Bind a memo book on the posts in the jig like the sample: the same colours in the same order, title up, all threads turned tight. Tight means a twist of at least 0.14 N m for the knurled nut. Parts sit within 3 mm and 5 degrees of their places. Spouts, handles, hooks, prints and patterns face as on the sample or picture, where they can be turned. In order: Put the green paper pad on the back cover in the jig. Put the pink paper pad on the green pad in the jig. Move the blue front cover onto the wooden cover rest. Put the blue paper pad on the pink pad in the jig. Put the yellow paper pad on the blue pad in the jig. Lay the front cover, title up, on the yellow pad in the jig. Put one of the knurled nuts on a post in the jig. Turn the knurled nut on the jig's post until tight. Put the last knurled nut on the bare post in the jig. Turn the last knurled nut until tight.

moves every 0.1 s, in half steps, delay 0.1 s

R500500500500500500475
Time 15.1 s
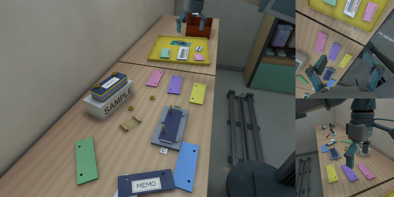C539 R548568451500600500598500518096e567516435

R494502492
R485506478504500500500
R466514455509498501500
R449522430514496503500
R434528408517496504500
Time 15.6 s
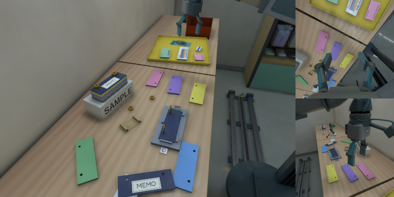C539 R543569445500600504598500519071e563518428

R424530395519496505500
R419532386519496505500
R417534383519496505500
R416536381519496505500
R414534382522494506500
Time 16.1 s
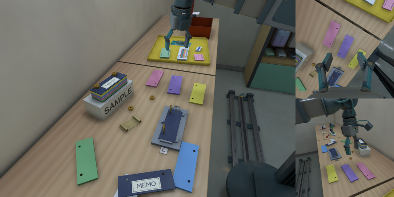C539 R527576421496598519598499522071e552525402

R414534382522494506500
R414534382520494507500
R414534382519496505500
R414534382520496507500
R414534382520496507500
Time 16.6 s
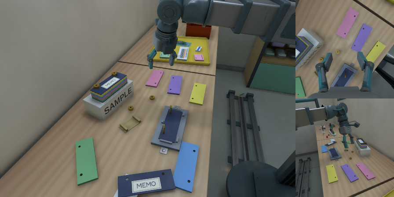C539 R509584396492594534597499525071e538532374

R416534381520494507500
R416534381520494507500
R414534382520494507500
R414534382520496507500
R414534382519496505500
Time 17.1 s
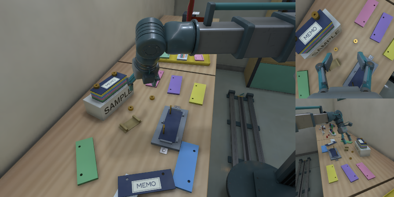C539 R491591371486587547596500528071e523542347

R414534382520496507500
R416534381520494507500
R416534381520494507500
R416534381520494507500
R414536382520496507500
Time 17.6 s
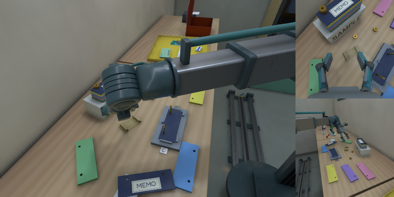C539 R473598347481578559595500532071e508552319

R414534382520496507500
R419534386518496508500
R423530393518494508500
R435526410516496507500
R449520430510496504500
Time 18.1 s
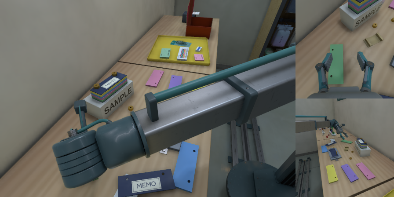C539 R458604325475569568594500534071e496561298

R468512455506498504500
hold
hold
hold
R500502500
R500512506
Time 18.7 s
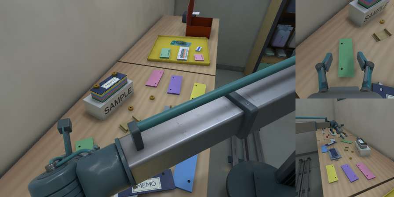C539 R452606318473566571594500535071e490566287

R500526511501502497500
R501542513
R499552509
R500548504500502500500
R499536503
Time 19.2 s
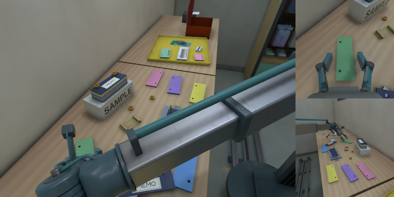C539 R452614319475565571594499534071e489573289

R500520500
hold
hold
R500500500500500500478
hold
hold
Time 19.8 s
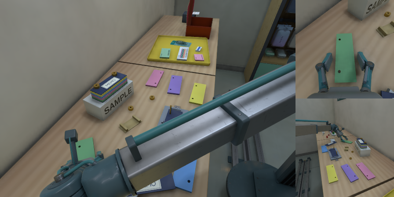C539 R452617319475565571594499534071e489575289

hold
hold
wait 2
R500500500500500500493
R500500500500500500504
hold
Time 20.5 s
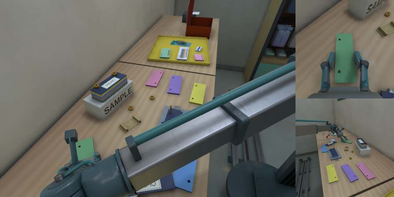C539 R452617319475565571594499534054e489575289

hold
hold
hold
hold
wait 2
R510488504500502500500
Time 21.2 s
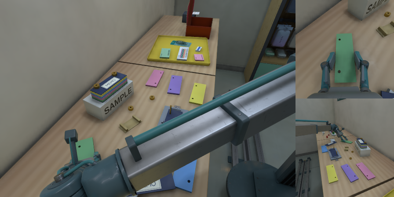C539 R452617319475565571594499534054e489575289

R524476512500506500500
R552460526500514500500
R576452538500522500500
R601450551500530500500
R617450558500534500500
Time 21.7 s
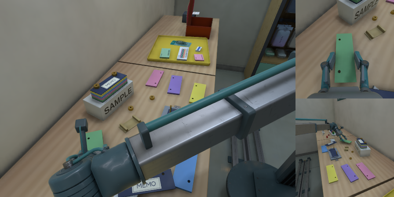C539 R463609325482566573597500524054e496568293

R625452563500536500500
R630456563500538500500
R630462563499538498500
R632466562501538497500
R633470564501538497500
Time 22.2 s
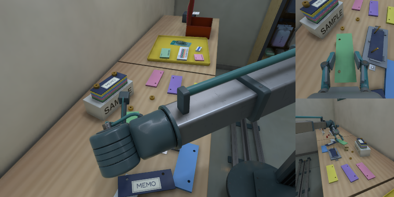C539 R490600338502566575600500497054e512560305

R633474564502538499500
R625484561500538500500
R614496555500534500500
R586510540500526500500
R558520526502518499500
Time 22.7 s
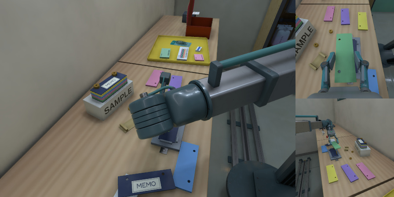C539 R514597350520566572596500474054e525557315

R529518514
R511512506
hold
hold
R500500500
hold
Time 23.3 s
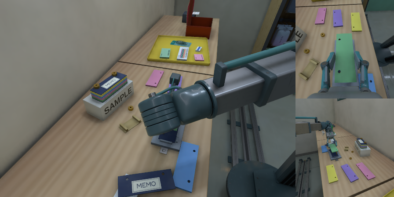C539 R519600352524565572595500468054e529560319

R499500498
R498502496
R497504493
R496506491
R497508493
R498510494
R499512498
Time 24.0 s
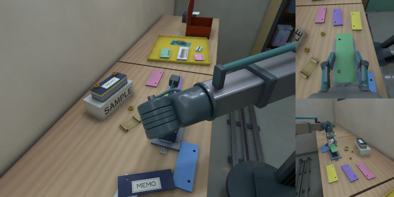C539 R519601351524565572595500468054e528561318

R500512500
R500510500
R498510501
R498510501
R499510503
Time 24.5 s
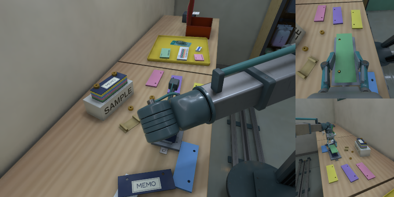C539 R518604351524565572595500468054e528563318

R501508502
R502504499
R501502497
R502502495
hold
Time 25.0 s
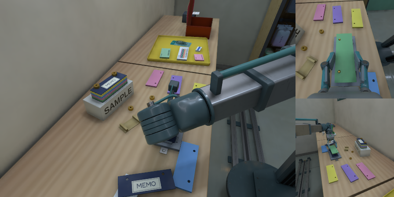C539 R519605351524565572595500468054e528564318

R499506498
R498508501
R498512501
R500514500
R500514500
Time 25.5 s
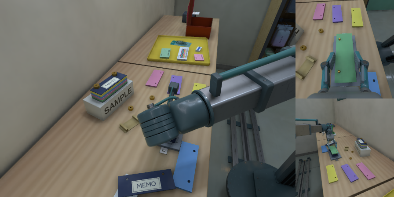C539 R518606351524565572595500468054e528566318

R500514500
R500514500
R500514500
R500514500
R500514500
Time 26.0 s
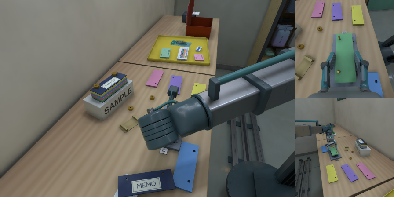C539 R519610351524565572595500468054e528568318

R500514500
R500514500
R500514500
R500512500
hold
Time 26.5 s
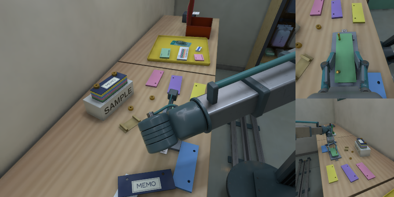C539 R519612351524565572595500468054e528570318

hold
hold
R500502500500502500516
hold
hold
hold
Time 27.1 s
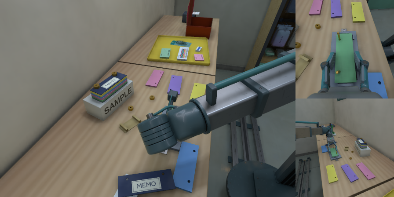C539 R519613351525565572595499468061e528571318

hold
hold
R501490502498502501500
R500472504493506503500
R499456518483520507500
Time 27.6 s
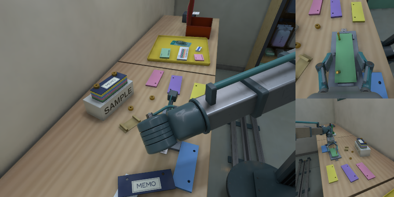C539 R519612351525566570594500466071e527569319

R498444538475540513500
R497444560468560517500
R495452576468578522500
R493464587471588525500
R492476592476594525500
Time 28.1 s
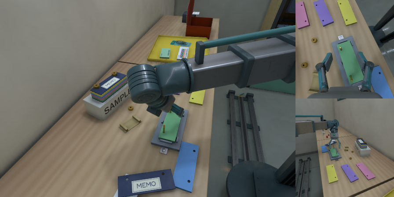C539 R518601363540582541572500430071e520553343

R491484594484596524500
R491490594489598522500
R490494595495600519500
R490498597498600516500
R489502600501600513500
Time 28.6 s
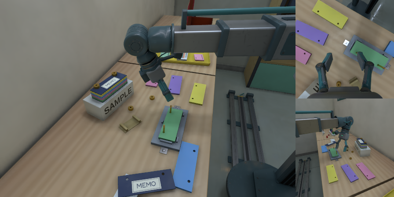C539 R516599383541591503508500400071e517547378

R489504600501600508500
R489508600501602502500
R489510600498602496500
R489512600497602493500
R489512600494600490500
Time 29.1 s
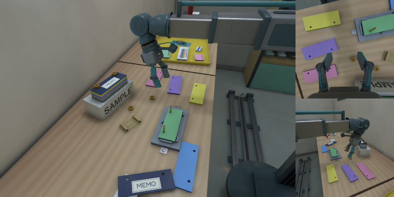C539 R513601404531592475439499421071e519548410

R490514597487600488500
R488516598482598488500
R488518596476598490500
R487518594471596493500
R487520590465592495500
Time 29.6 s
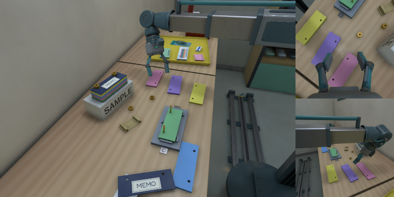C539 R511604424510584447402499481071e527554441

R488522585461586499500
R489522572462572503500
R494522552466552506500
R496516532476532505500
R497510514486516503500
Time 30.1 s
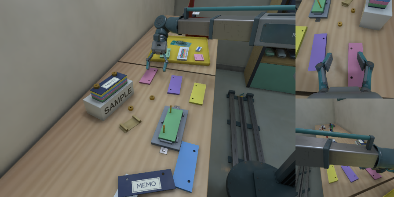C539 R509608437480569430404500527071e538564460

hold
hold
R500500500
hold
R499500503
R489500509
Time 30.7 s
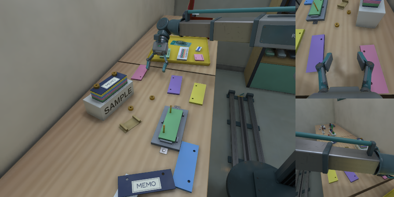C539 R509609439476566428405500532071e541568463

R475500519
R456500535503498501500
R441500550503496501500
R429498559
R426498563500496500500
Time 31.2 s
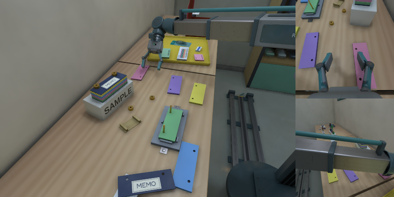C539 R500609446477566429405500530071e531567471

R437498552
R451498540500498500500
R472500522
hold
hold
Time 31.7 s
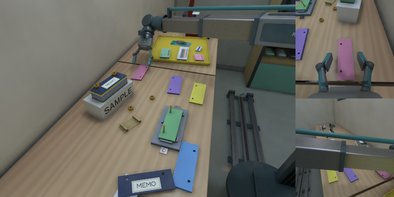C539 R490608454478566428404500529071e521567479

hold
R502510499
R502522499
R502534499
R500540500
R500536500
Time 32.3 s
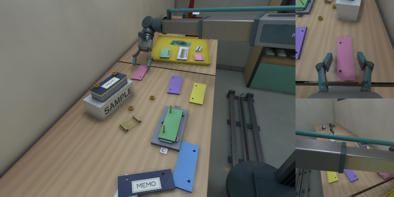C539 R490612454478566428404500529071e521572479

R500528500
hold
hold
hold
R500500500502500499479
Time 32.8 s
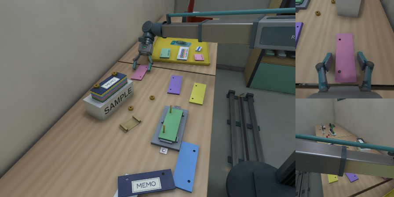C539 R490617454478566428404500529071e521575479

hold
hold
hold
hold
hold
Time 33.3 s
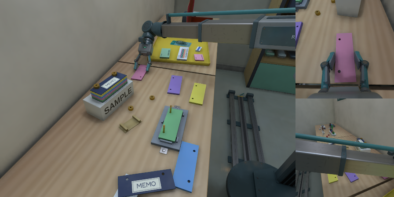C539 R490617454478567429404500529054e521574478

R500500500500500500493
R500500500500500500504
hold
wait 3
R502486495506496498500
R503472486512488497500
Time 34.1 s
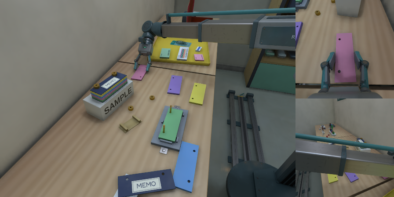C539 R490616454479567429404500529054e521574478

R510456466522470495500
R518450445531454496500
R523450425536436498500
R528456411537424500500
R529462403534416503500
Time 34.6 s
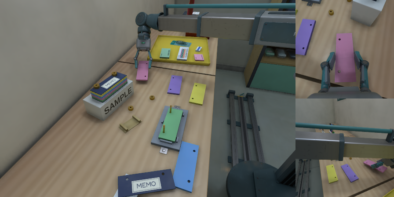C539 R494607442502582442400499495054e513558461

R530468399530414505500
R531470396525412509500
R531474396522410511500
R531476396515410511500
R528478395511408511500
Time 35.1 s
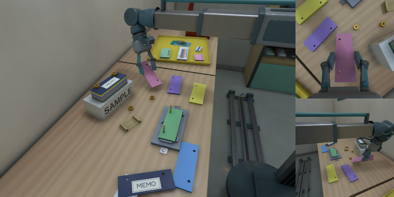C539 R500601421526591469424499435054e509548428

R527482393506408508500
R529482393502408506500
R529484393501408502500
R529486393499408498500
R529490393500408494500
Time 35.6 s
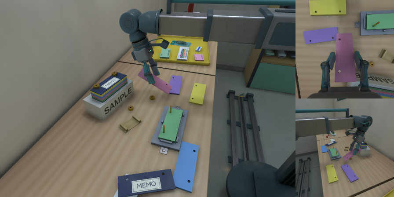C539 R506597401535593490474500403054e510544403

R529492393500408489500
R528492395501410487500
R528494395504410483500
R526496396507410480500
R526498396512410478500
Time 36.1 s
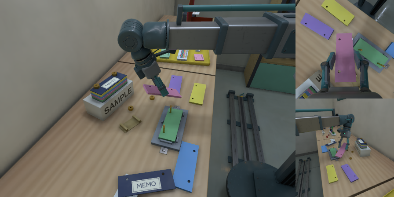C539 R512596376540589521545500411054e514545364

R525500399519412477500
R524504401523414477500
R524508410528422478500
R521514420530430479500
R514518440528448484500
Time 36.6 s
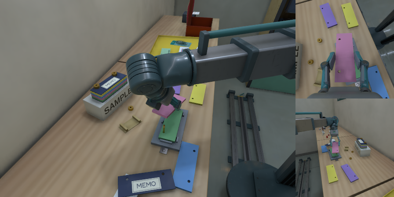C539 R518597356531576558588500453054e524552329

R509522459523464488500
R504516479515482494500
R501510491507492497500
hold
R500500500
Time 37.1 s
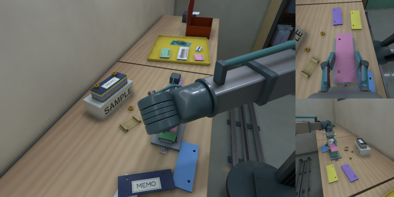C539 R519600351524567570595500468054e529559319

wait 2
R500502500502500499500
R500506500
R500510500504498498500
R500512500
R500514500
R500514500
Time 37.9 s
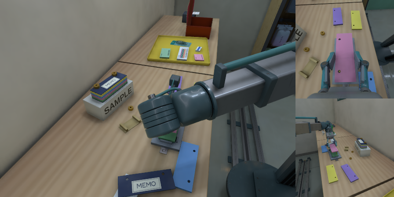C539 R519601351524566571595500468054e529561318

R501512502
R499512503
R499510503
R498510501
R500508500
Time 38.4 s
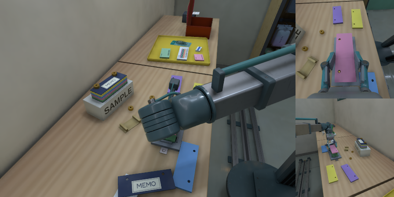C539 R519604351524566571595500468054e529563318

hold
R501502497
R502502495
hold
R502504499
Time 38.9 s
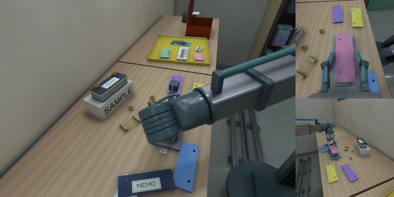C539 R519605351524566571595500468054e529564318

R501508502
R501512502
R500512500
R500512500
R500512500
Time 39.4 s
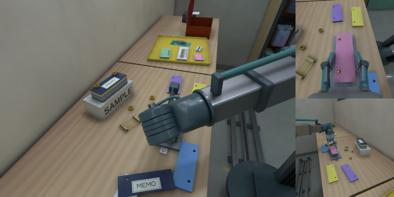C539 R519607351524566571595500468054e529566318

R500512500
R500512500
R500512500
R500512500
R500512500
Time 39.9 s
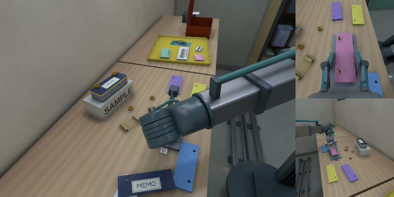C539 R519609351524566571595500468054e529567318

R500510500
hold
hold
R500502500
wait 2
R500502500500500500516
hold
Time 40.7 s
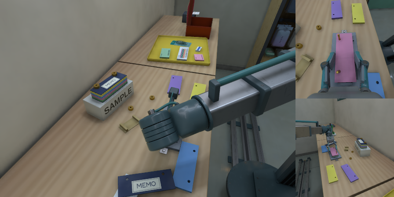C539 R519611351524566571595500468054e529569318

hold
hold
hold
hold
R500490500
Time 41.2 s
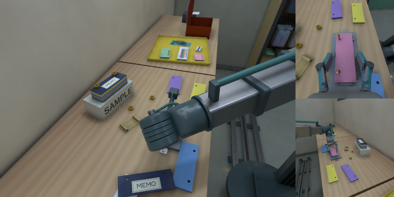C539 R519611351524566571595500468071e529569318

R499472498500498500500
R496456491502488499500
R491450478502472499500
R485458463502452499500
R477474449502434499500
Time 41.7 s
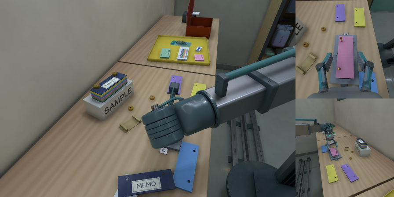C539 R517604348514566574598500481071e532563314

R473486440503422501500
R471496434503414501500
R471502430503412501500
R471506430500410500500
R470510428500410500500
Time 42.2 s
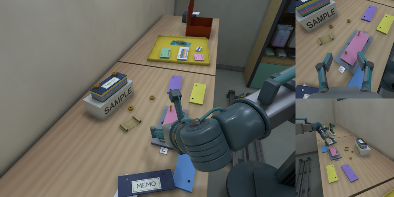C539 R512602334470564570592499540071e551562306

R470510428501410502500
R472512427501412502500
R474512426501412502500
R474512426501410502500
R474512426499410503500
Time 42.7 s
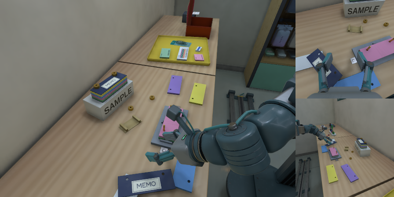C539 R506605319433564539549499587071e565564309

R475512428499412503500
R476512432498418501500
R480510441498430501500
R485508454498444501500
R490504470498462501500
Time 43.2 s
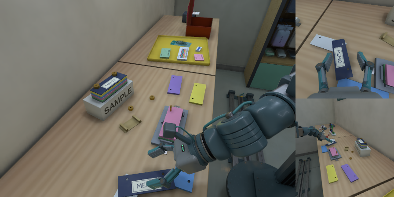C539 R501607306423563497496499600071e567566318

hold
hold
hold
hold
R502512504
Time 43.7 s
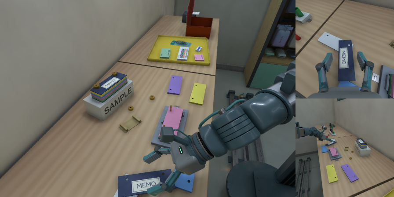C539 R501607304423563490487500599071e567566319

R504522505499500503500
R504532505
R503536503
R501532502
R500526500
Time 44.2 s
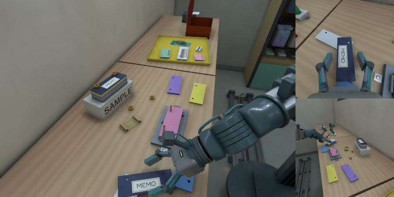C539 R501613304422562490487500599071e567571320

R500514500
hold
hold
R500502500499498498479
hold
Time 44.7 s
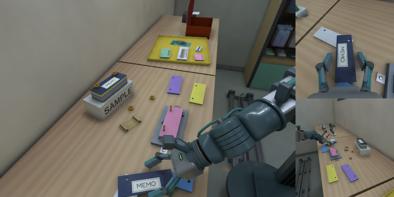C539 R501615304422562490487500599070e567572320

R500500500500500500500
R500500500
hold
hold
R500500500500500500494
hold
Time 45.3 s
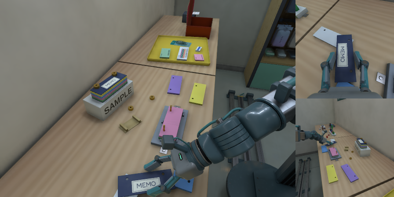C539 R501615304423562490487500599054e567573320

hold
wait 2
R500482500
R500458500
R499422503499504498500
R498394505500512496500
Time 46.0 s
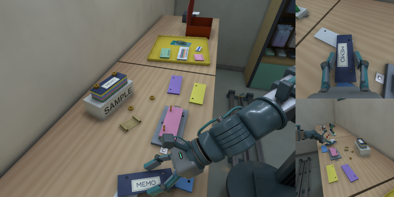C539 R501611304423562490487500599054e567568320

R496380512500532489500
R496382521500554485500
R494402533498576479500
R493428540496590476500
R493452540491598473500
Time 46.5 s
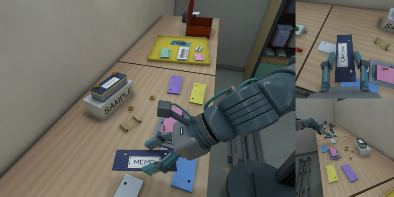C539 R501589308430570513519501598054e561546311

R493468540487602475500
R494480539484602476500
R494486539483602479500
R494494539482602483500
R494496537481604486500
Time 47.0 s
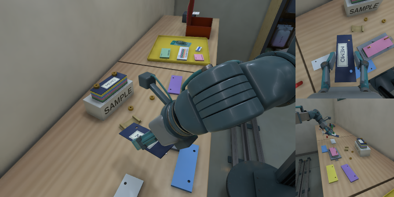C539 R499583316465583543579501561054e539536303

R493498535479604491500
R493500535481602495500
R493502535482602499500
R495504535483602501500
R493504535486602502500
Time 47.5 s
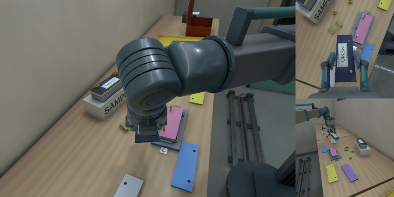C539 R498582324503591542600501491054e518532310

R492504534489602505500
R492506534492604506500
R492508534493604505500
R490510534495604504500
R490510534498602501500
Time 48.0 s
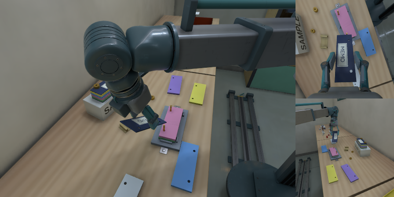C539 R497583330524594525572501431054e507532322

R490512532500604500500
R490512534501604497500
R490514534502604495500
R490514534501602491500
R490516532498602490500
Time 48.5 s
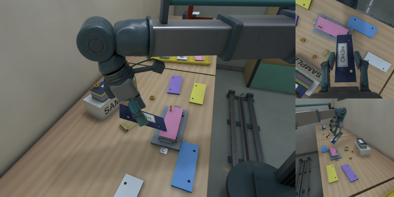C539 R494586338535594499498500400054e499535343

R490516532495602489500
R490518532493604488500
R490518532489604485500
R489520531486602486500
R487522531484602487500
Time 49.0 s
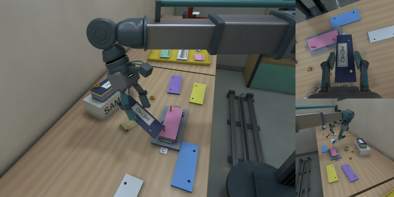C539 R492590345532589469430500428054e500540365

R487524531480600489500
R485526532476600490500
R486528534474600494500
R484530535473600498500
R484534535473600503500
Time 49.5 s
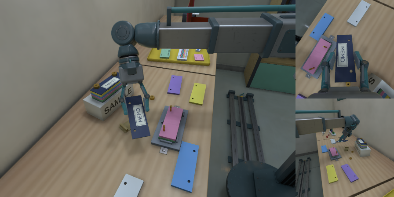C539 R489595352504580441400500493054e514550383

R484540535473600507500
R484550535474596511500
R486558534476590514500
R490562528481572512500
R493560520489552509500
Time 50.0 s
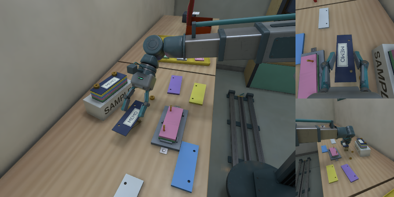C539 R486605359457567439419500558054e536565388

R496548512496532506500
R498534505499516503500
R499520503
R500510500
hold
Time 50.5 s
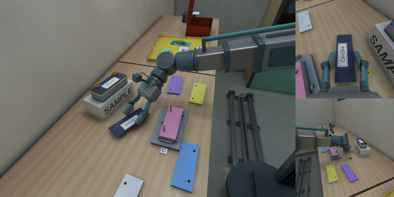C539 R485613361443563446431500573054e541572386

hold
R500500500500500500517
hold
hold
hold
hold
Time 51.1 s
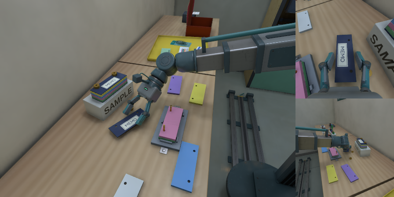C539 R485614361443563446431500573071e541572386

hold
R501492497
R503476497500498500500
R514454488500496500500
R530434473500490500500
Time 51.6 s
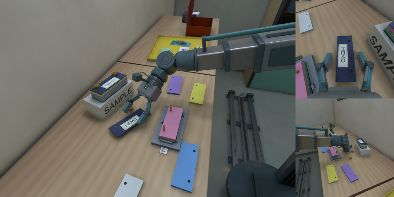C539 R486610360444563446431500572071e541569386

R555434449502484499500
R578446427502474499500
R597470410502470499500
R607492402502466499500
R610510399502466499500
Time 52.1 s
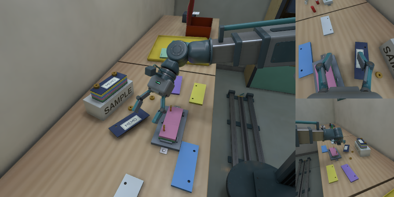C539 R501601346454564438420500560071e552560377

R610524399502464499500
R605532403502466499500
R599534409501468497500
R583532424501474497500
R563526442501480497500
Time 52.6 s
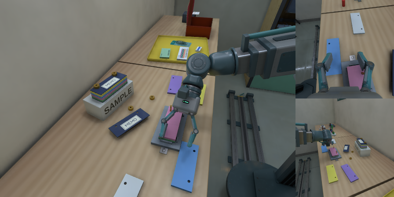C539 R523607326470565430408500539071e564564365

R541518464502486499500
R522510480
hold
hold
hold
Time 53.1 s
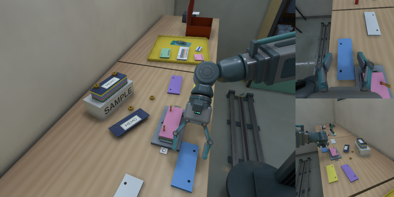C539 R528609321474566429406500534071e567566361

R498510501
R496522502
R496534502
R498538501
R501534502
R501524502
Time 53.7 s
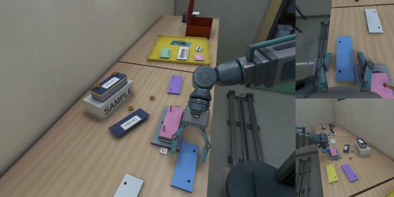C539 R528614321474566429406500534071e566570361

hold
R500506500
hold
R500500500499500498478
R500500500
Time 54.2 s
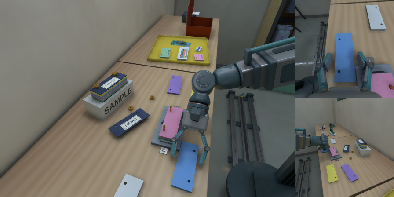C539 R528617321474566429406500534071e566572361

hold
hold
hold
hold
hold
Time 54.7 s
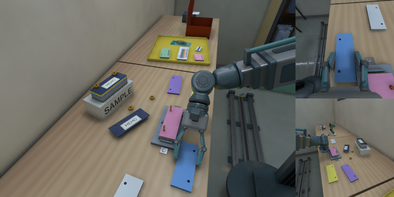C539 R528617321475566429406500534054e566572362

R500500500500500500493
R500500500500500500504
hold
hold
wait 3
R500482500
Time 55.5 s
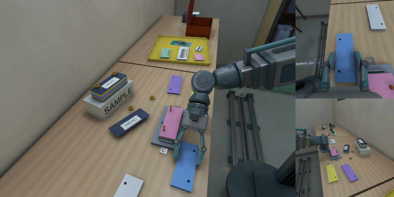C539 R528617321475566429406500534054e566572362

R498464501500494500500
R498448505503476501500
R496444512504456500500
R496448521511432500500
R497456525517418499500
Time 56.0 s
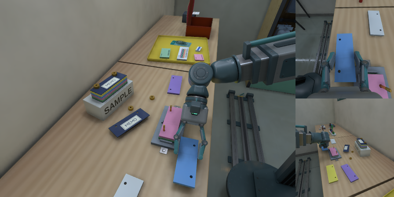C539 R528608322486567427402500519054e558564364

R496468528522408502500
R495476530528406504500
R493480531529406507500
R493482531531406513500
R493484531529406518500
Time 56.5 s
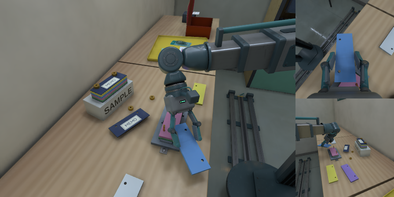C539 R527603328523578442408499462054e538556361

R491486530527406523500
R489488531523406525500
R489488531520408527500
R489488531515406526500
R489490531510406524500
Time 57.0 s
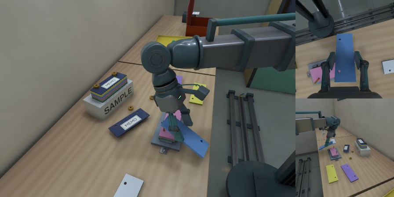C539 R525599335536592483459500409054e529546346

R489490531503402518500
R489492531502402510500
R489492531502402499500
R489494531504402490500
R489494531511406478500
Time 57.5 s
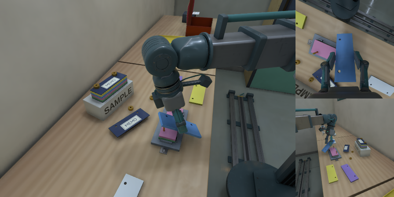C539 R522597341529595509527501404054e530543339

R491496530518408471500
R491498530529412464500
R490500528537416463500
R491502525543424467500
R492508523544434471500
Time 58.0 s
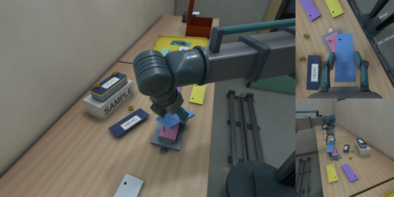C539 R520597348532583546580501440054e526550326

R492514518537448480500
R495518513529464486500
R496514506517480493500
hold
R498502501
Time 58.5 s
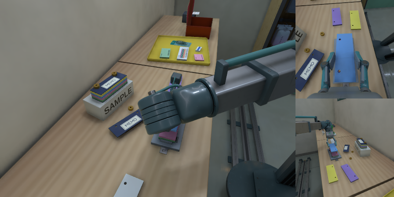C539 R519600351524566571595501468054e529560318

hold
hold
R500502500502500499500
R498506501504498498500
R498510501506498498500
R497512499
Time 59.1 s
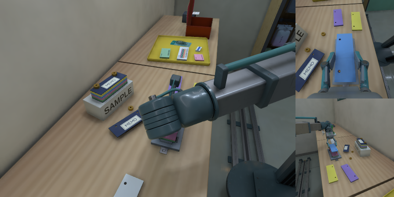C539 R519600351523565573595501469054e529560318

R499514498
R500514500
R500512500
R498512501
R498510501
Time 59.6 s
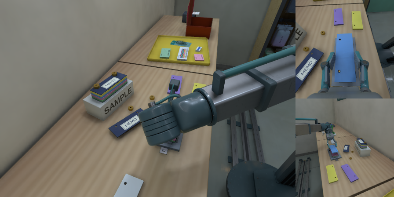C539 R518603351523564573595501469054e529564317

R499510503
R498508501
R500506500
R501504497
R502502495
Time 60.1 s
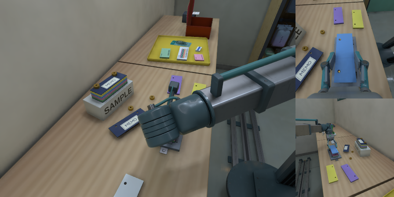C539 R518605351523564573595501469054e528565317

R502502495
R502504499
R499508503
R499510503
R498512501
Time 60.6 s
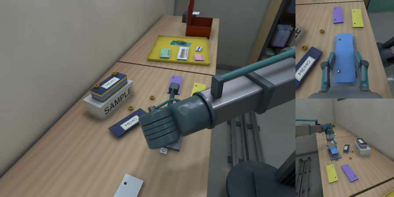C539 R518606351523564573595501469054e529566317

R500512500
R500514500
R500512500
R500510500
hold
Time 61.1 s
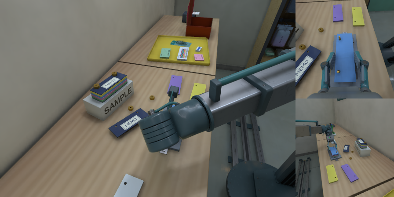C539 R518609351523564573595501469054e528568317

hold
R500504500500500500516
hold
hold
hold
hold
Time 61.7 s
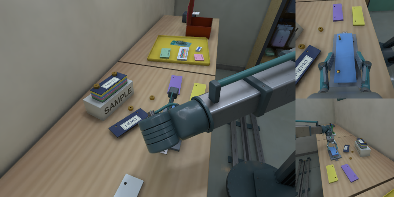C539 R518609351523564573595501469071e528569317

hold
R500496500500502500500
R503482501493504503500
R504466505483510507500
R512454514469526515500
R521450526458546519500
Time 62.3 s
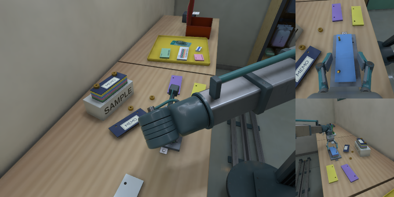C539 R519606351524568569594501466071e529562321

R531456539456566525500
R535466548459580528500
R539478553470590527500
R541486557478596524500
R543494558486600519500
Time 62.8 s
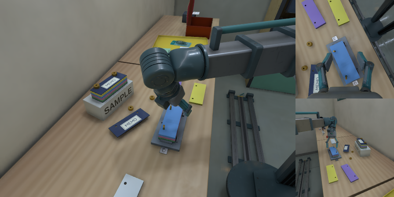C539 R525598360535588531564501424071e531547348

R544498560493602514500
R544502560497602508500
R543506562501602502500
R543510562500602496500
R543512562499602492500
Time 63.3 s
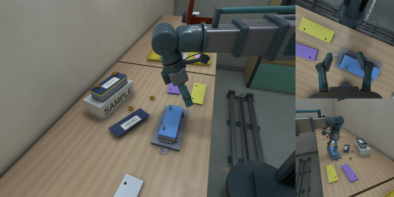C539 R535598373538592499496500400071e538546374

R542514560495602487500
R542516560492602486500
R541518559489600483500
R540518559484600483500
R540518559481598484500
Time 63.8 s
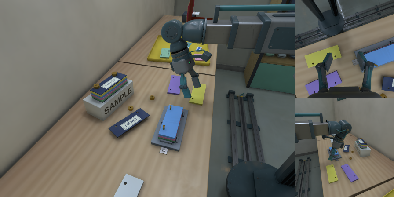C539 R543602385534588466429500429071e549551400

R538520560478598488500
R538520560475598491500
R537520558474598494500
R534520557473594498500
R531520554475586502500
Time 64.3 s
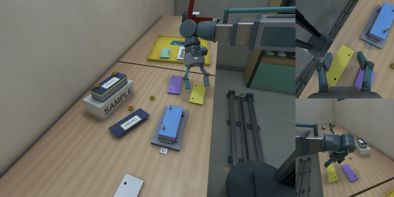C539 R551606398504577436400500494071e573560422

R525516544480570504500
R518512534486552503500
R510508520492530501500
hold
hold
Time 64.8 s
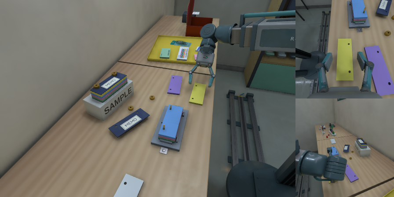C539 R556609406474568431406500535071e588565428

hold
hold
R502510499
R502522499502498499500
R502534499
R500538500
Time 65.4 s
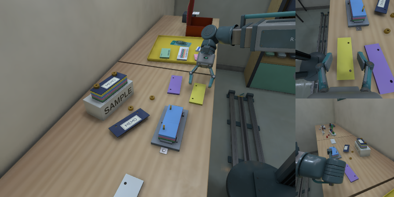C539 R556610406474568431407500536071e588566428

R500532500
R500524500
R500514500
hold
hold
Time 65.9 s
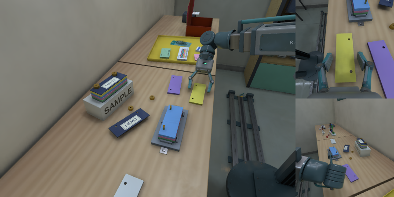C539 R556616406474568432406500535071e588571428

R500500500500500500479
hold
hold
hold
hold
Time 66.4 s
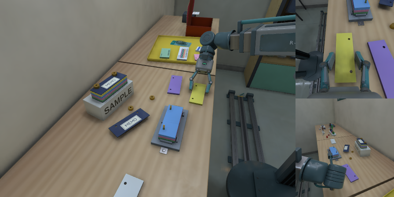C539 R556617406474568432406500535055e588571428

hold
R500500500500500500493
R500500500500500500504
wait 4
R499486498
R495472493
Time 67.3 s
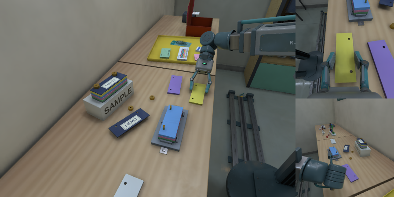C539 R556617406474568432406500535054e588571428

R485452478
R472440459
R456438436500498500500
R443442420
R434452408
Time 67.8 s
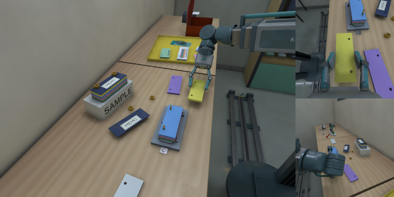C539 R552607400475569432406500535054e585563423

R430460403
R428468400498498501500
R426476399
R425484397
R426490399499498503500
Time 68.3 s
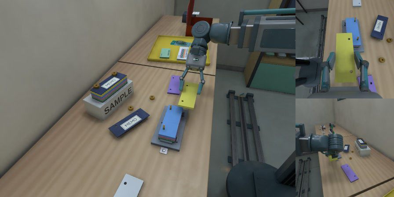C539 R536599378476569432406500533054e570556404

R430496403
R436502414
R451510434
R466514454
R481512475
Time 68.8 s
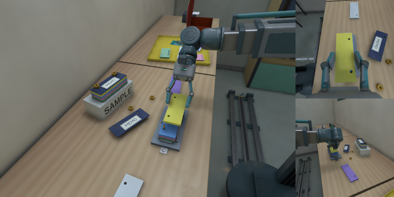C539 R523599360476569431405499532054e560557391

hold
hold
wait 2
R498504501499498498500
R498508501
R496512502
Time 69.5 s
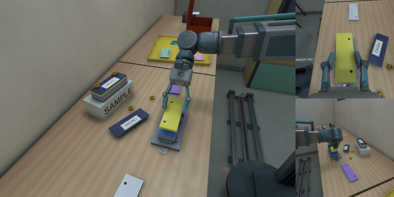C539 R521600358476568431405500532054e558558390

R499512503
R499512503
R500512500
R500512500
R501512497
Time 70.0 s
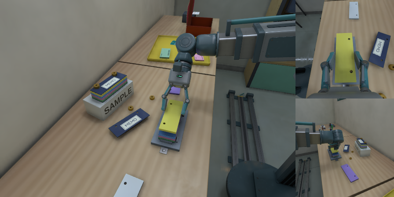C539 R521603358477568431405500532054e558560390

R502512499
R501510497
R500506500
R499504503
R498502505
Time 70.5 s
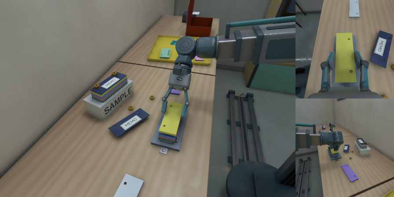C539 R521605358477568431405500532054e558562390

hold
R499504503
R502506499
R501510497
R501512497
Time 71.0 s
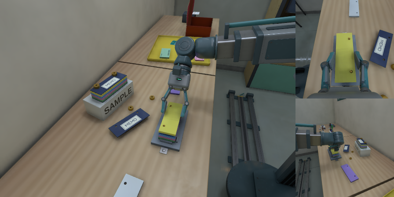C539 R521606358477568431405500532054e558563391

hold
R500506500
hold
hold
R500502500499500498516
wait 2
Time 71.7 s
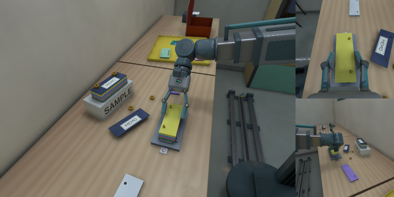C539 R521607358477568431405500532054e557563391

hold
hold
hold
R496494502500502500500
R492480501500504500500
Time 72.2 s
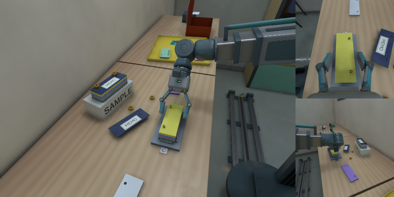C539 R521607358477568430405501532071e557564391

R473468503498512501500
R441464505496522502500
R408474508495536504500
R381492510495546504500
R373508511493550505500
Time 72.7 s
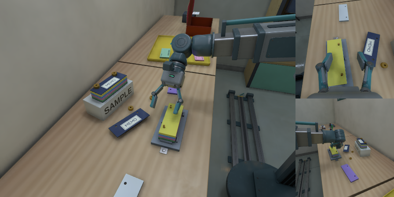C539 R508602359464566434412500548071e552560390

R375516512493550505500
R392520512493544505500
R417520508495534504500
R444514506497524503500
R471508503
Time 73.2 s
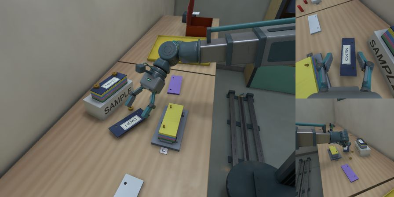C539 R487605361445563445430501571071e542565387

hold
hold
hold
R499510498
R499522498503500501500
R499534498
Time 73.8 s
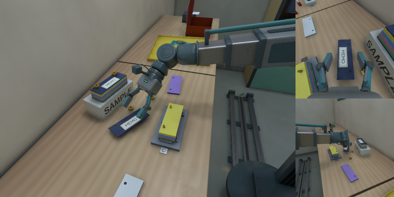C539 R485606361443562446432500573071e541567386

R500538500
R500534500
R500524500
R500514500
R500506500
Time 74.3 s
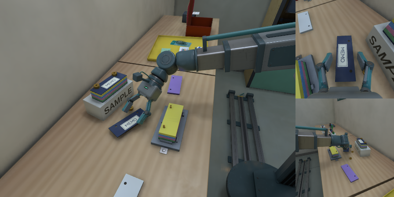C539 R485613361443563447432499573071e541572386

hold
R500500500500500500479
R500500500
hold
hold
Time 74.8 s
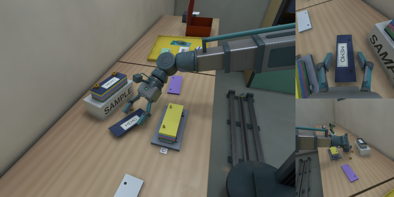C539 R485613361443563447432499573061e541572386

hold
hold
hold
R500500500500500500494
hold
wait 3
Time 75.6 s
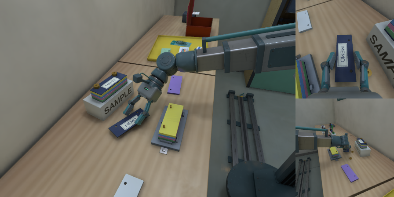C539 R485613361443563447432499573054e541572386

hold
R502482499
R510462498500496500500
R535438496500486500500
R567424494500474500500
R601428493500462500500
R626444491498452501500
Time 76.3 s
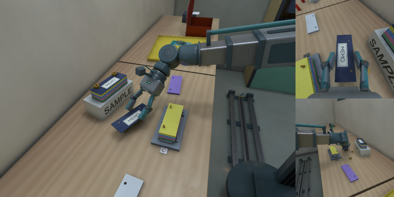C539 R492603360448563442425499566054e547562388

R636468489498446501500
R632488489498448501500
R606506491499458498500
R575518493499470498500
R542518496499482498500
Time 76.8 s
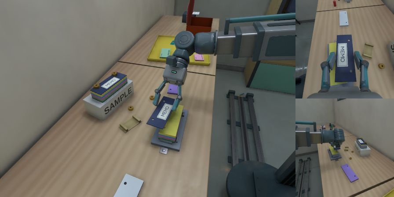C539 R517598358470562428408499538054e559559392

hold
hold
hold
hold
R499502503
R499506503
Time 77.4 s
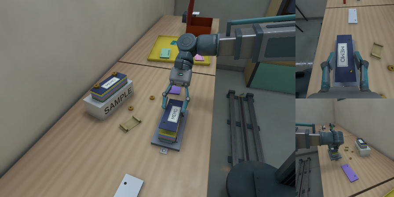C539 R521600358474562426406500533054e559561393

R500510504
R501512502
R501514502
R501514502
R500514500
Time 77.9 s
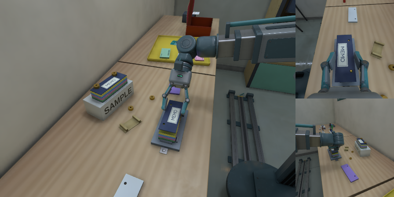C539 R521603359474562426406500533054e559563393

R500512500
R501510497
R501508497
R501506497
R500504500
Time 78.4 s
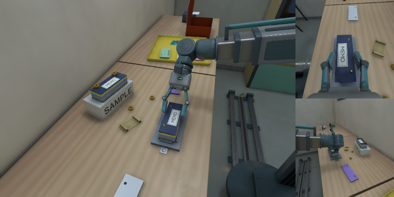C539 R521605358474562426406500533054e559564393

R499502503
R498502505
hold
R498500505
hold
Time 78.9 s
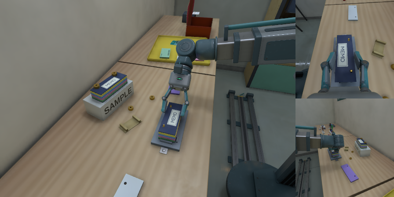C539 R521605359474562426405500533054e559565393

R499502503
R500502500503500501500
R501502497
R503502497
R502502495
R503502497
R500502500
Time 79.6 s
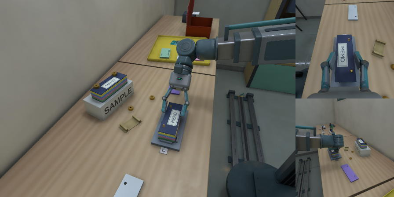C539 R521605358474563427406499533054e559564393

R499502503
R497502503
R498504505
R496504506
R497504503500500500500
R498504501
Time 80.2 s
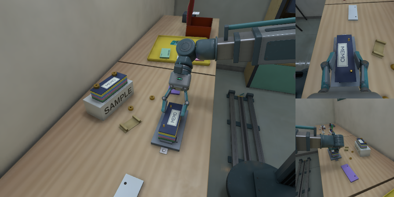C539 R521605359474562426405499532054e559565393

R500504500
hold
hold
R500502500
R501500502
hold
R501502502
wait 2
R502504499
R503504497
hold
R504504494
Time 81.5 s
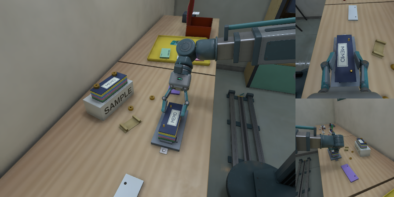C539 R521605359474562426406499533054e559565393

R503504497
R501504497
R498504501
R499504503
R497506503
R496506506
R497506503
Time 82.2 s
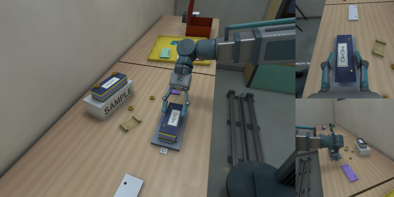C539 R521605359474562426405499533054e559565393

hold
R500506500
R501506497
hold
R502506495
hold
R499508498
R498508501
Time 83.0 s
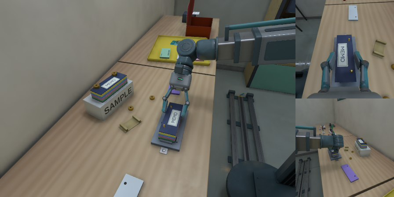C539 R521605359474562426406499533054e559565393

hold
hold
R498506501
R498504501
hold
R497504499
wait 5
R496504500
hold
hold
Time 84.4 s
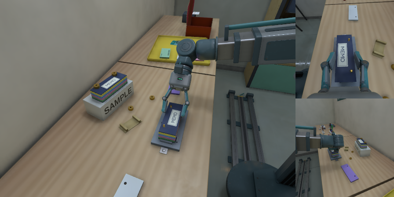C539 R521605359474562426405499533054e559565393

R497506499
hold
hold
hold
hold
hold
hold
hold
R499506498
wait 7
R502506499
hold
hold
R498500501
hold
R498500501500500500500
hold
hold
R499500498500500500517
hold
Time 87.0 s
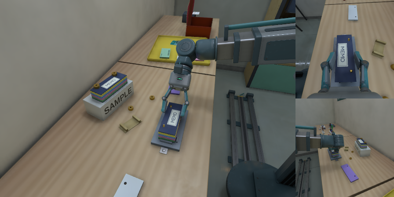C539 R521605359474562426405499533054e559565393

hold
hold
hold
hold
R501498502500498500500
R500490504504492498500
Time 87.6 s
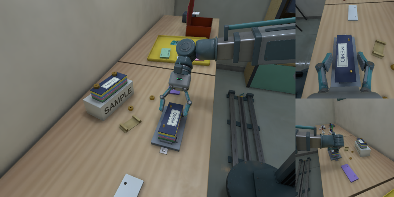C539 R521605358474563426405499533071e559565393

R498480510507482497500
R492478518516464496500
R488480529522448495500
R484488539527432497500
R482494544530424499466
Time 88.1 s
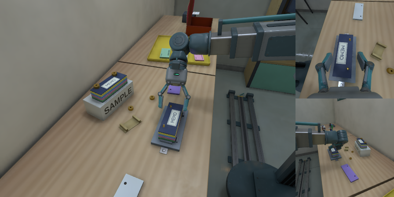C539 R520601362491570429401499511071e546558395

R480502547531420502500
R480504547533420506500
R481508549532418510500
R479508550529418514500
R478512550528418516500
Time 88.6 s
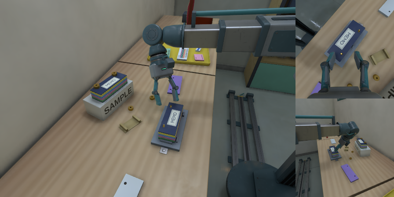C539 R516602372524584452411499455041e525552393

R477514549525420520500
R477514549523420523500
R474514547520420527500
R474514547518418527500
R472516548515418531500
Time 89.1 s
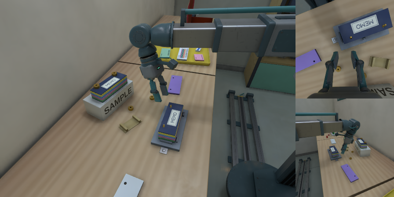C539 R511605382528595484451499413037e519550387

R474516547511418532500
R474518547507420532500
R474516543502424532500
R477516538499432529500
R482512529498444522500
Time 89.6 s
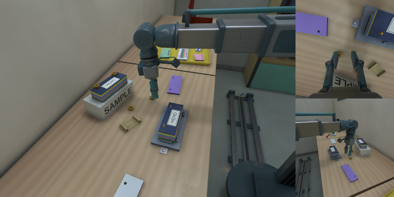C539 R505608392510600501506500400037e525551387

R488510522498460516500
R492506512499476509500
hold
hold
hold
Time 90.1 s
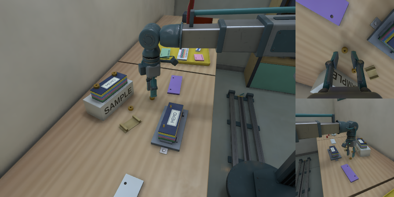C539 R503610395501600501530500404037e527551390

R502502499
R503510501498502501500
R503520501
R503530501
R503534501
R502530499
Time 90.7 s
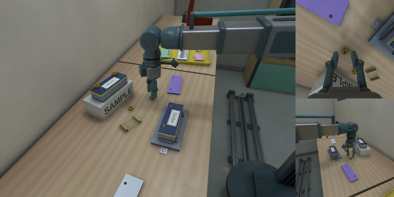C539 R503613395500600500529500404037e527555390

R500524500
hold
hold
hold
R500500500499500503478
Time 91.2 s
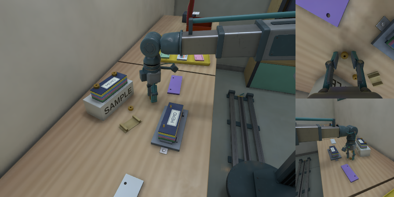C539 R503617395500600500529500404037e527558390

hold
hold
R500500500500500500500
hold
hold
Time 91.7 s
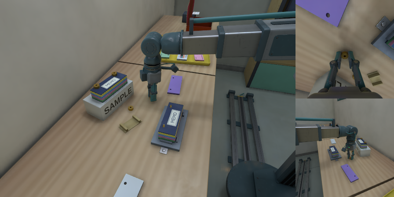C539 R503617395499600500529500404020e528558390

hold
R500500500500500500494
hold
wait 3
R503486497500490500500
R506472489500476500500
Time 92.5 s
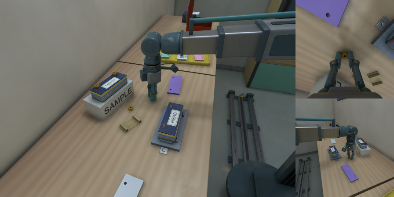C539 R503617395499600500530500405020e528557390

R514458477500450500500
R520454466500428500500
R526452457500406500500
R530452453500394500500
R531454450502388499500
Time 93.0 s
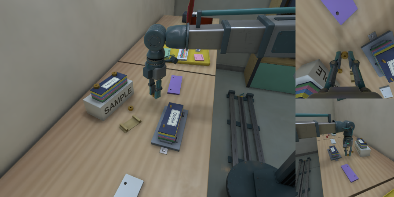C539 R508607389500600500573500432020e532549384

R531456450500386500500
R531460448499386498500
R531462448499386498500
R531466448500386500500
R531470448500386500500
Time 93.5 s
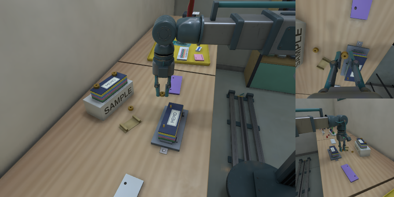C539 R514599378500600500600500508020e539542375

R530474451500390500500
R527480456500400500500
R522490465500420500500
R515500474500442500500
R509504485500466500500
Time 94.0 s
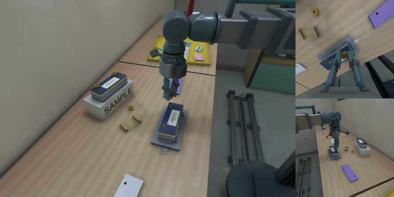C539 R519595369500600501573500568020e544539367

hold
hold
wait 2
R500502500
R500506500
R498510501
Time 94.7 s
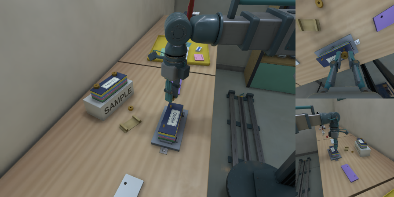C539 R520596368500600500568500573020e545540367

R498514501
R498514501
R500514500
R499514498498500501500
R499514498
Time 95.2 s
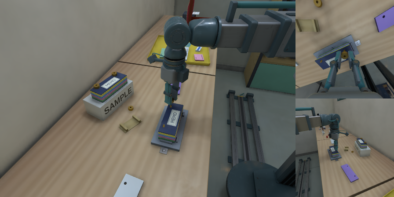C539 R520599368500600500568500573020e545542367

R498514501
R498514501
R500514500
R500514500
R500514500
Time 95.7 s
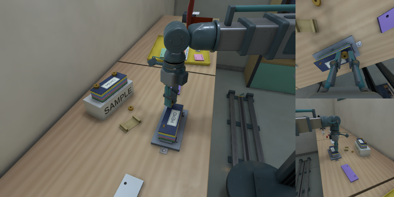C539 R520602368500600500568500573020e545545367

R500514500
R500512500
R500500500
hold
hold
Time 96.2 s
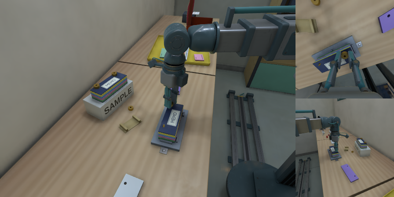C539 R519603368500600500568500573020e545545367

hold
hold
hold
hold
R500502500
R500504500
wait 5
R498504501
R501504502
R503504501
R502504499
R501504497
R498504496
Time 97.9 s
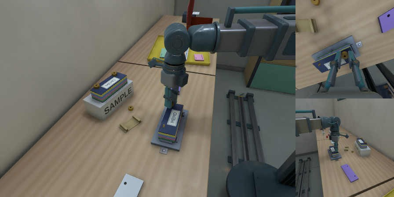C539 R520603368500600500568500573020e545545367

R497504497
hold
R496504502
R498502501
R500502500500500500500
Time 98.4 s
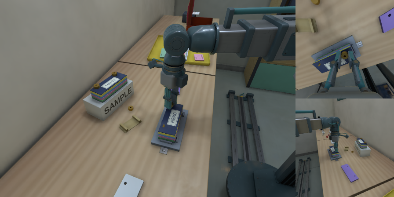C539 R520603368500600500568500573020e544546367

R500504500
R500504500
R500506500
hold
R501506502500500500500
R501508502
R500508500499500498500
hold
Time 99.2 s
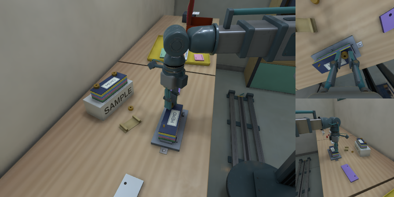C539 R520604368500600499568500573020e544546367

R500506500
R500504500
hold
R501504502
hold
R502504499
hold
R499506498
hold
R498504501
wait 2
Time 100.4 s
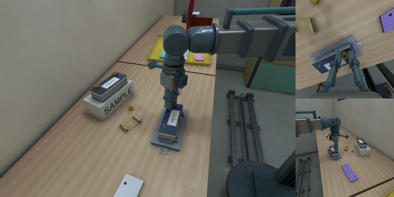C539 R520604368501600499568500573020e544546367

R499504503
hold
R502506504
hold
R503504503
hold
R505504502
R504504500
R506504500
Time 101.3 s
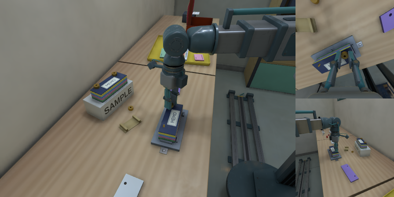C539 R520604368501600499568500573020e544546367

hold
R504504498
R503504497
hold
R500504496
R498506496
R497504497
R495504498
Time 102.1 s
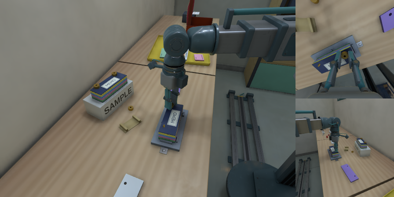C539 R520604368501600499569500573020e544546367

R493504499
R494506500
R494506502
R494504502
hold
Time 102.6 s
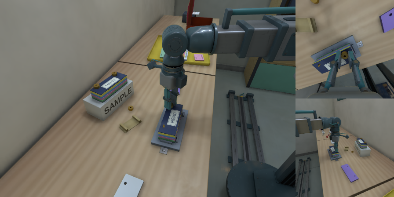C539 R519604368502600499568500573020e543546367

R495504504
R496506506
R497506508
R499504509
hold
R501504508
R502504506
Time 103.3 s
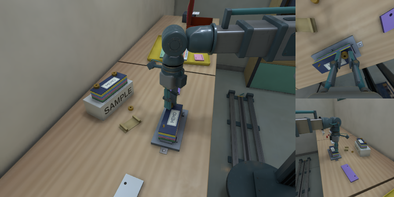C539 R519604368502600499568500573020e543546368

R503504503
R504504498
R503506497502500499500
R502504495
R502504495
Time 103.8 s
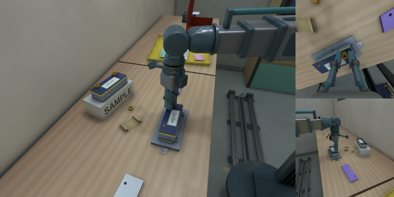C539 R520604368501600499568500573020e544546367

hold
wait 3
R503506497
R504504494
hold
R506504493
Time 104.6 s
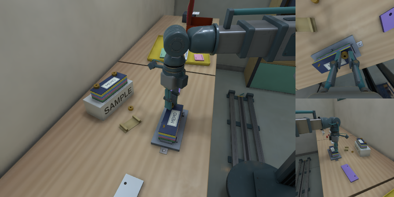C539 R520604368501600500568500573020e544546367

R505504491
R504506490
R500500500500500500500
hold
hold
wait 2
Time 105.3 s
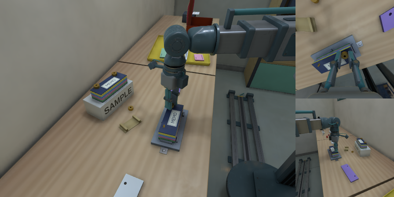C539 R520604368501600500568500573020e545546367

R499500498500526500490
R499500498500556500500
R499500498500590500500
R499500498500614500500
R499500498500628500500
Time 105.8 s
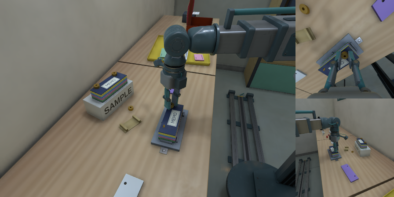C539 R520604368500600500592500538019e545546367

R499500498502634499500
R499500498502636499500
R499500498502636499500
R499502498500638500500
R499502498500638500500
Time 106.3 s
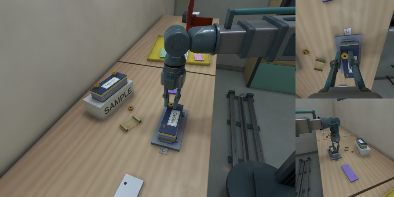C539 R520604368500600500584500445019e545546366

R499502498499638498500
R499500498501636497500
R499500498501636497500
R499500498502636499500
R499500498500636500500
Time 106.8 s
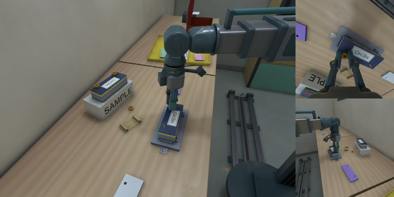C539 R520604368500600500510500401019e545546367

R500502500500636500500
R500502500500638500500
R499500498499638498500
R499500498499636498500
R499500498499636498500
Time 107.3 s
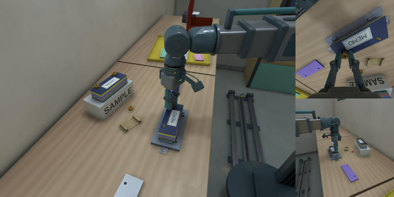C539 R520604368500600500417500445019e545546366

R502500499500636500500
R502500499500636500500
R502500499500636500500
R500500500500636500500
R500500500500636500500
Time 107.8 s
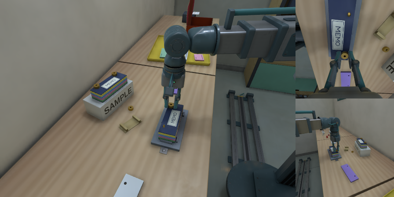C539 R520604368500600500408500539019e545546366

R500500500500634500500
R500500500500620500500
R500500500500598500500
R500500500497564499500
R500500500500536500511
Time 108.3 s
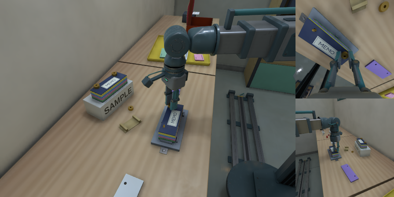C539 R520604368500600500463500593019e545546366

hold
R500500500500506500500
R500500500
hold
hold
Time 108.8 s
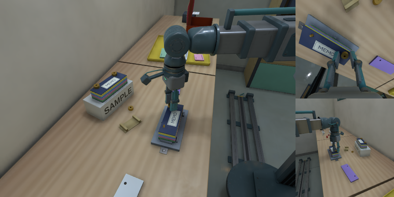C539 R520604368501600500470500595031e545546366

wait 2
R500500500500472500500
R500500500498442501500
R500500500498406501500
R500500500498380501500
R500500500500366500500
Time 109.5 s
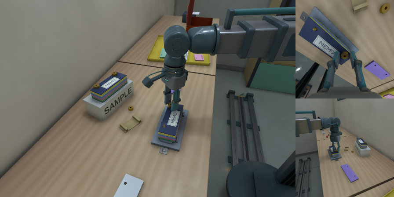C539 R520604368500600499439501579031e545546367

R500500500500358500500
R500500500500356500500
R500500500498356501500
R500500500498356501500
R500500500498358501500
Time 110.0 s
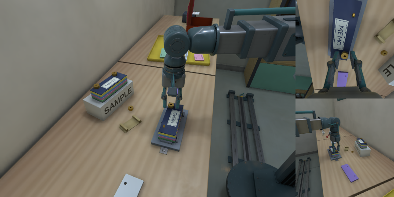C539 R520604368501600500401500489031e545546367

R500500500500356500500
R502500499500356500500
R502500499500356500500
R500500500498356501500
R500500500498356501500
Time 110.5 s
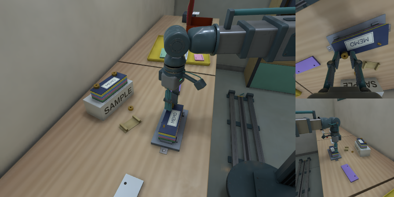C539 R520604367501600500449500414031e545546366

R500500500498356501500
R500500500500358500500
R500500500500358500500
R500500500500356500500
R500500500498356501500
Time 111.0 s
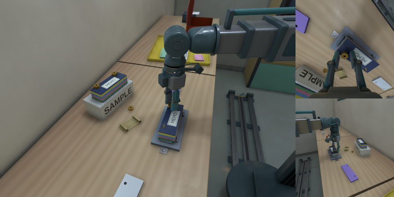C539 R520604367501600500557499418031e545546366

R500498500498356501500
R500498500498356501500
R500500500498356501500
R500500500498356501500
R500500500498358501500
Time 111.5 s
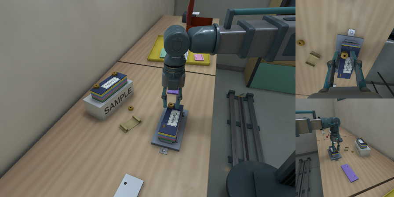C539 R520604367501600499600499508031e545546367

R500500500501360502500
R500500500501376502500
R502500499500396500500
R500500500500432500500
R500500500500462500480
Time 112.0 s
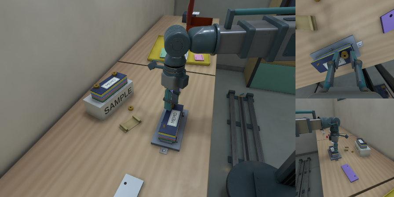C539 R520604367501600500556500583031e545546366

hold
R500500500500502500500
R500500500500528500500
R500500500500560500500
R500500500500594500500
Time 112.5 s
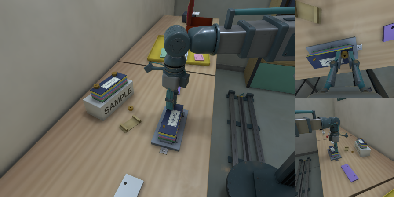C539 R520604367501600500554500584020e545546366

R500500500500620500500
R500500500500634500500
R500500500500640500500
R500500500502642499500
R500500500502644499500
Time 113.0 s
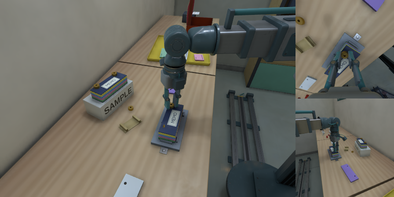C539 R520604367500600499599500512020e545546367

R502500499502644499500
R502500499502644499500
R502500499501642497500
R502500499501642497500
R502500499501642497500
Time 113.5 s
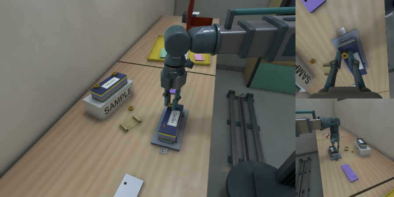C539 R520604367500600499561500421020e545546367

R502500499501644497500
R502500499501644497500
R504500498501644497500
R504500498501642497500
R503500497501642497500
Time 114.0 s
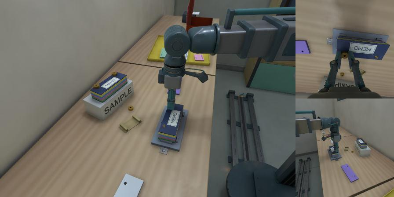C539 R520604368500600500463500407020e545546367

R503500497501644497500
R503500497501644497500
R501500497499644498500
R501500497499642498500
R501500497499642498500
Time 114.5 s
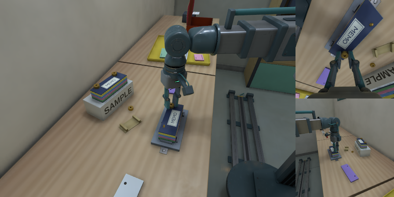C539 R520604368500600500401500484019e545546367

R501500497499642498500
R501500497499644498500
R501500497499640498500
R501500497499626498500
R501500497499602498500
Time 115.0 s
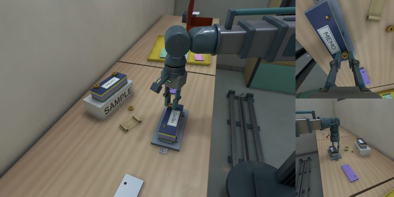C539 R520604368500600500435500576019e545546366

R499500498499568498500
R499500498499538498511
hold
hold
hold
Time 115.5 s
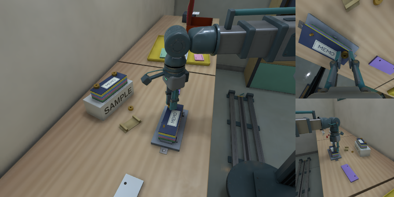C539 R520604368500600500470500595023e545546366

hold
R500500500
hold
R500500500500502500500
hold
hold
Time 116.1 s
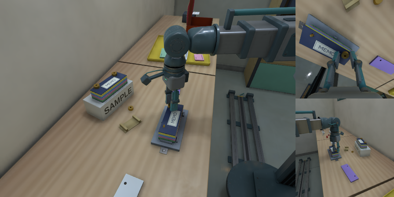C539 R520604367501600500471500596031e545546366

hold
R500500500500472500500
R500500500498440501500
R500500500498404501500
R500500500498380501500
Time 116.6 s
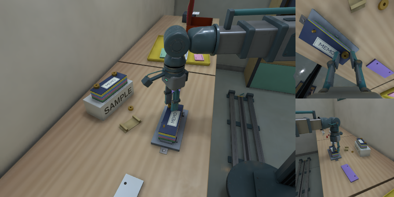C539 R520604367501600500453501588031e545546366

R500500500500366500500
R500500500500358500500
R500500500500356500500
R500500500498356501500
R500500500498356501500
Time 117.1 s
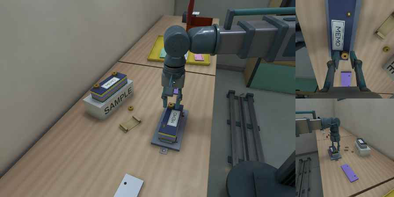C539 R520604367501600500400501500031e545546366

R500500500498356501500
R500500500498356501500
R500500500500358500500
R500500500500358500500
R500500500500356500500
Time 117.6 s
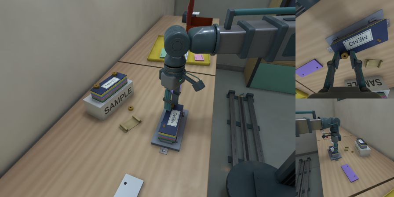C539 R520604367501600500449500414031e545546366

R500500500498356501500
R500500500498356501500
R500500500498356501500
R500500500500356500500
R500500500500356500500
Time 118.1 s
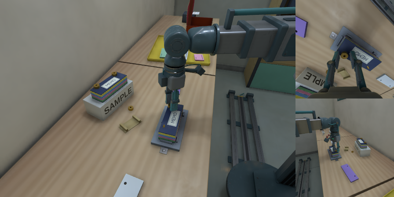C539 R520604367501600499549499413031e545546367

R500500500500356500500
R500500500498356501500
R500500500498356501500
R500500500498358501500
R500500500498358501500
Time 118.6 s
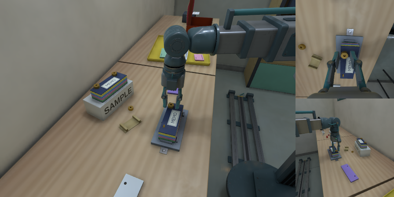C539 R520604367501600499600499498031e545546367

R500500500500356500500
R500500500500360500500
R500500500500374500500
R500500500498396501500
R500500500498432501500
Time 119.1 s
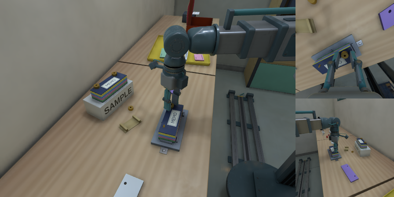C539 R520604367501600500560499580031e544546366

R500500500498464501480
hold
R500500500500502500500
R500500500500528500500
R500500500500558500500
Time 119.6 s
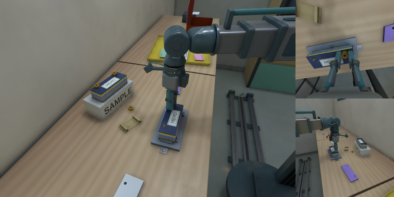C539 R520604368501600499550500586020e545546367

R500500500502594499500
R500500500502620499500
R500500500502634499500
R500500500502640499500
R500500500502642499500
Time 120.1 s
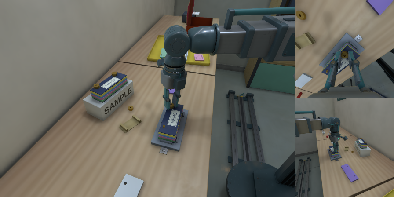C539 R520604367500600499597500523019e545546367

R500500500502644499500
R500500500501644497500
R502500499501644497500
R502500499501642497500
R502502499501642497500
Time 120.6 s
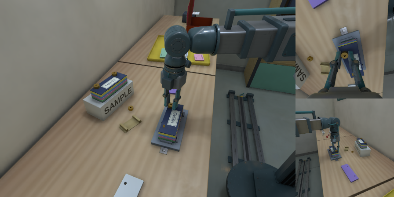C539 R520604367500600499576500435019e545546367

R502502499501642497500
R502502499500644496500
R504502498500644496500
R504502498499644498500
R504502498499642498500
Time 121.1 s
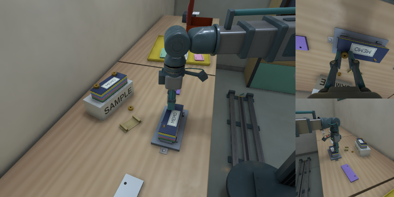C539 R520604368500600500473500404020e545546366

R504502498499642498500
R503502497499644498500
R503502497499644498500
R503502497499644498500
R503502497499642498500
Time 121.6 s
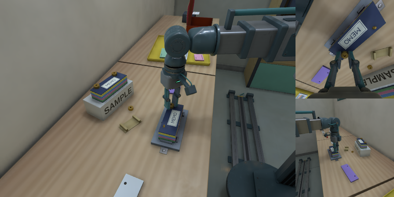C539 R520604368500600500403500474019e545547366

R501502497499642498500
R501502497499644498500
R501502497499644498500
R500502496499640498500
R500502496500624500500
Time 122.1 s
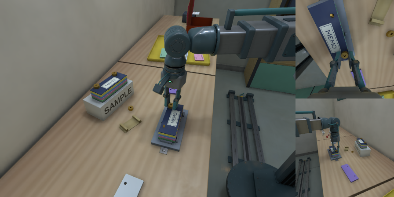C539 R520604368500600500428500569019e545547366

R500502496500602500500
R499502498500568500500
R499502498499538498511
hold
R499502498500506500500
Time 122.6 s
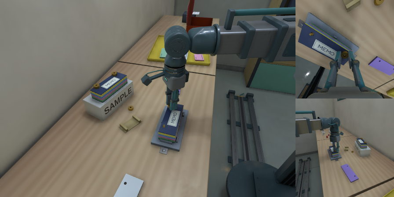C539 R520604368501600500469500595023e545547366

R499500498500502500500
hold
hold
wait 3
R500500500500472500500
R500500500500442500500
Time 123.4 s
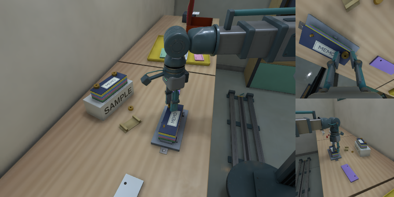C539 R520604367501600500470500595031e545547366

R500500500498404501500
R500500500498380501500
R500500500498366501500
R500500500500360500500
R500500500500358500500
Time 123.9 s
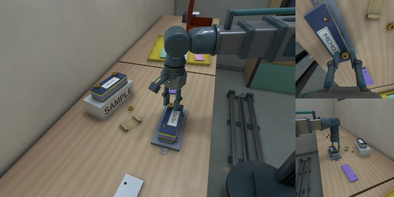C539 R520604367501600500413501549031e545547366

R500500500500356500500
R500500500498356501500
R500500500498356501500
R500500500498356501500
R500500500500356500500
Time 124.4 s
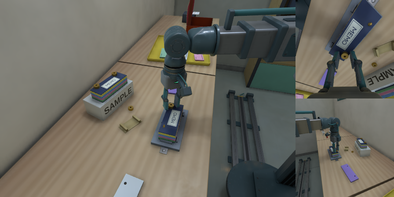C539 R520604367501600500413500450031e545547366

R500500500500356500500
R500500500500356500500
R500500500498356501500
R500500500498356501500
R500500500498356501500
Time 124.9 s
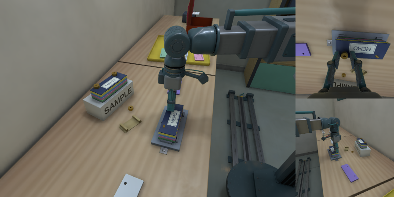C539 R520604367501600500499500400031e545547366

R500500500500358500500
R500500500500358500500
R500500500500356500500
R500500500498356501500
R500500500498356501500
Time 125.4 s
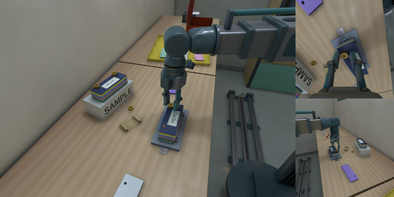C539 R520604367501600500585499448031e545547366

R500500500498356501500
R500500500500356500500
R500500500500356500500
R500500500500360500500
R500500500498376501500
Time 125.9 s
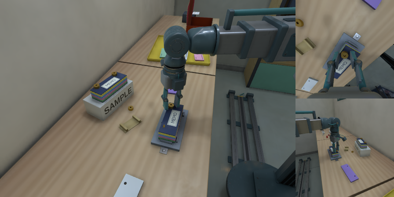C539 R520604367501600500588499547031e545547366

R500500500498398501500
R500500500498432501500
R500500500500462500480
R500500500500486500500
R500500500500502500500
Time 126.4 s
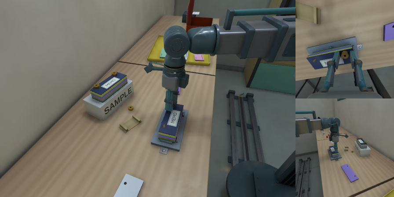C539 R520604367501600500547500588030e545547366

R500500500500528500500
R500500500500558500500
R500500500500594500500
R500502500500620500500
R500502500502636499500
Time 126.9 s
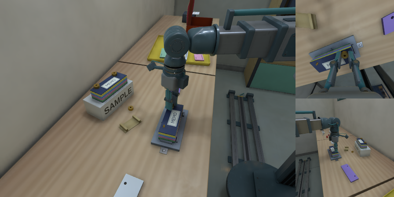C539 R520604367501600499575500566020e545547367

R500502500502642499500
R500502500502644499500
R500502500502644499500
R502502499502644499500
R502502499501644497500
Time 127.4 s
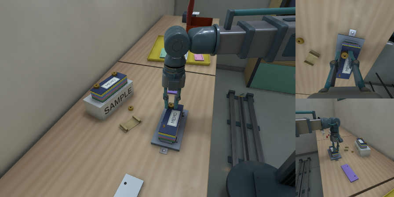C539 R520604367500600499596500471019e545547367

R502502499501644497500
R502502499501644497500
R502502499501644497500
R502502499501644497500
R504502498501644497500
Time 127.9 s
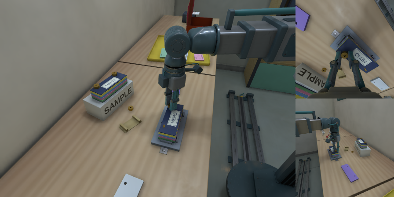C539 R520604368499600499533500406019e545547367

R504502498500644496500
R504502498500644496500
R504502498498644496500
R503502497499644498500
R503502497499642498500
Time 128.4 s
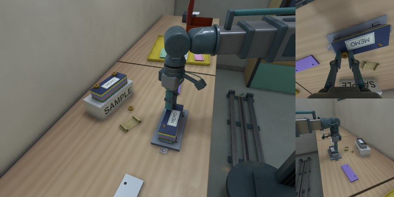C539 R520604368500600500428500431019e545547367

R503502497499642498500
R503502497499644498500
R501502497499644498500
R500502496499644498500
R500502496499644498500
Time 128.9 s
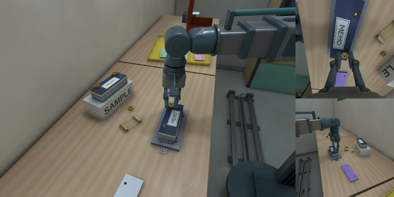C539 R520604368500600500404500527019e545547366

R500502496499640498500
R500502496499626498500
R499502498499602498500
R499502498499566498500
hold
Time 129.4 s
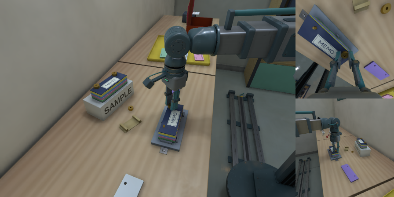C539 R520604368500600500457500590019e545547366

R499502498500512500500
hold
hold
hold
R499502498499500498511
hold
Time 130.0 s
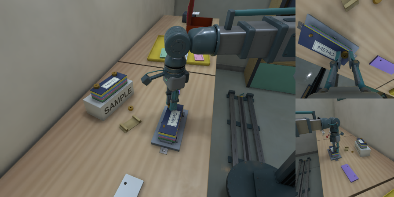C539 R520604368500600500471500596019e545547366

hold
R499502498498494501500
R500500500498470501500
R500500500500442500500
R500500500500406500500
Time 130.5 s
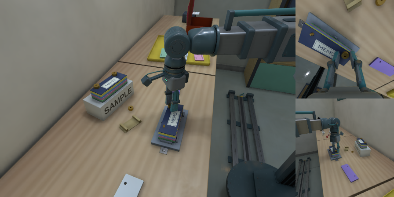C539 R520605367501600499458501591031e545547367

R500500500500380500500
R500500500498366501500
R500500500498360501500
R500500500498358501500
R500500500500356500500
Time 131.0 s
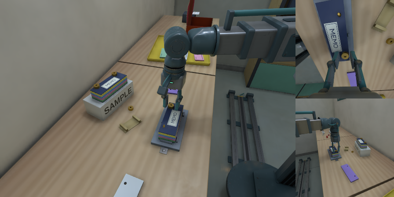C539 R520605367501600499402501521031e545547367

R500500500500356500500
R499500498500356500500
R499500498498356501500
R500500500498356501500
R500500500498356501500
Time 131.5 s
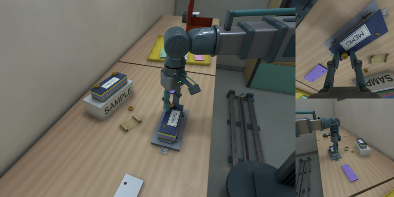C539 R520605367501600500433500426031e545547366

R500500500500356500500
R500500500500356500500
R500500500500356500500
R500500500498356501500
R500500500498356501500
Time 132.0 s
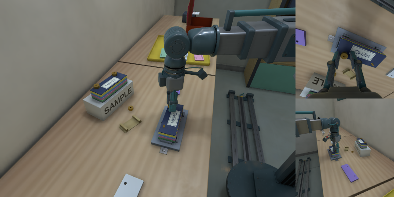C539 R520605367501600500530500404031e545547366

R500500500498358501500
R500500500500358500500
R500500500500356500500
R499500498500356500500
R499500498498356501500
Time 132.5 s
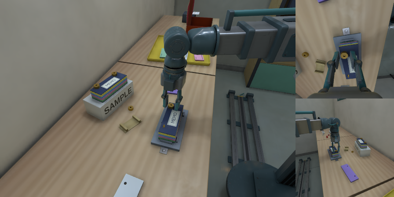C539 R520605367501600500597499477031e545547366

R500500500498356501500
R500500500498356501500
R500500500498360501500
R500500500500376500500
R500500500500398500500
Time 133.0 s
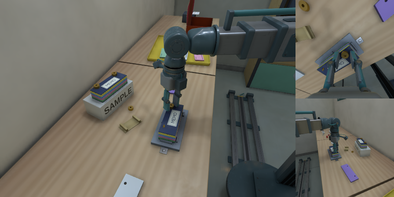C539 R520605367501600500571500570031e545547366

R500500500500432500500
R500500500500462500480
hold
R500500500500502500500
R500500500500528500500
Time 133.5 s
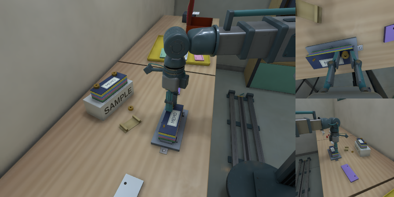C539 R520605367501600500547499588021e545547366

R499500498498556501500
R499500498500588500500
R499500498500614500500
R499500498500630500500
R499500498501636502500
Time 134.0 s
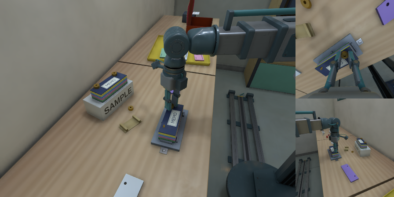C539 R520605367501600500589499545019e545547366

R499500498502636499500
R499500498502636499500
R499500498502636499500
R500500500502636499500
R502500499502636499500
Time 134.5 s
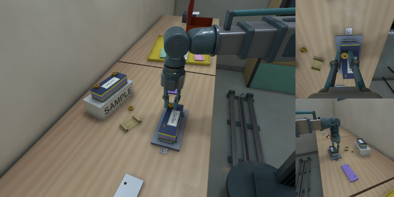C539 R520605367500600499587499450019e545547366

R502502499502636499500
R501502497501636497500
R501502497501636497500
R501502497501636497500
R503502497501636497500
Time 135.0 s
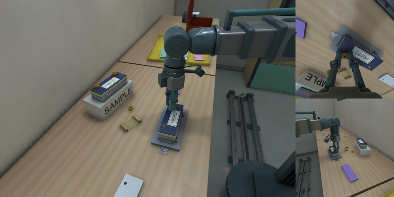C539 R520605368500600500507500400020e545547367

R503502497501636497500
R503502497501636497500
R503502497501636497500
R502502495499636498500
R502502495499636498500
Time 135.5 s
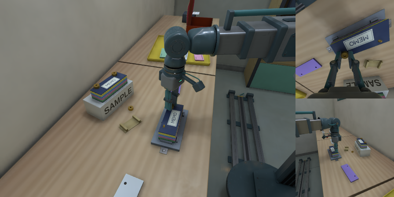C539 R520605368500600500421500439019e545547367

R502502495499636498500
R502502495499638498500
R500502496499638498500
R500502494499638498500
R500502494499634498500
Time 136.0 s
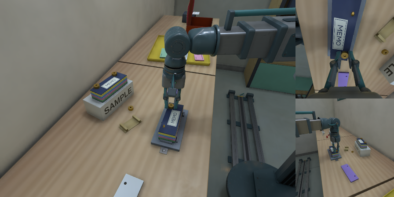C539 R520605368500600500405500532019e545547366

R500502494499620498500
R500502494499602498500
R498502494499580498500
R498502494499560498500
R498502494500536500500
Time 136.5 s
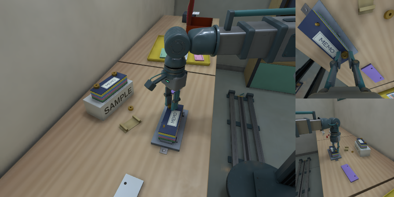C539 R520605368501600500448500585019e545547366

hold
hold
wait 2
R500500500500500500500
hold
hold
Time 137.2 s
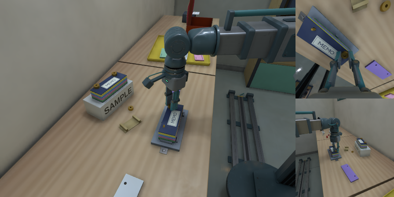C539 R520605368500600500454500589019e545547366

R499500498
R500500500
hold
hold
hold
R500500500500500500517
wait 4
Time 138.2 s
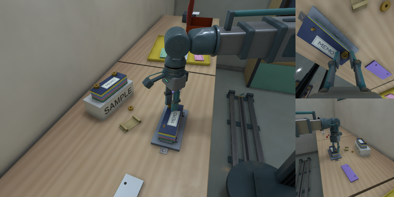C539 R520605368500600500454500589037e545547366

hold
R498498501500498500500
R491486499500490500500
R483474501498476501500
R466470506498452501500
R451474512500428500500
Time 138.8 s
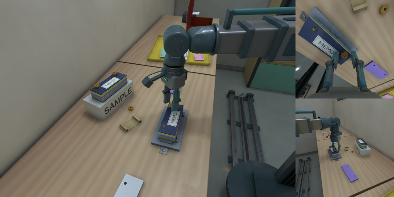C539 R519602368500600500447500585037e543545367

R435486516500406500500
R428496519500392500500
R424504521500386500500
R424508521500384500500
R424514521500386500500
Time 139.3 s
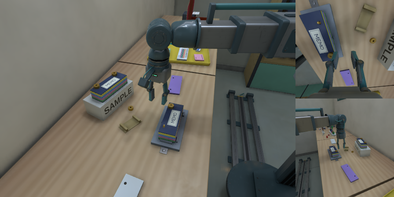C539 R505600371500600500405500531037e528543370

R424518521498386501500
R425522522499384503500
R426524520499386503500
R430526518501390502500
R435530516500402500500
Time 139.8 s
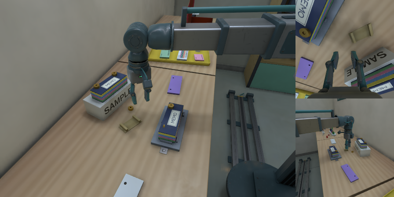C539 R491604375500600499409500457037e516546373

R450530514500422500500
R465528510500444500500
R481518506500468500500
hold
hold
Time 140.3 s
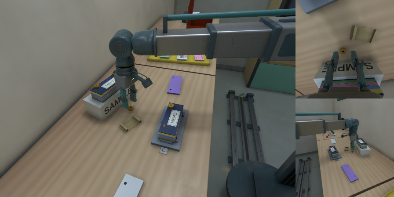C539 R480610378500600499445500416037e505552376

hold
R501502502
R504508505501500502500
R508518508
R508528508
R504536505
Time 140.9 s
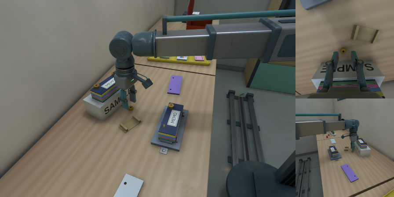C539 R481611379500600500446500416037e506554377

R502534504
R500526500
R500514500
hold
hold
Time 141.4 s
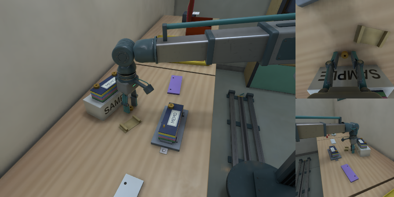C539 R481617379500600500446500416037e506558377

R500500500500500500479
hold
hold
hold
hold
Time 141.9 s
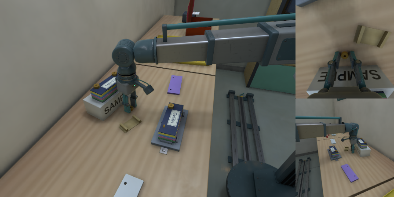C539 R481617379500600500446500416021e506558377

hold
hold
R500500500500500500493
hold
hold
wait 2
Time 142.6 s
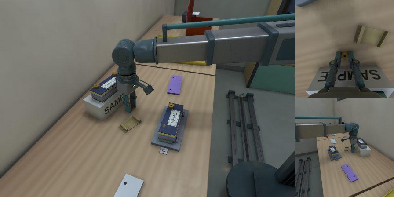C539 R481617379500600500446500416021e506558377

R503486497500490500504
R508470492500476500500
R517456482500450500500
R523450473502426499500
R529450466502404499500
R532454463500392500500
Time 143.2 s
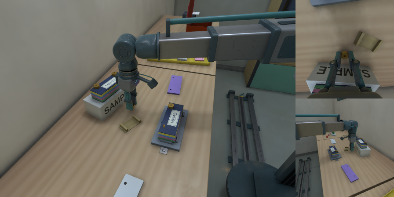C539 R484610376500600500473500404021e510551373

R535458460500386500500
R535462460500384500500
R535466460500384500500
R535470460500384500500
R535472460499384498500
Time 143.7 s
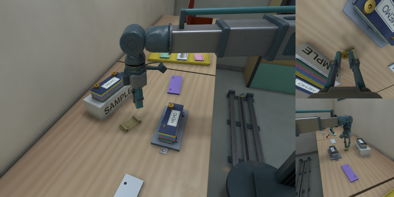C539 R491602368499600500553500415021e517544366

R536474461501384497500
R535476460502382499500
R535476460500382500500
R535478460500384500500
R535480460499384498500
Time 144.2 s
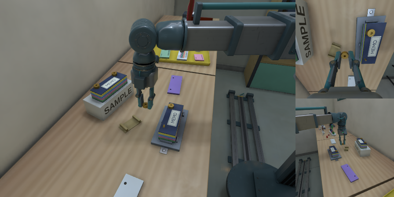C539 R499596359500600501599500483021e524540359

R535484460499384498500
R536486461500382500500
R536488461500382500500
R535492460500384500500
R534498462499390498500
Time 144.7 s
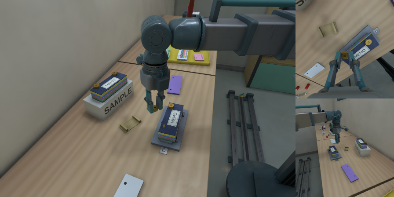C539 R506593351500600501578500563021e532537352

R531504465499400498500
R525514472500420500500
R518520480498442501500
R509518490498466501500
hold
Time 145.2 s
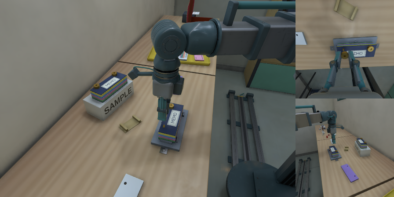C539 R512595345500600500527500596021e537539347

hold
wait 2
R499502498
R499506498502500499500
R499512498
R499514498
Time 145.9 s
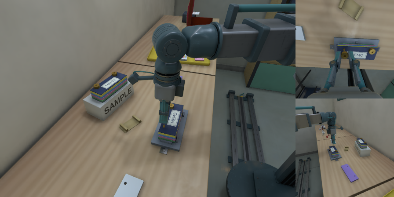C539 R512596344500600500523500597021e537540347

R499514498
R499512498
R499512498
R499512498
R499514498
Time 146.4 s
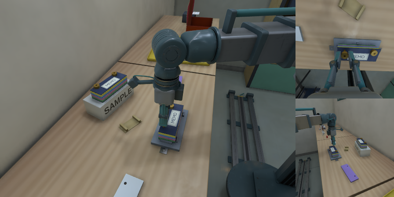C539 R512599344500600501523499597021e536543347

R499514498
R500514500
R500514500
R500514500
R500514500
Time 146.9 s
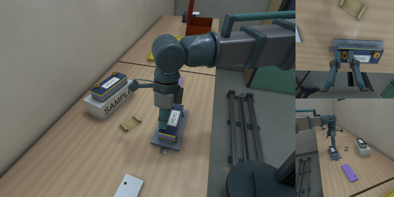C539 R512602344500600501523499597021e536545346

R500510500
R500500500
hold
hold
hold
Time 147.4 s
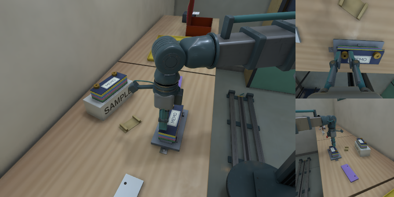C539 R512603344500600501523499597021e536545346

hold
hold
hold
R500502500
hold
R500504500
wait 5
R498504501
R501504502
R502504499
hold
R501504497
R497502499
R496502502
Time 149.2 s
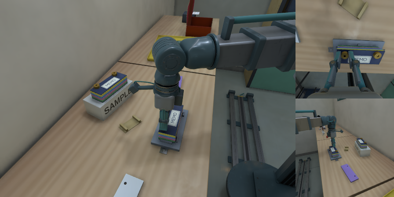C539 R512603344500600501523499597021e537546346

R498504501
R498504501500500500500
R498504501
R500504500
R500506500
R500508500
hold
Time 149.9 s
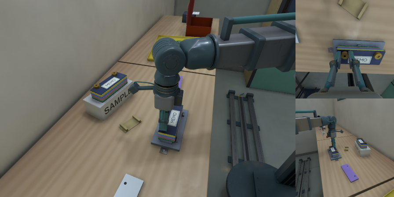C539 R512604344500600501523499597021e537546347

hold
R500506500
hold
R500504500497500499500
hold
hold
R500504500500500500500
R502506499
R501504497
R499504498
R497504499
hold
hold
R498506501
R499504503
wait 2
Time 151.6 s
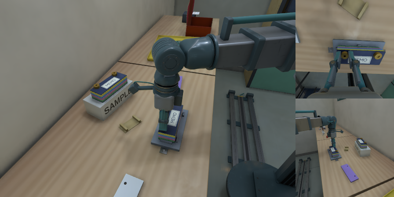C539 R512604344500600500523500597021e536546347

R501506502
R503506501
R503504501
R504504500
hold
R504504498
R503504497
R500504496
hold
R500504494
R497506493
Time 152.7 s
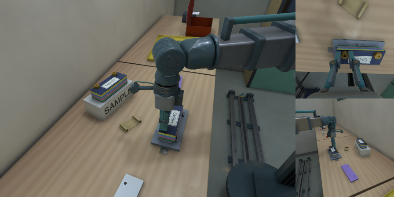C539 R512604344500600501523499597021e537546347

R496504495
R494504496
R493504494
R491506495
R492506497
R495504498
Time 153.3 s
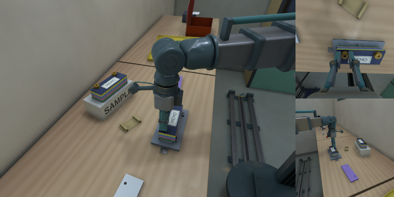C539 R512604344501600501523499597021e536546346

R498504501
R499506503
R502504504
R503504503
hold
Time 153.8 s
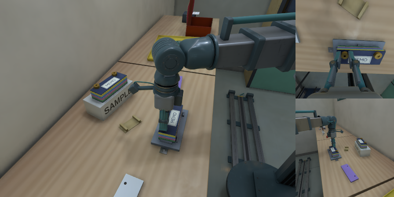C539 R512604344500600500523500597021e537546347

R503506503
hold
R503504501
R503504503
R502504506
hold
R505504507
R506504508
R506504510
R500500500500500500500
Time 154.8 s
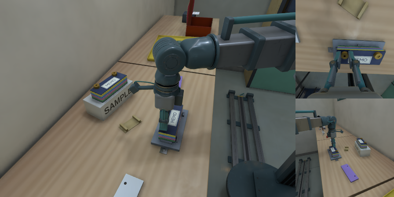C539 R512604344500600500523500597021e537546347

hold
R500500500
hold
hold
R501500502500526500490
R501500502500556500500
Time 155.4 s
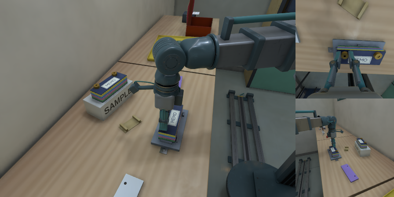C539 R512604344500600500523500597021e537546347

R501500502500590500500
R501500502500614500500
R501500502500628500500
R501500502500634500500
R501500502500636500500
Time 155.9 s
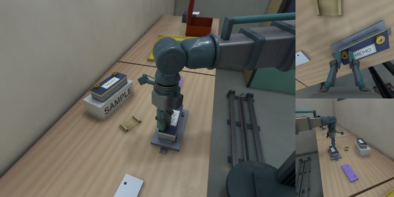C539 R512604344500600500581501559021e537546347

R500500500500636500500
R500500500500636500500
R501500502500636500500
R501500502500636500500
R501500502500636500500
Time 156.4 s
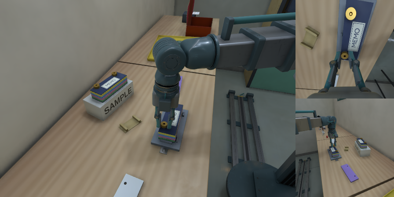C539 R512604344500600500594500466021e537546347

R501500502500636500500
R501500502500636500500
R501500502500636500500
R501500502498636501500
R501500502498634501500
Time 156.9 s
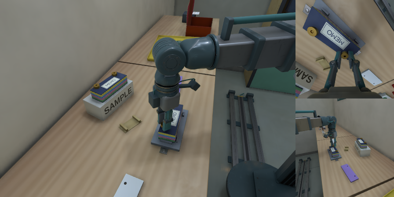C539 R512604344500600500523500403021e537546347

R501500502500634500500
R500500500500636500500
R500500500500636500500
R501500502500636500500
R501500502500636500500
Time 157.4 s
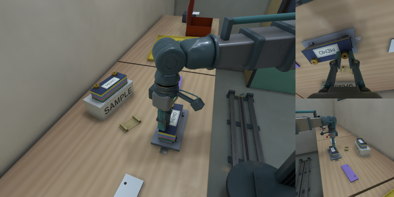C539 R512604344500600500433500426021e537546347

R501500502500636500500
R501500502500636500500
R501500502500634500500
R501500502500634500500
R501500502500636500500
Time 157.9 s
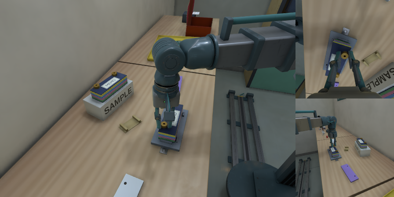C539 R512604344500600500401500515021e537546347

R501500502500634500500
R500500500500618500500
R500500500500596500500
R501500502500564500500
R501500502500536500510
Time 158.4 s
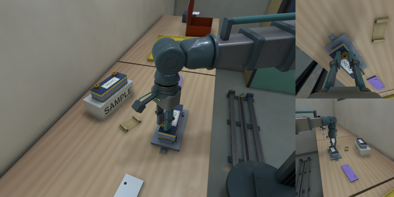C539 R512604344500600500446500584021e537546347

hold
R501500502500506500500
hold
hold
hold
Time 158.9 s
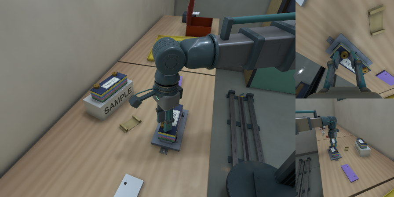C539 R512604345500600500456500590031e537546348

hold
hold
R499500498500474500500
R499500498500446500500
R499500498501410502500
R500500500501388502500
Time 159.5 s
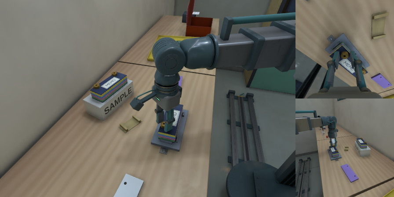C539 R512604344500600500435500576031e537546347

R500500500500374500500
R500500500500368500500
R500500500500366500500
R500500500500366500500
R500500500500366500500
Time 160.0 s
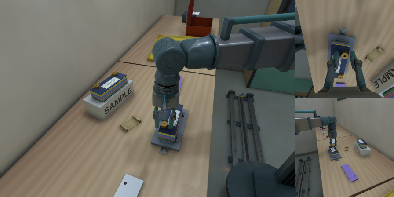C539 R512604344500600500400500492031e537546347

R500500500500366500500
R500500500500366500500
R500500500500366500500
R500500500500364500500
R500500500500364500500
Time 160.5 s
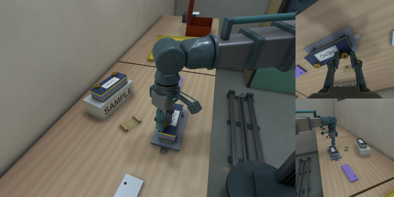C539 R512604344500600500450500413031e537546347

R500500500500366500500
R500500500501366502500
R500500500501366502500
R500500500500366500500
R499500498500366500500
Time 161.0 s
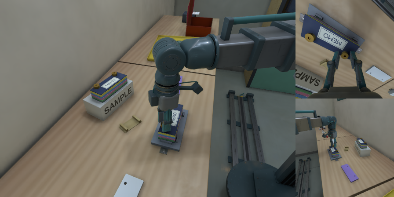C539 R512604344500600500535500406031e537546347

R499500498500366500500
R500498500500366500500
R502498499500366500500
R500500500500366500500
R500500500501366502500
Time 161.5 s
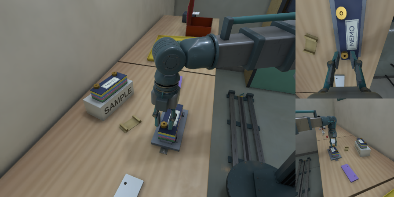C539 R512604344500600500597500475031e537546347

R500500500501364502500
R500500500500368500500
R500500500500382500500
R500500500500404500500
R500500500500436500500
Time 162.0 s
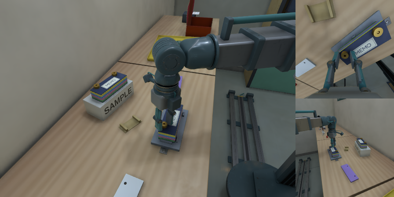C539 R512604344500600500574500568031e537546347

R500500500500466500480
hold
R500500500500502500500
R500500500500526500500
R500500500500554500500
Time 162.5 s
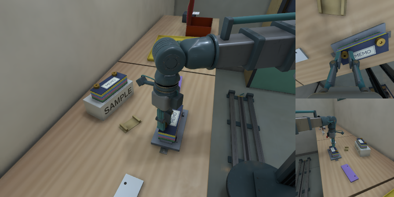C539 R512604344500600500566500575020e537546347

R500500500500588500500
R500500500500612500500
R500500500500626500500
R500500500500632500500
R500500500500634500500
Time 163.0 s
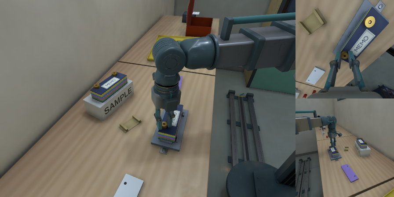C539 R512604344500600500600500509020e537546347

R500500500500634500500
R500500500500634500500
R502500499500634500500
R502500499500634500500
R502500499500634500500
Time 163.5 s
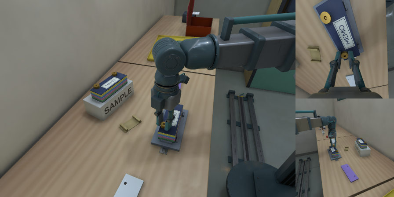C539 R512604344500600500564500423020e537546347

R500500500500634500500
R500500500500634500500
R500500500500634500500
R500500500500634500500
R500500500500634500500
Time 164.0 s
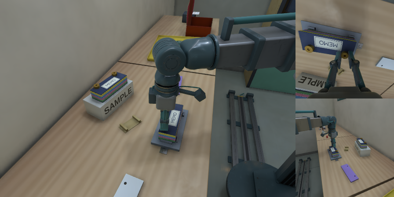C539 R512604344500600500473500404020e537546347

R500500500500634500500
R500500500500634500500
R500500500500634500500
R500500500500634500500
R499500498500634500500
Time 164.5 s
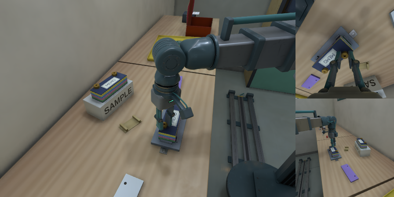C539 R512604344500600500409500459020e537546347

R499500498500634500500
R499500498500634500500
R500500500500634500500
R500500500500630500500
R500500500500616500500
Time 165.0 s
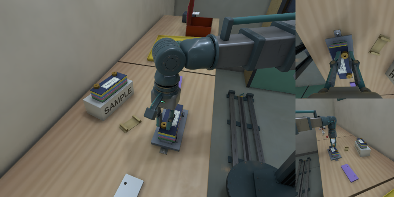C539 R512604344500600500420500560020e537547347

R500500500500596500500
R500500500500564500500
R500500500501536502511
hold
R500500500500506500500
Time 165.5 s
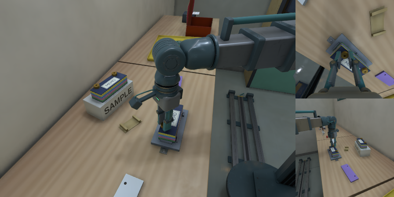C539 R512604344500600500455500589021e537547347

hold
hold
hold
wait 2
R500500500500472500500
R500500500500442500500
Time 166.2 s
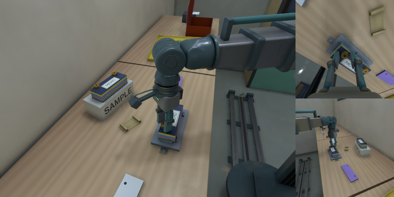C539 R512604344500600500455500589031e537547347

R500500500500404500500
R500500500500380500500
R500500500500366500500
R500500500500360500500
R500500500500358500500
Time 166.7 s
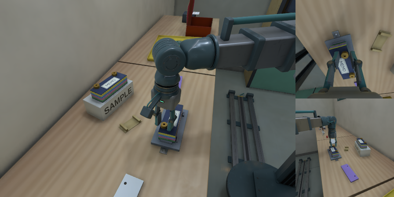C539 R512604344500600500406500535031e537547347

R500500500500356500500
R500500500500356500500
R500500500500356500500
R500500500500356500500
R500500500500356500500
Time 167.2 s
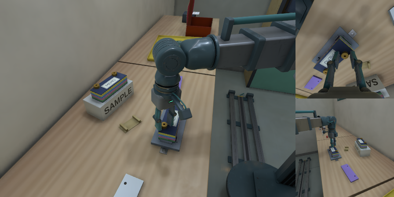C539 R512604344500600500422500437031e537547347

R500500500500356500500
R500500500500356500500
R498500501500356500500
R498500501500356500500
R500500500500356500500
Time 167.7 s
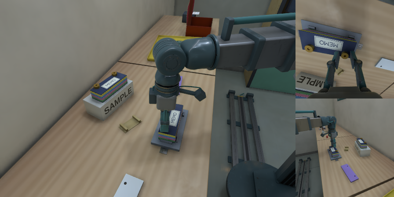C539 R512604344500600500515500401031e537547347

R500500500500356500500
R500500500500358500500
R500500500500358500500
R500500500500356500500
R500500500500356500500
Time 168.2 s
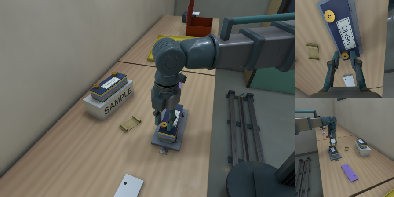C539 R512604344500600500592500462031e537547347

R500500500501356502500
R500500500501356502500
R500500500501356502500
R500500500500360500500
R500500500500376500500
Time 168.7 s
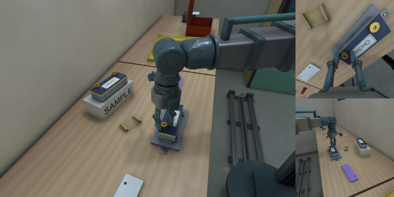C539 R512604344500600500580500561031e537547347

R500500500500398500500
R500500500500432500500
R500500500500462500480
hold
R500500500500502500500
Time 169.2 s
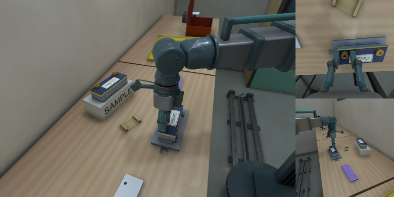C539 R512604344500600500533500594028e537547347

R500500500500528500500
R500500500500558500500
R500500500500594500500
R500500500500620500500
R500500500500636500500
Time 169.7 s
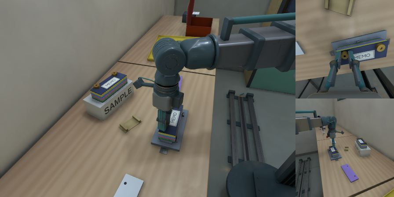C539 R512604344500600500564500577020e537547347

R500500500500640500500
R500500500500642500500
R500500500500642500500
R500500500500644500500
R500500500500644500500
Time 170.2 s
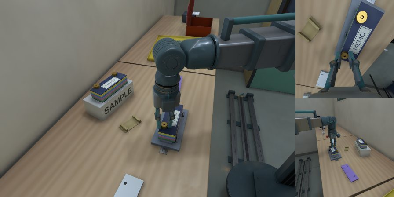C539 R512604344500600500599500487020e537547347

R500500500500644500500
R500500500500642500500
R500500500500642500500
R500500500500644500500
R498500501500644500500
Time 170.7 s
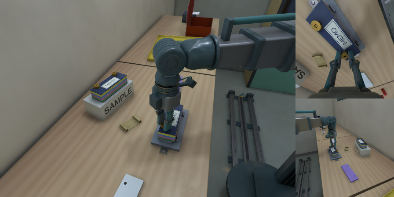C539 R512604344500600500540500408020e537547347

R498500501498644501500
R500500500498642501500
R500502500498642501500
R500502500498644501500
R500502500500644500500
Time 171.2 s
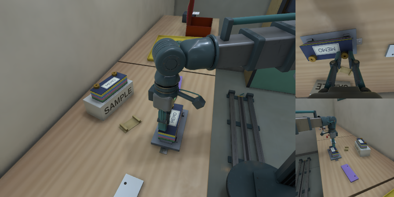C539 R512604344500600500441500419020e537547347

R500502500500644500500
R500502500500642500500
R500502500500644500500
R501502502501644502500
R501502502501644502500
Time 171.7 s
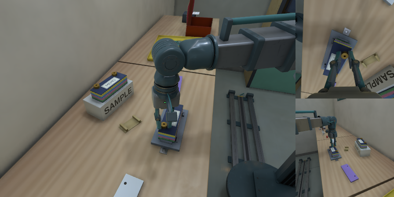C539 R512604344500600500400500499020e536547347

R501502502500640500500
R500502500500624500500
R500502500500602500500
R502502499501568502500
R502502499500538500511
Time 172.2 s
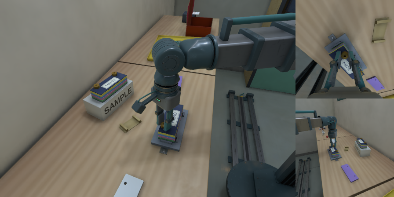C539 R512604344500600500446500584020e537547347

hold
R500502500500506500500
hold
R500500500
hold
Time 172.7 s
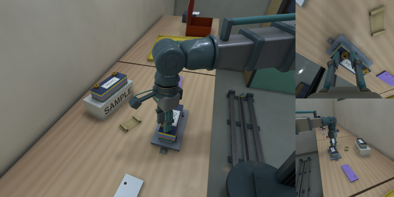C539 R512604344500600500456500590031e537547347

hold
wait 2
R500500500500472500500
R500500500500442500500
R500500500500404500500
R500500500500380500500
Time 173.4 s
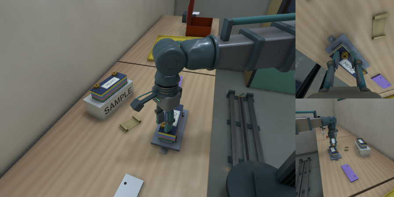C539 R512604344500600500433500575031e537547347

R500500500500364500500
R500500500500360500500
R500500500500358500500
R500500500500356500500
R500498500500356500500
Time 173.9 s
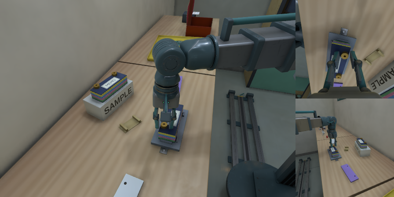C539 R512604344500600500401500484031e537547347

R500498500500356500500
R500500500500356500500
R500500500500356500500
R500500500500356500500
R500500500500356500500
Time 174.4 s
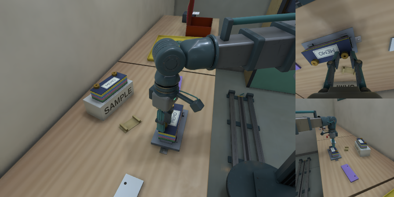C539 R512604344500600500464500407031e537547347

R500500500500356500500
R500500500500358500500
R500500500500358500500
R500500500500356500500
R500500500500356500500
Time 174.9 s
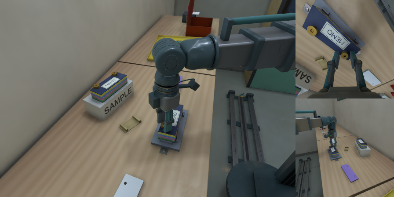C539 R512604344500600500561500421031e537547347

R500500500500356500500
R500500500500356500500
R500500500500356500500
R500500500500356500500
R500498500500356500500
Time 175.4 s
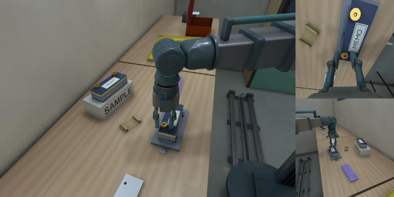C539 R512604344500600500599500513031e537547347

R500498500500356500500
R500500500500360500500
R500500500500376500500
R500500500500398500500
R500500500500432500500
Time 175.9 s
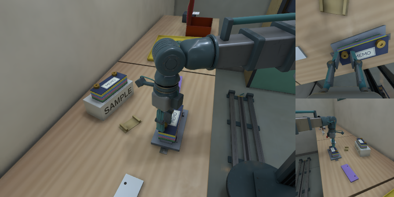C539 R512604344500600500547500588031e537547347

R500500500500462500480
hold
R500500500498502501500
R500500500498530501500
R500500500500560500500
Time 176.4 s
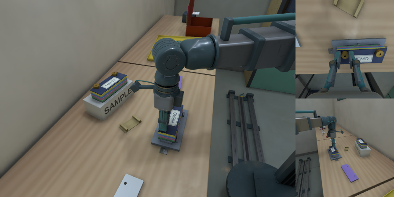C539 R512604344500600500536500593021e537547347

R500500500500594500500
R500500500500620500500
R500500500500636500500
R500500500500642500500
R500500500500642500500
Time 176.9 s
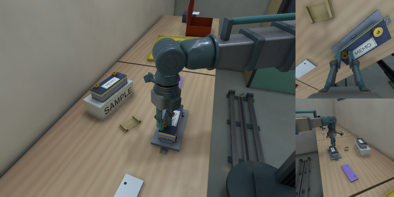C539 R512604344500600500593500537020e537547347

R500500500500642500500
R500500500500644500500
R500500500500644500500
R500500500500644500500
R500500500500644500500
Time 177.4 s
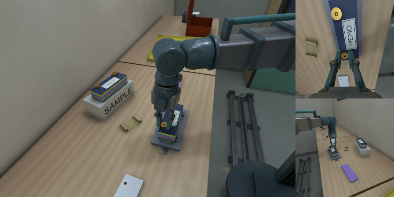C539 R512604344500600500579500439020e537547347

R500500500500644500500
R500500500500644500500
R500500500500644500500
R500500500500644500500
R500500500500644500500
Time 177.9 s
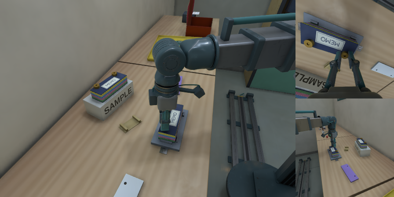C539 R512604344500600500487500401020e537547347

R500500500500644500500
R500500500500644500500
R500500500500644500500
R500500500500644500500
R500500500500644500500
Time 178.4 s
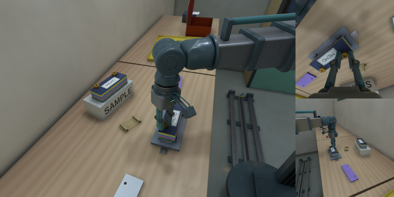C539 R512604344500600500413500451020e537547347

R500500500500644500500
R500500500500644500500
R500500500500644500500
R500500500500640500500
R500500500500626500500
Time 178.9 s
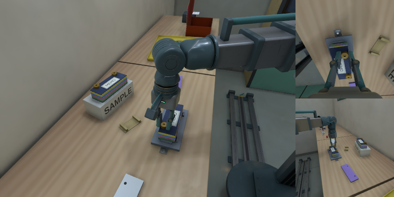C539 R512604344500600500419500559020e537547347

R500500500500604500500
R500500500500566500500
R500500500500534500500
hold
hold
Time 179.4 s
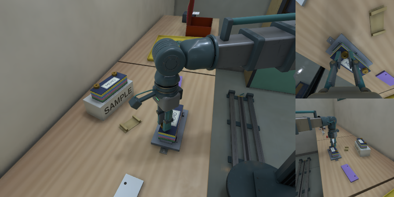C539 R512604344500600500456500590020e537547347

hold
hold
R500500500500500500511
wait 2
R500500500500494500500
R500500500500472500500
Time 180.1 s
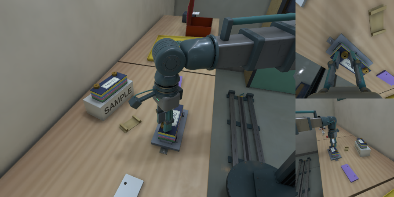C539 R512604344500600500456500590031e537547347

R500500500500442500500
R500500500500406500500
R500500500500380500500
R500500500500366500500
R500500500500360500500
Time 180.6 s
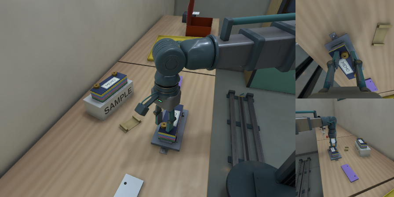C539 R512604344500600500415500553031e537547347

R500500500500358500500
R500500500500356500500
R500500500500356500500
R500500500500356500500
R500500500500356500500
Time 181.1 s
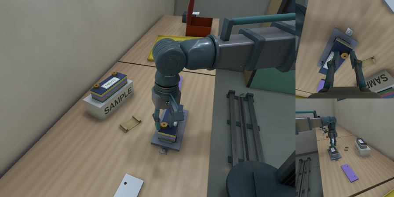C539 R512604344500600500407500464031e537547347

R500500500500356500500
R500500500500356500500
R500500500500356500500
R500500500500356500500
R500500500500356500500
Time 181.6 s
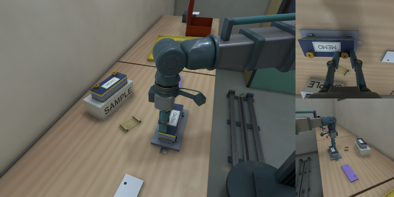C539 R512604344500600500494500400031e537547347

R500500500500358500500
R500500500500358500500
R500500500500356500500
R500500500500356500500
R500500500500356500500
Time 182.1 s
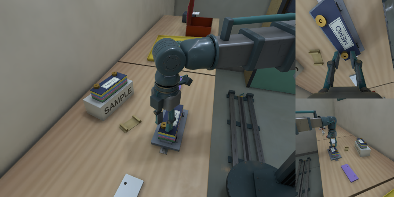C539 R512604344500600500583500444031e537547347

R500500500500356500500
R500500500501356502500
R500500500501356502500
R500500500501356502500
R500500500500360500500
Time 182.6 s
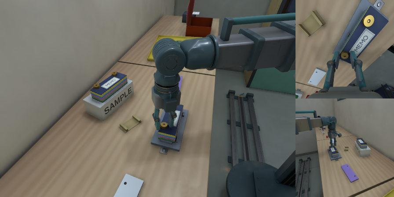C539 R512604344500600500590500543031e537547347

R500500500500376500500
R500500500500398500500
R500500500500432500500
R500500500500462500479
hold
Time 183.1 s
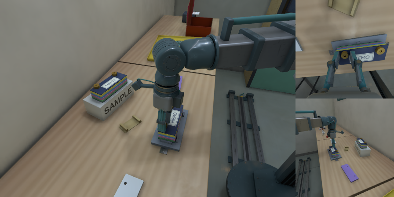C539 R512604344500600500536500593031e537547347

R500500500500502500500
R500500500500528500500
R500500500500556500500
R500500500500588500500
R500502500500612500500
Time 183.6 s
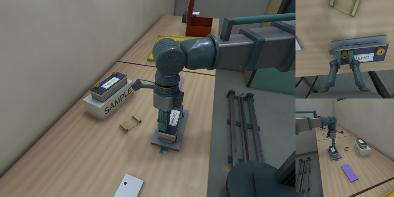C539 R512604344500600500549500587020e537547347

R500502500500628500500
R500502500500634500500
R500502500500636500500
R500502500500636500500
R500502500500636500500
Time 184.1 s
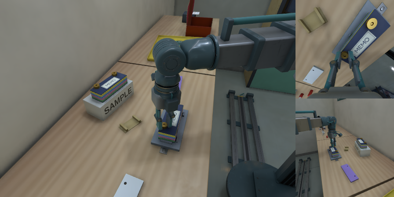C539 R512604344500600500599500513020e537547347

R500502500500636500500
R500502500500636500500
R500502500500636500500
R500502500500636500500
R500502500500636500500
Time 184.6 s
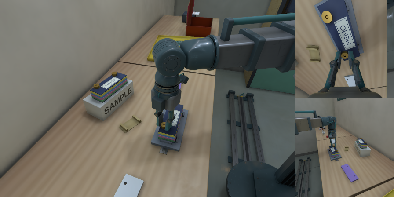C539 R512604344500600500566500425020e537547347

R500502500500636500500
R500502500500636500500
R500502500498636501500
R500502500498636501500
R500502500500636500500
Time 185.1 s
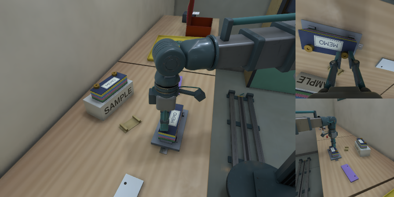C539 R512604344500600500474500403020e537547347

R500502500500636500500
R500502500500636500500
R500502500500636500500
R500502500500636500500
R500502500501636502500
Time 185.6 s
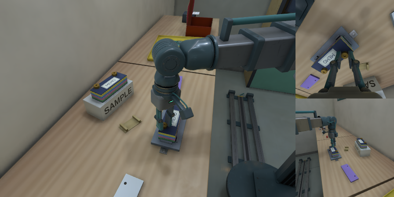C539 R512604344500600500409500458020e537547347

R500502500501636502500
R500502500501634502500
R500502500500622500500
R500502500500604500500
R500502500501580502500
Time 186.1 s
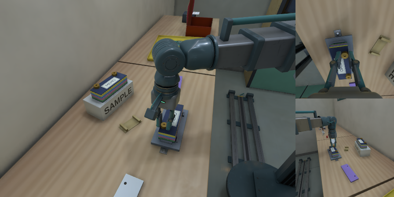C539 R512604344500600500417500556020e536547347

R500502500501558502500
R500502500501536502500
hold
hold
hold
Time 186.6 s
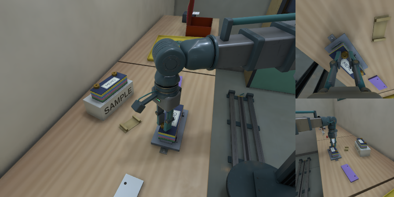C539 R512604344500600500440500580020e537547347

hold
R500502500500502500517
hold
hold
hold
hold
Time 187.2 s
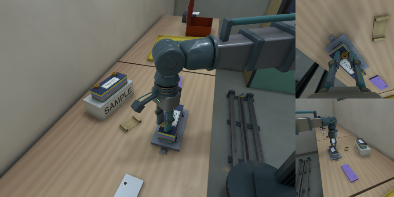C539 R512605344500600500441500580036e537547347

hold
R500492500
R500480500
R504460500
R506438500
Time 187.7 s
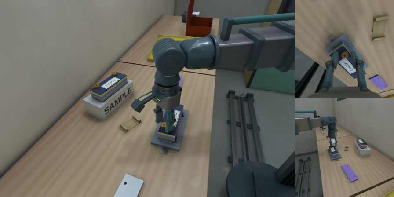C539 R512603344500600500441500580037e537545347

R513418501
R520404502
R527400502500500500523
R531404502
R529420501
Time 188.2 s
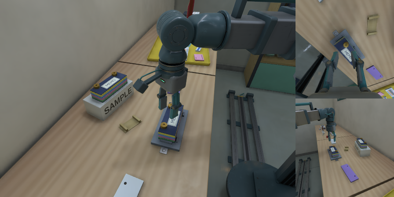C539 R516585344500600500441500580039e541529347

R522438502
R514460503
R507480501
hold
hold
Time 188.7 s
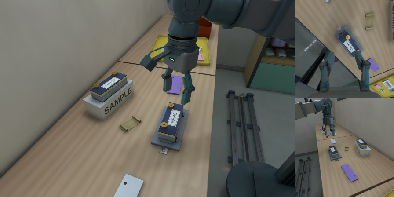C539 R519574345500600500441500580060e544522348

hold
hold
hold
hold
hold
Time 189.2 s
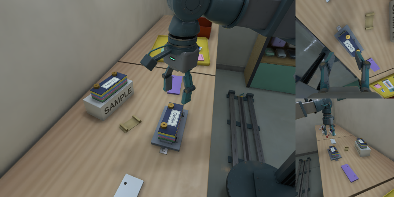C539 R519574345500600500441500580060e544522348

hold
hold
hold
hold
hold
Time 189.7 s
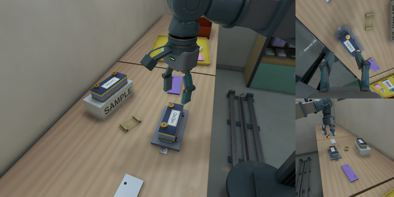C539 R519574345500600500441500580060e544522348

done
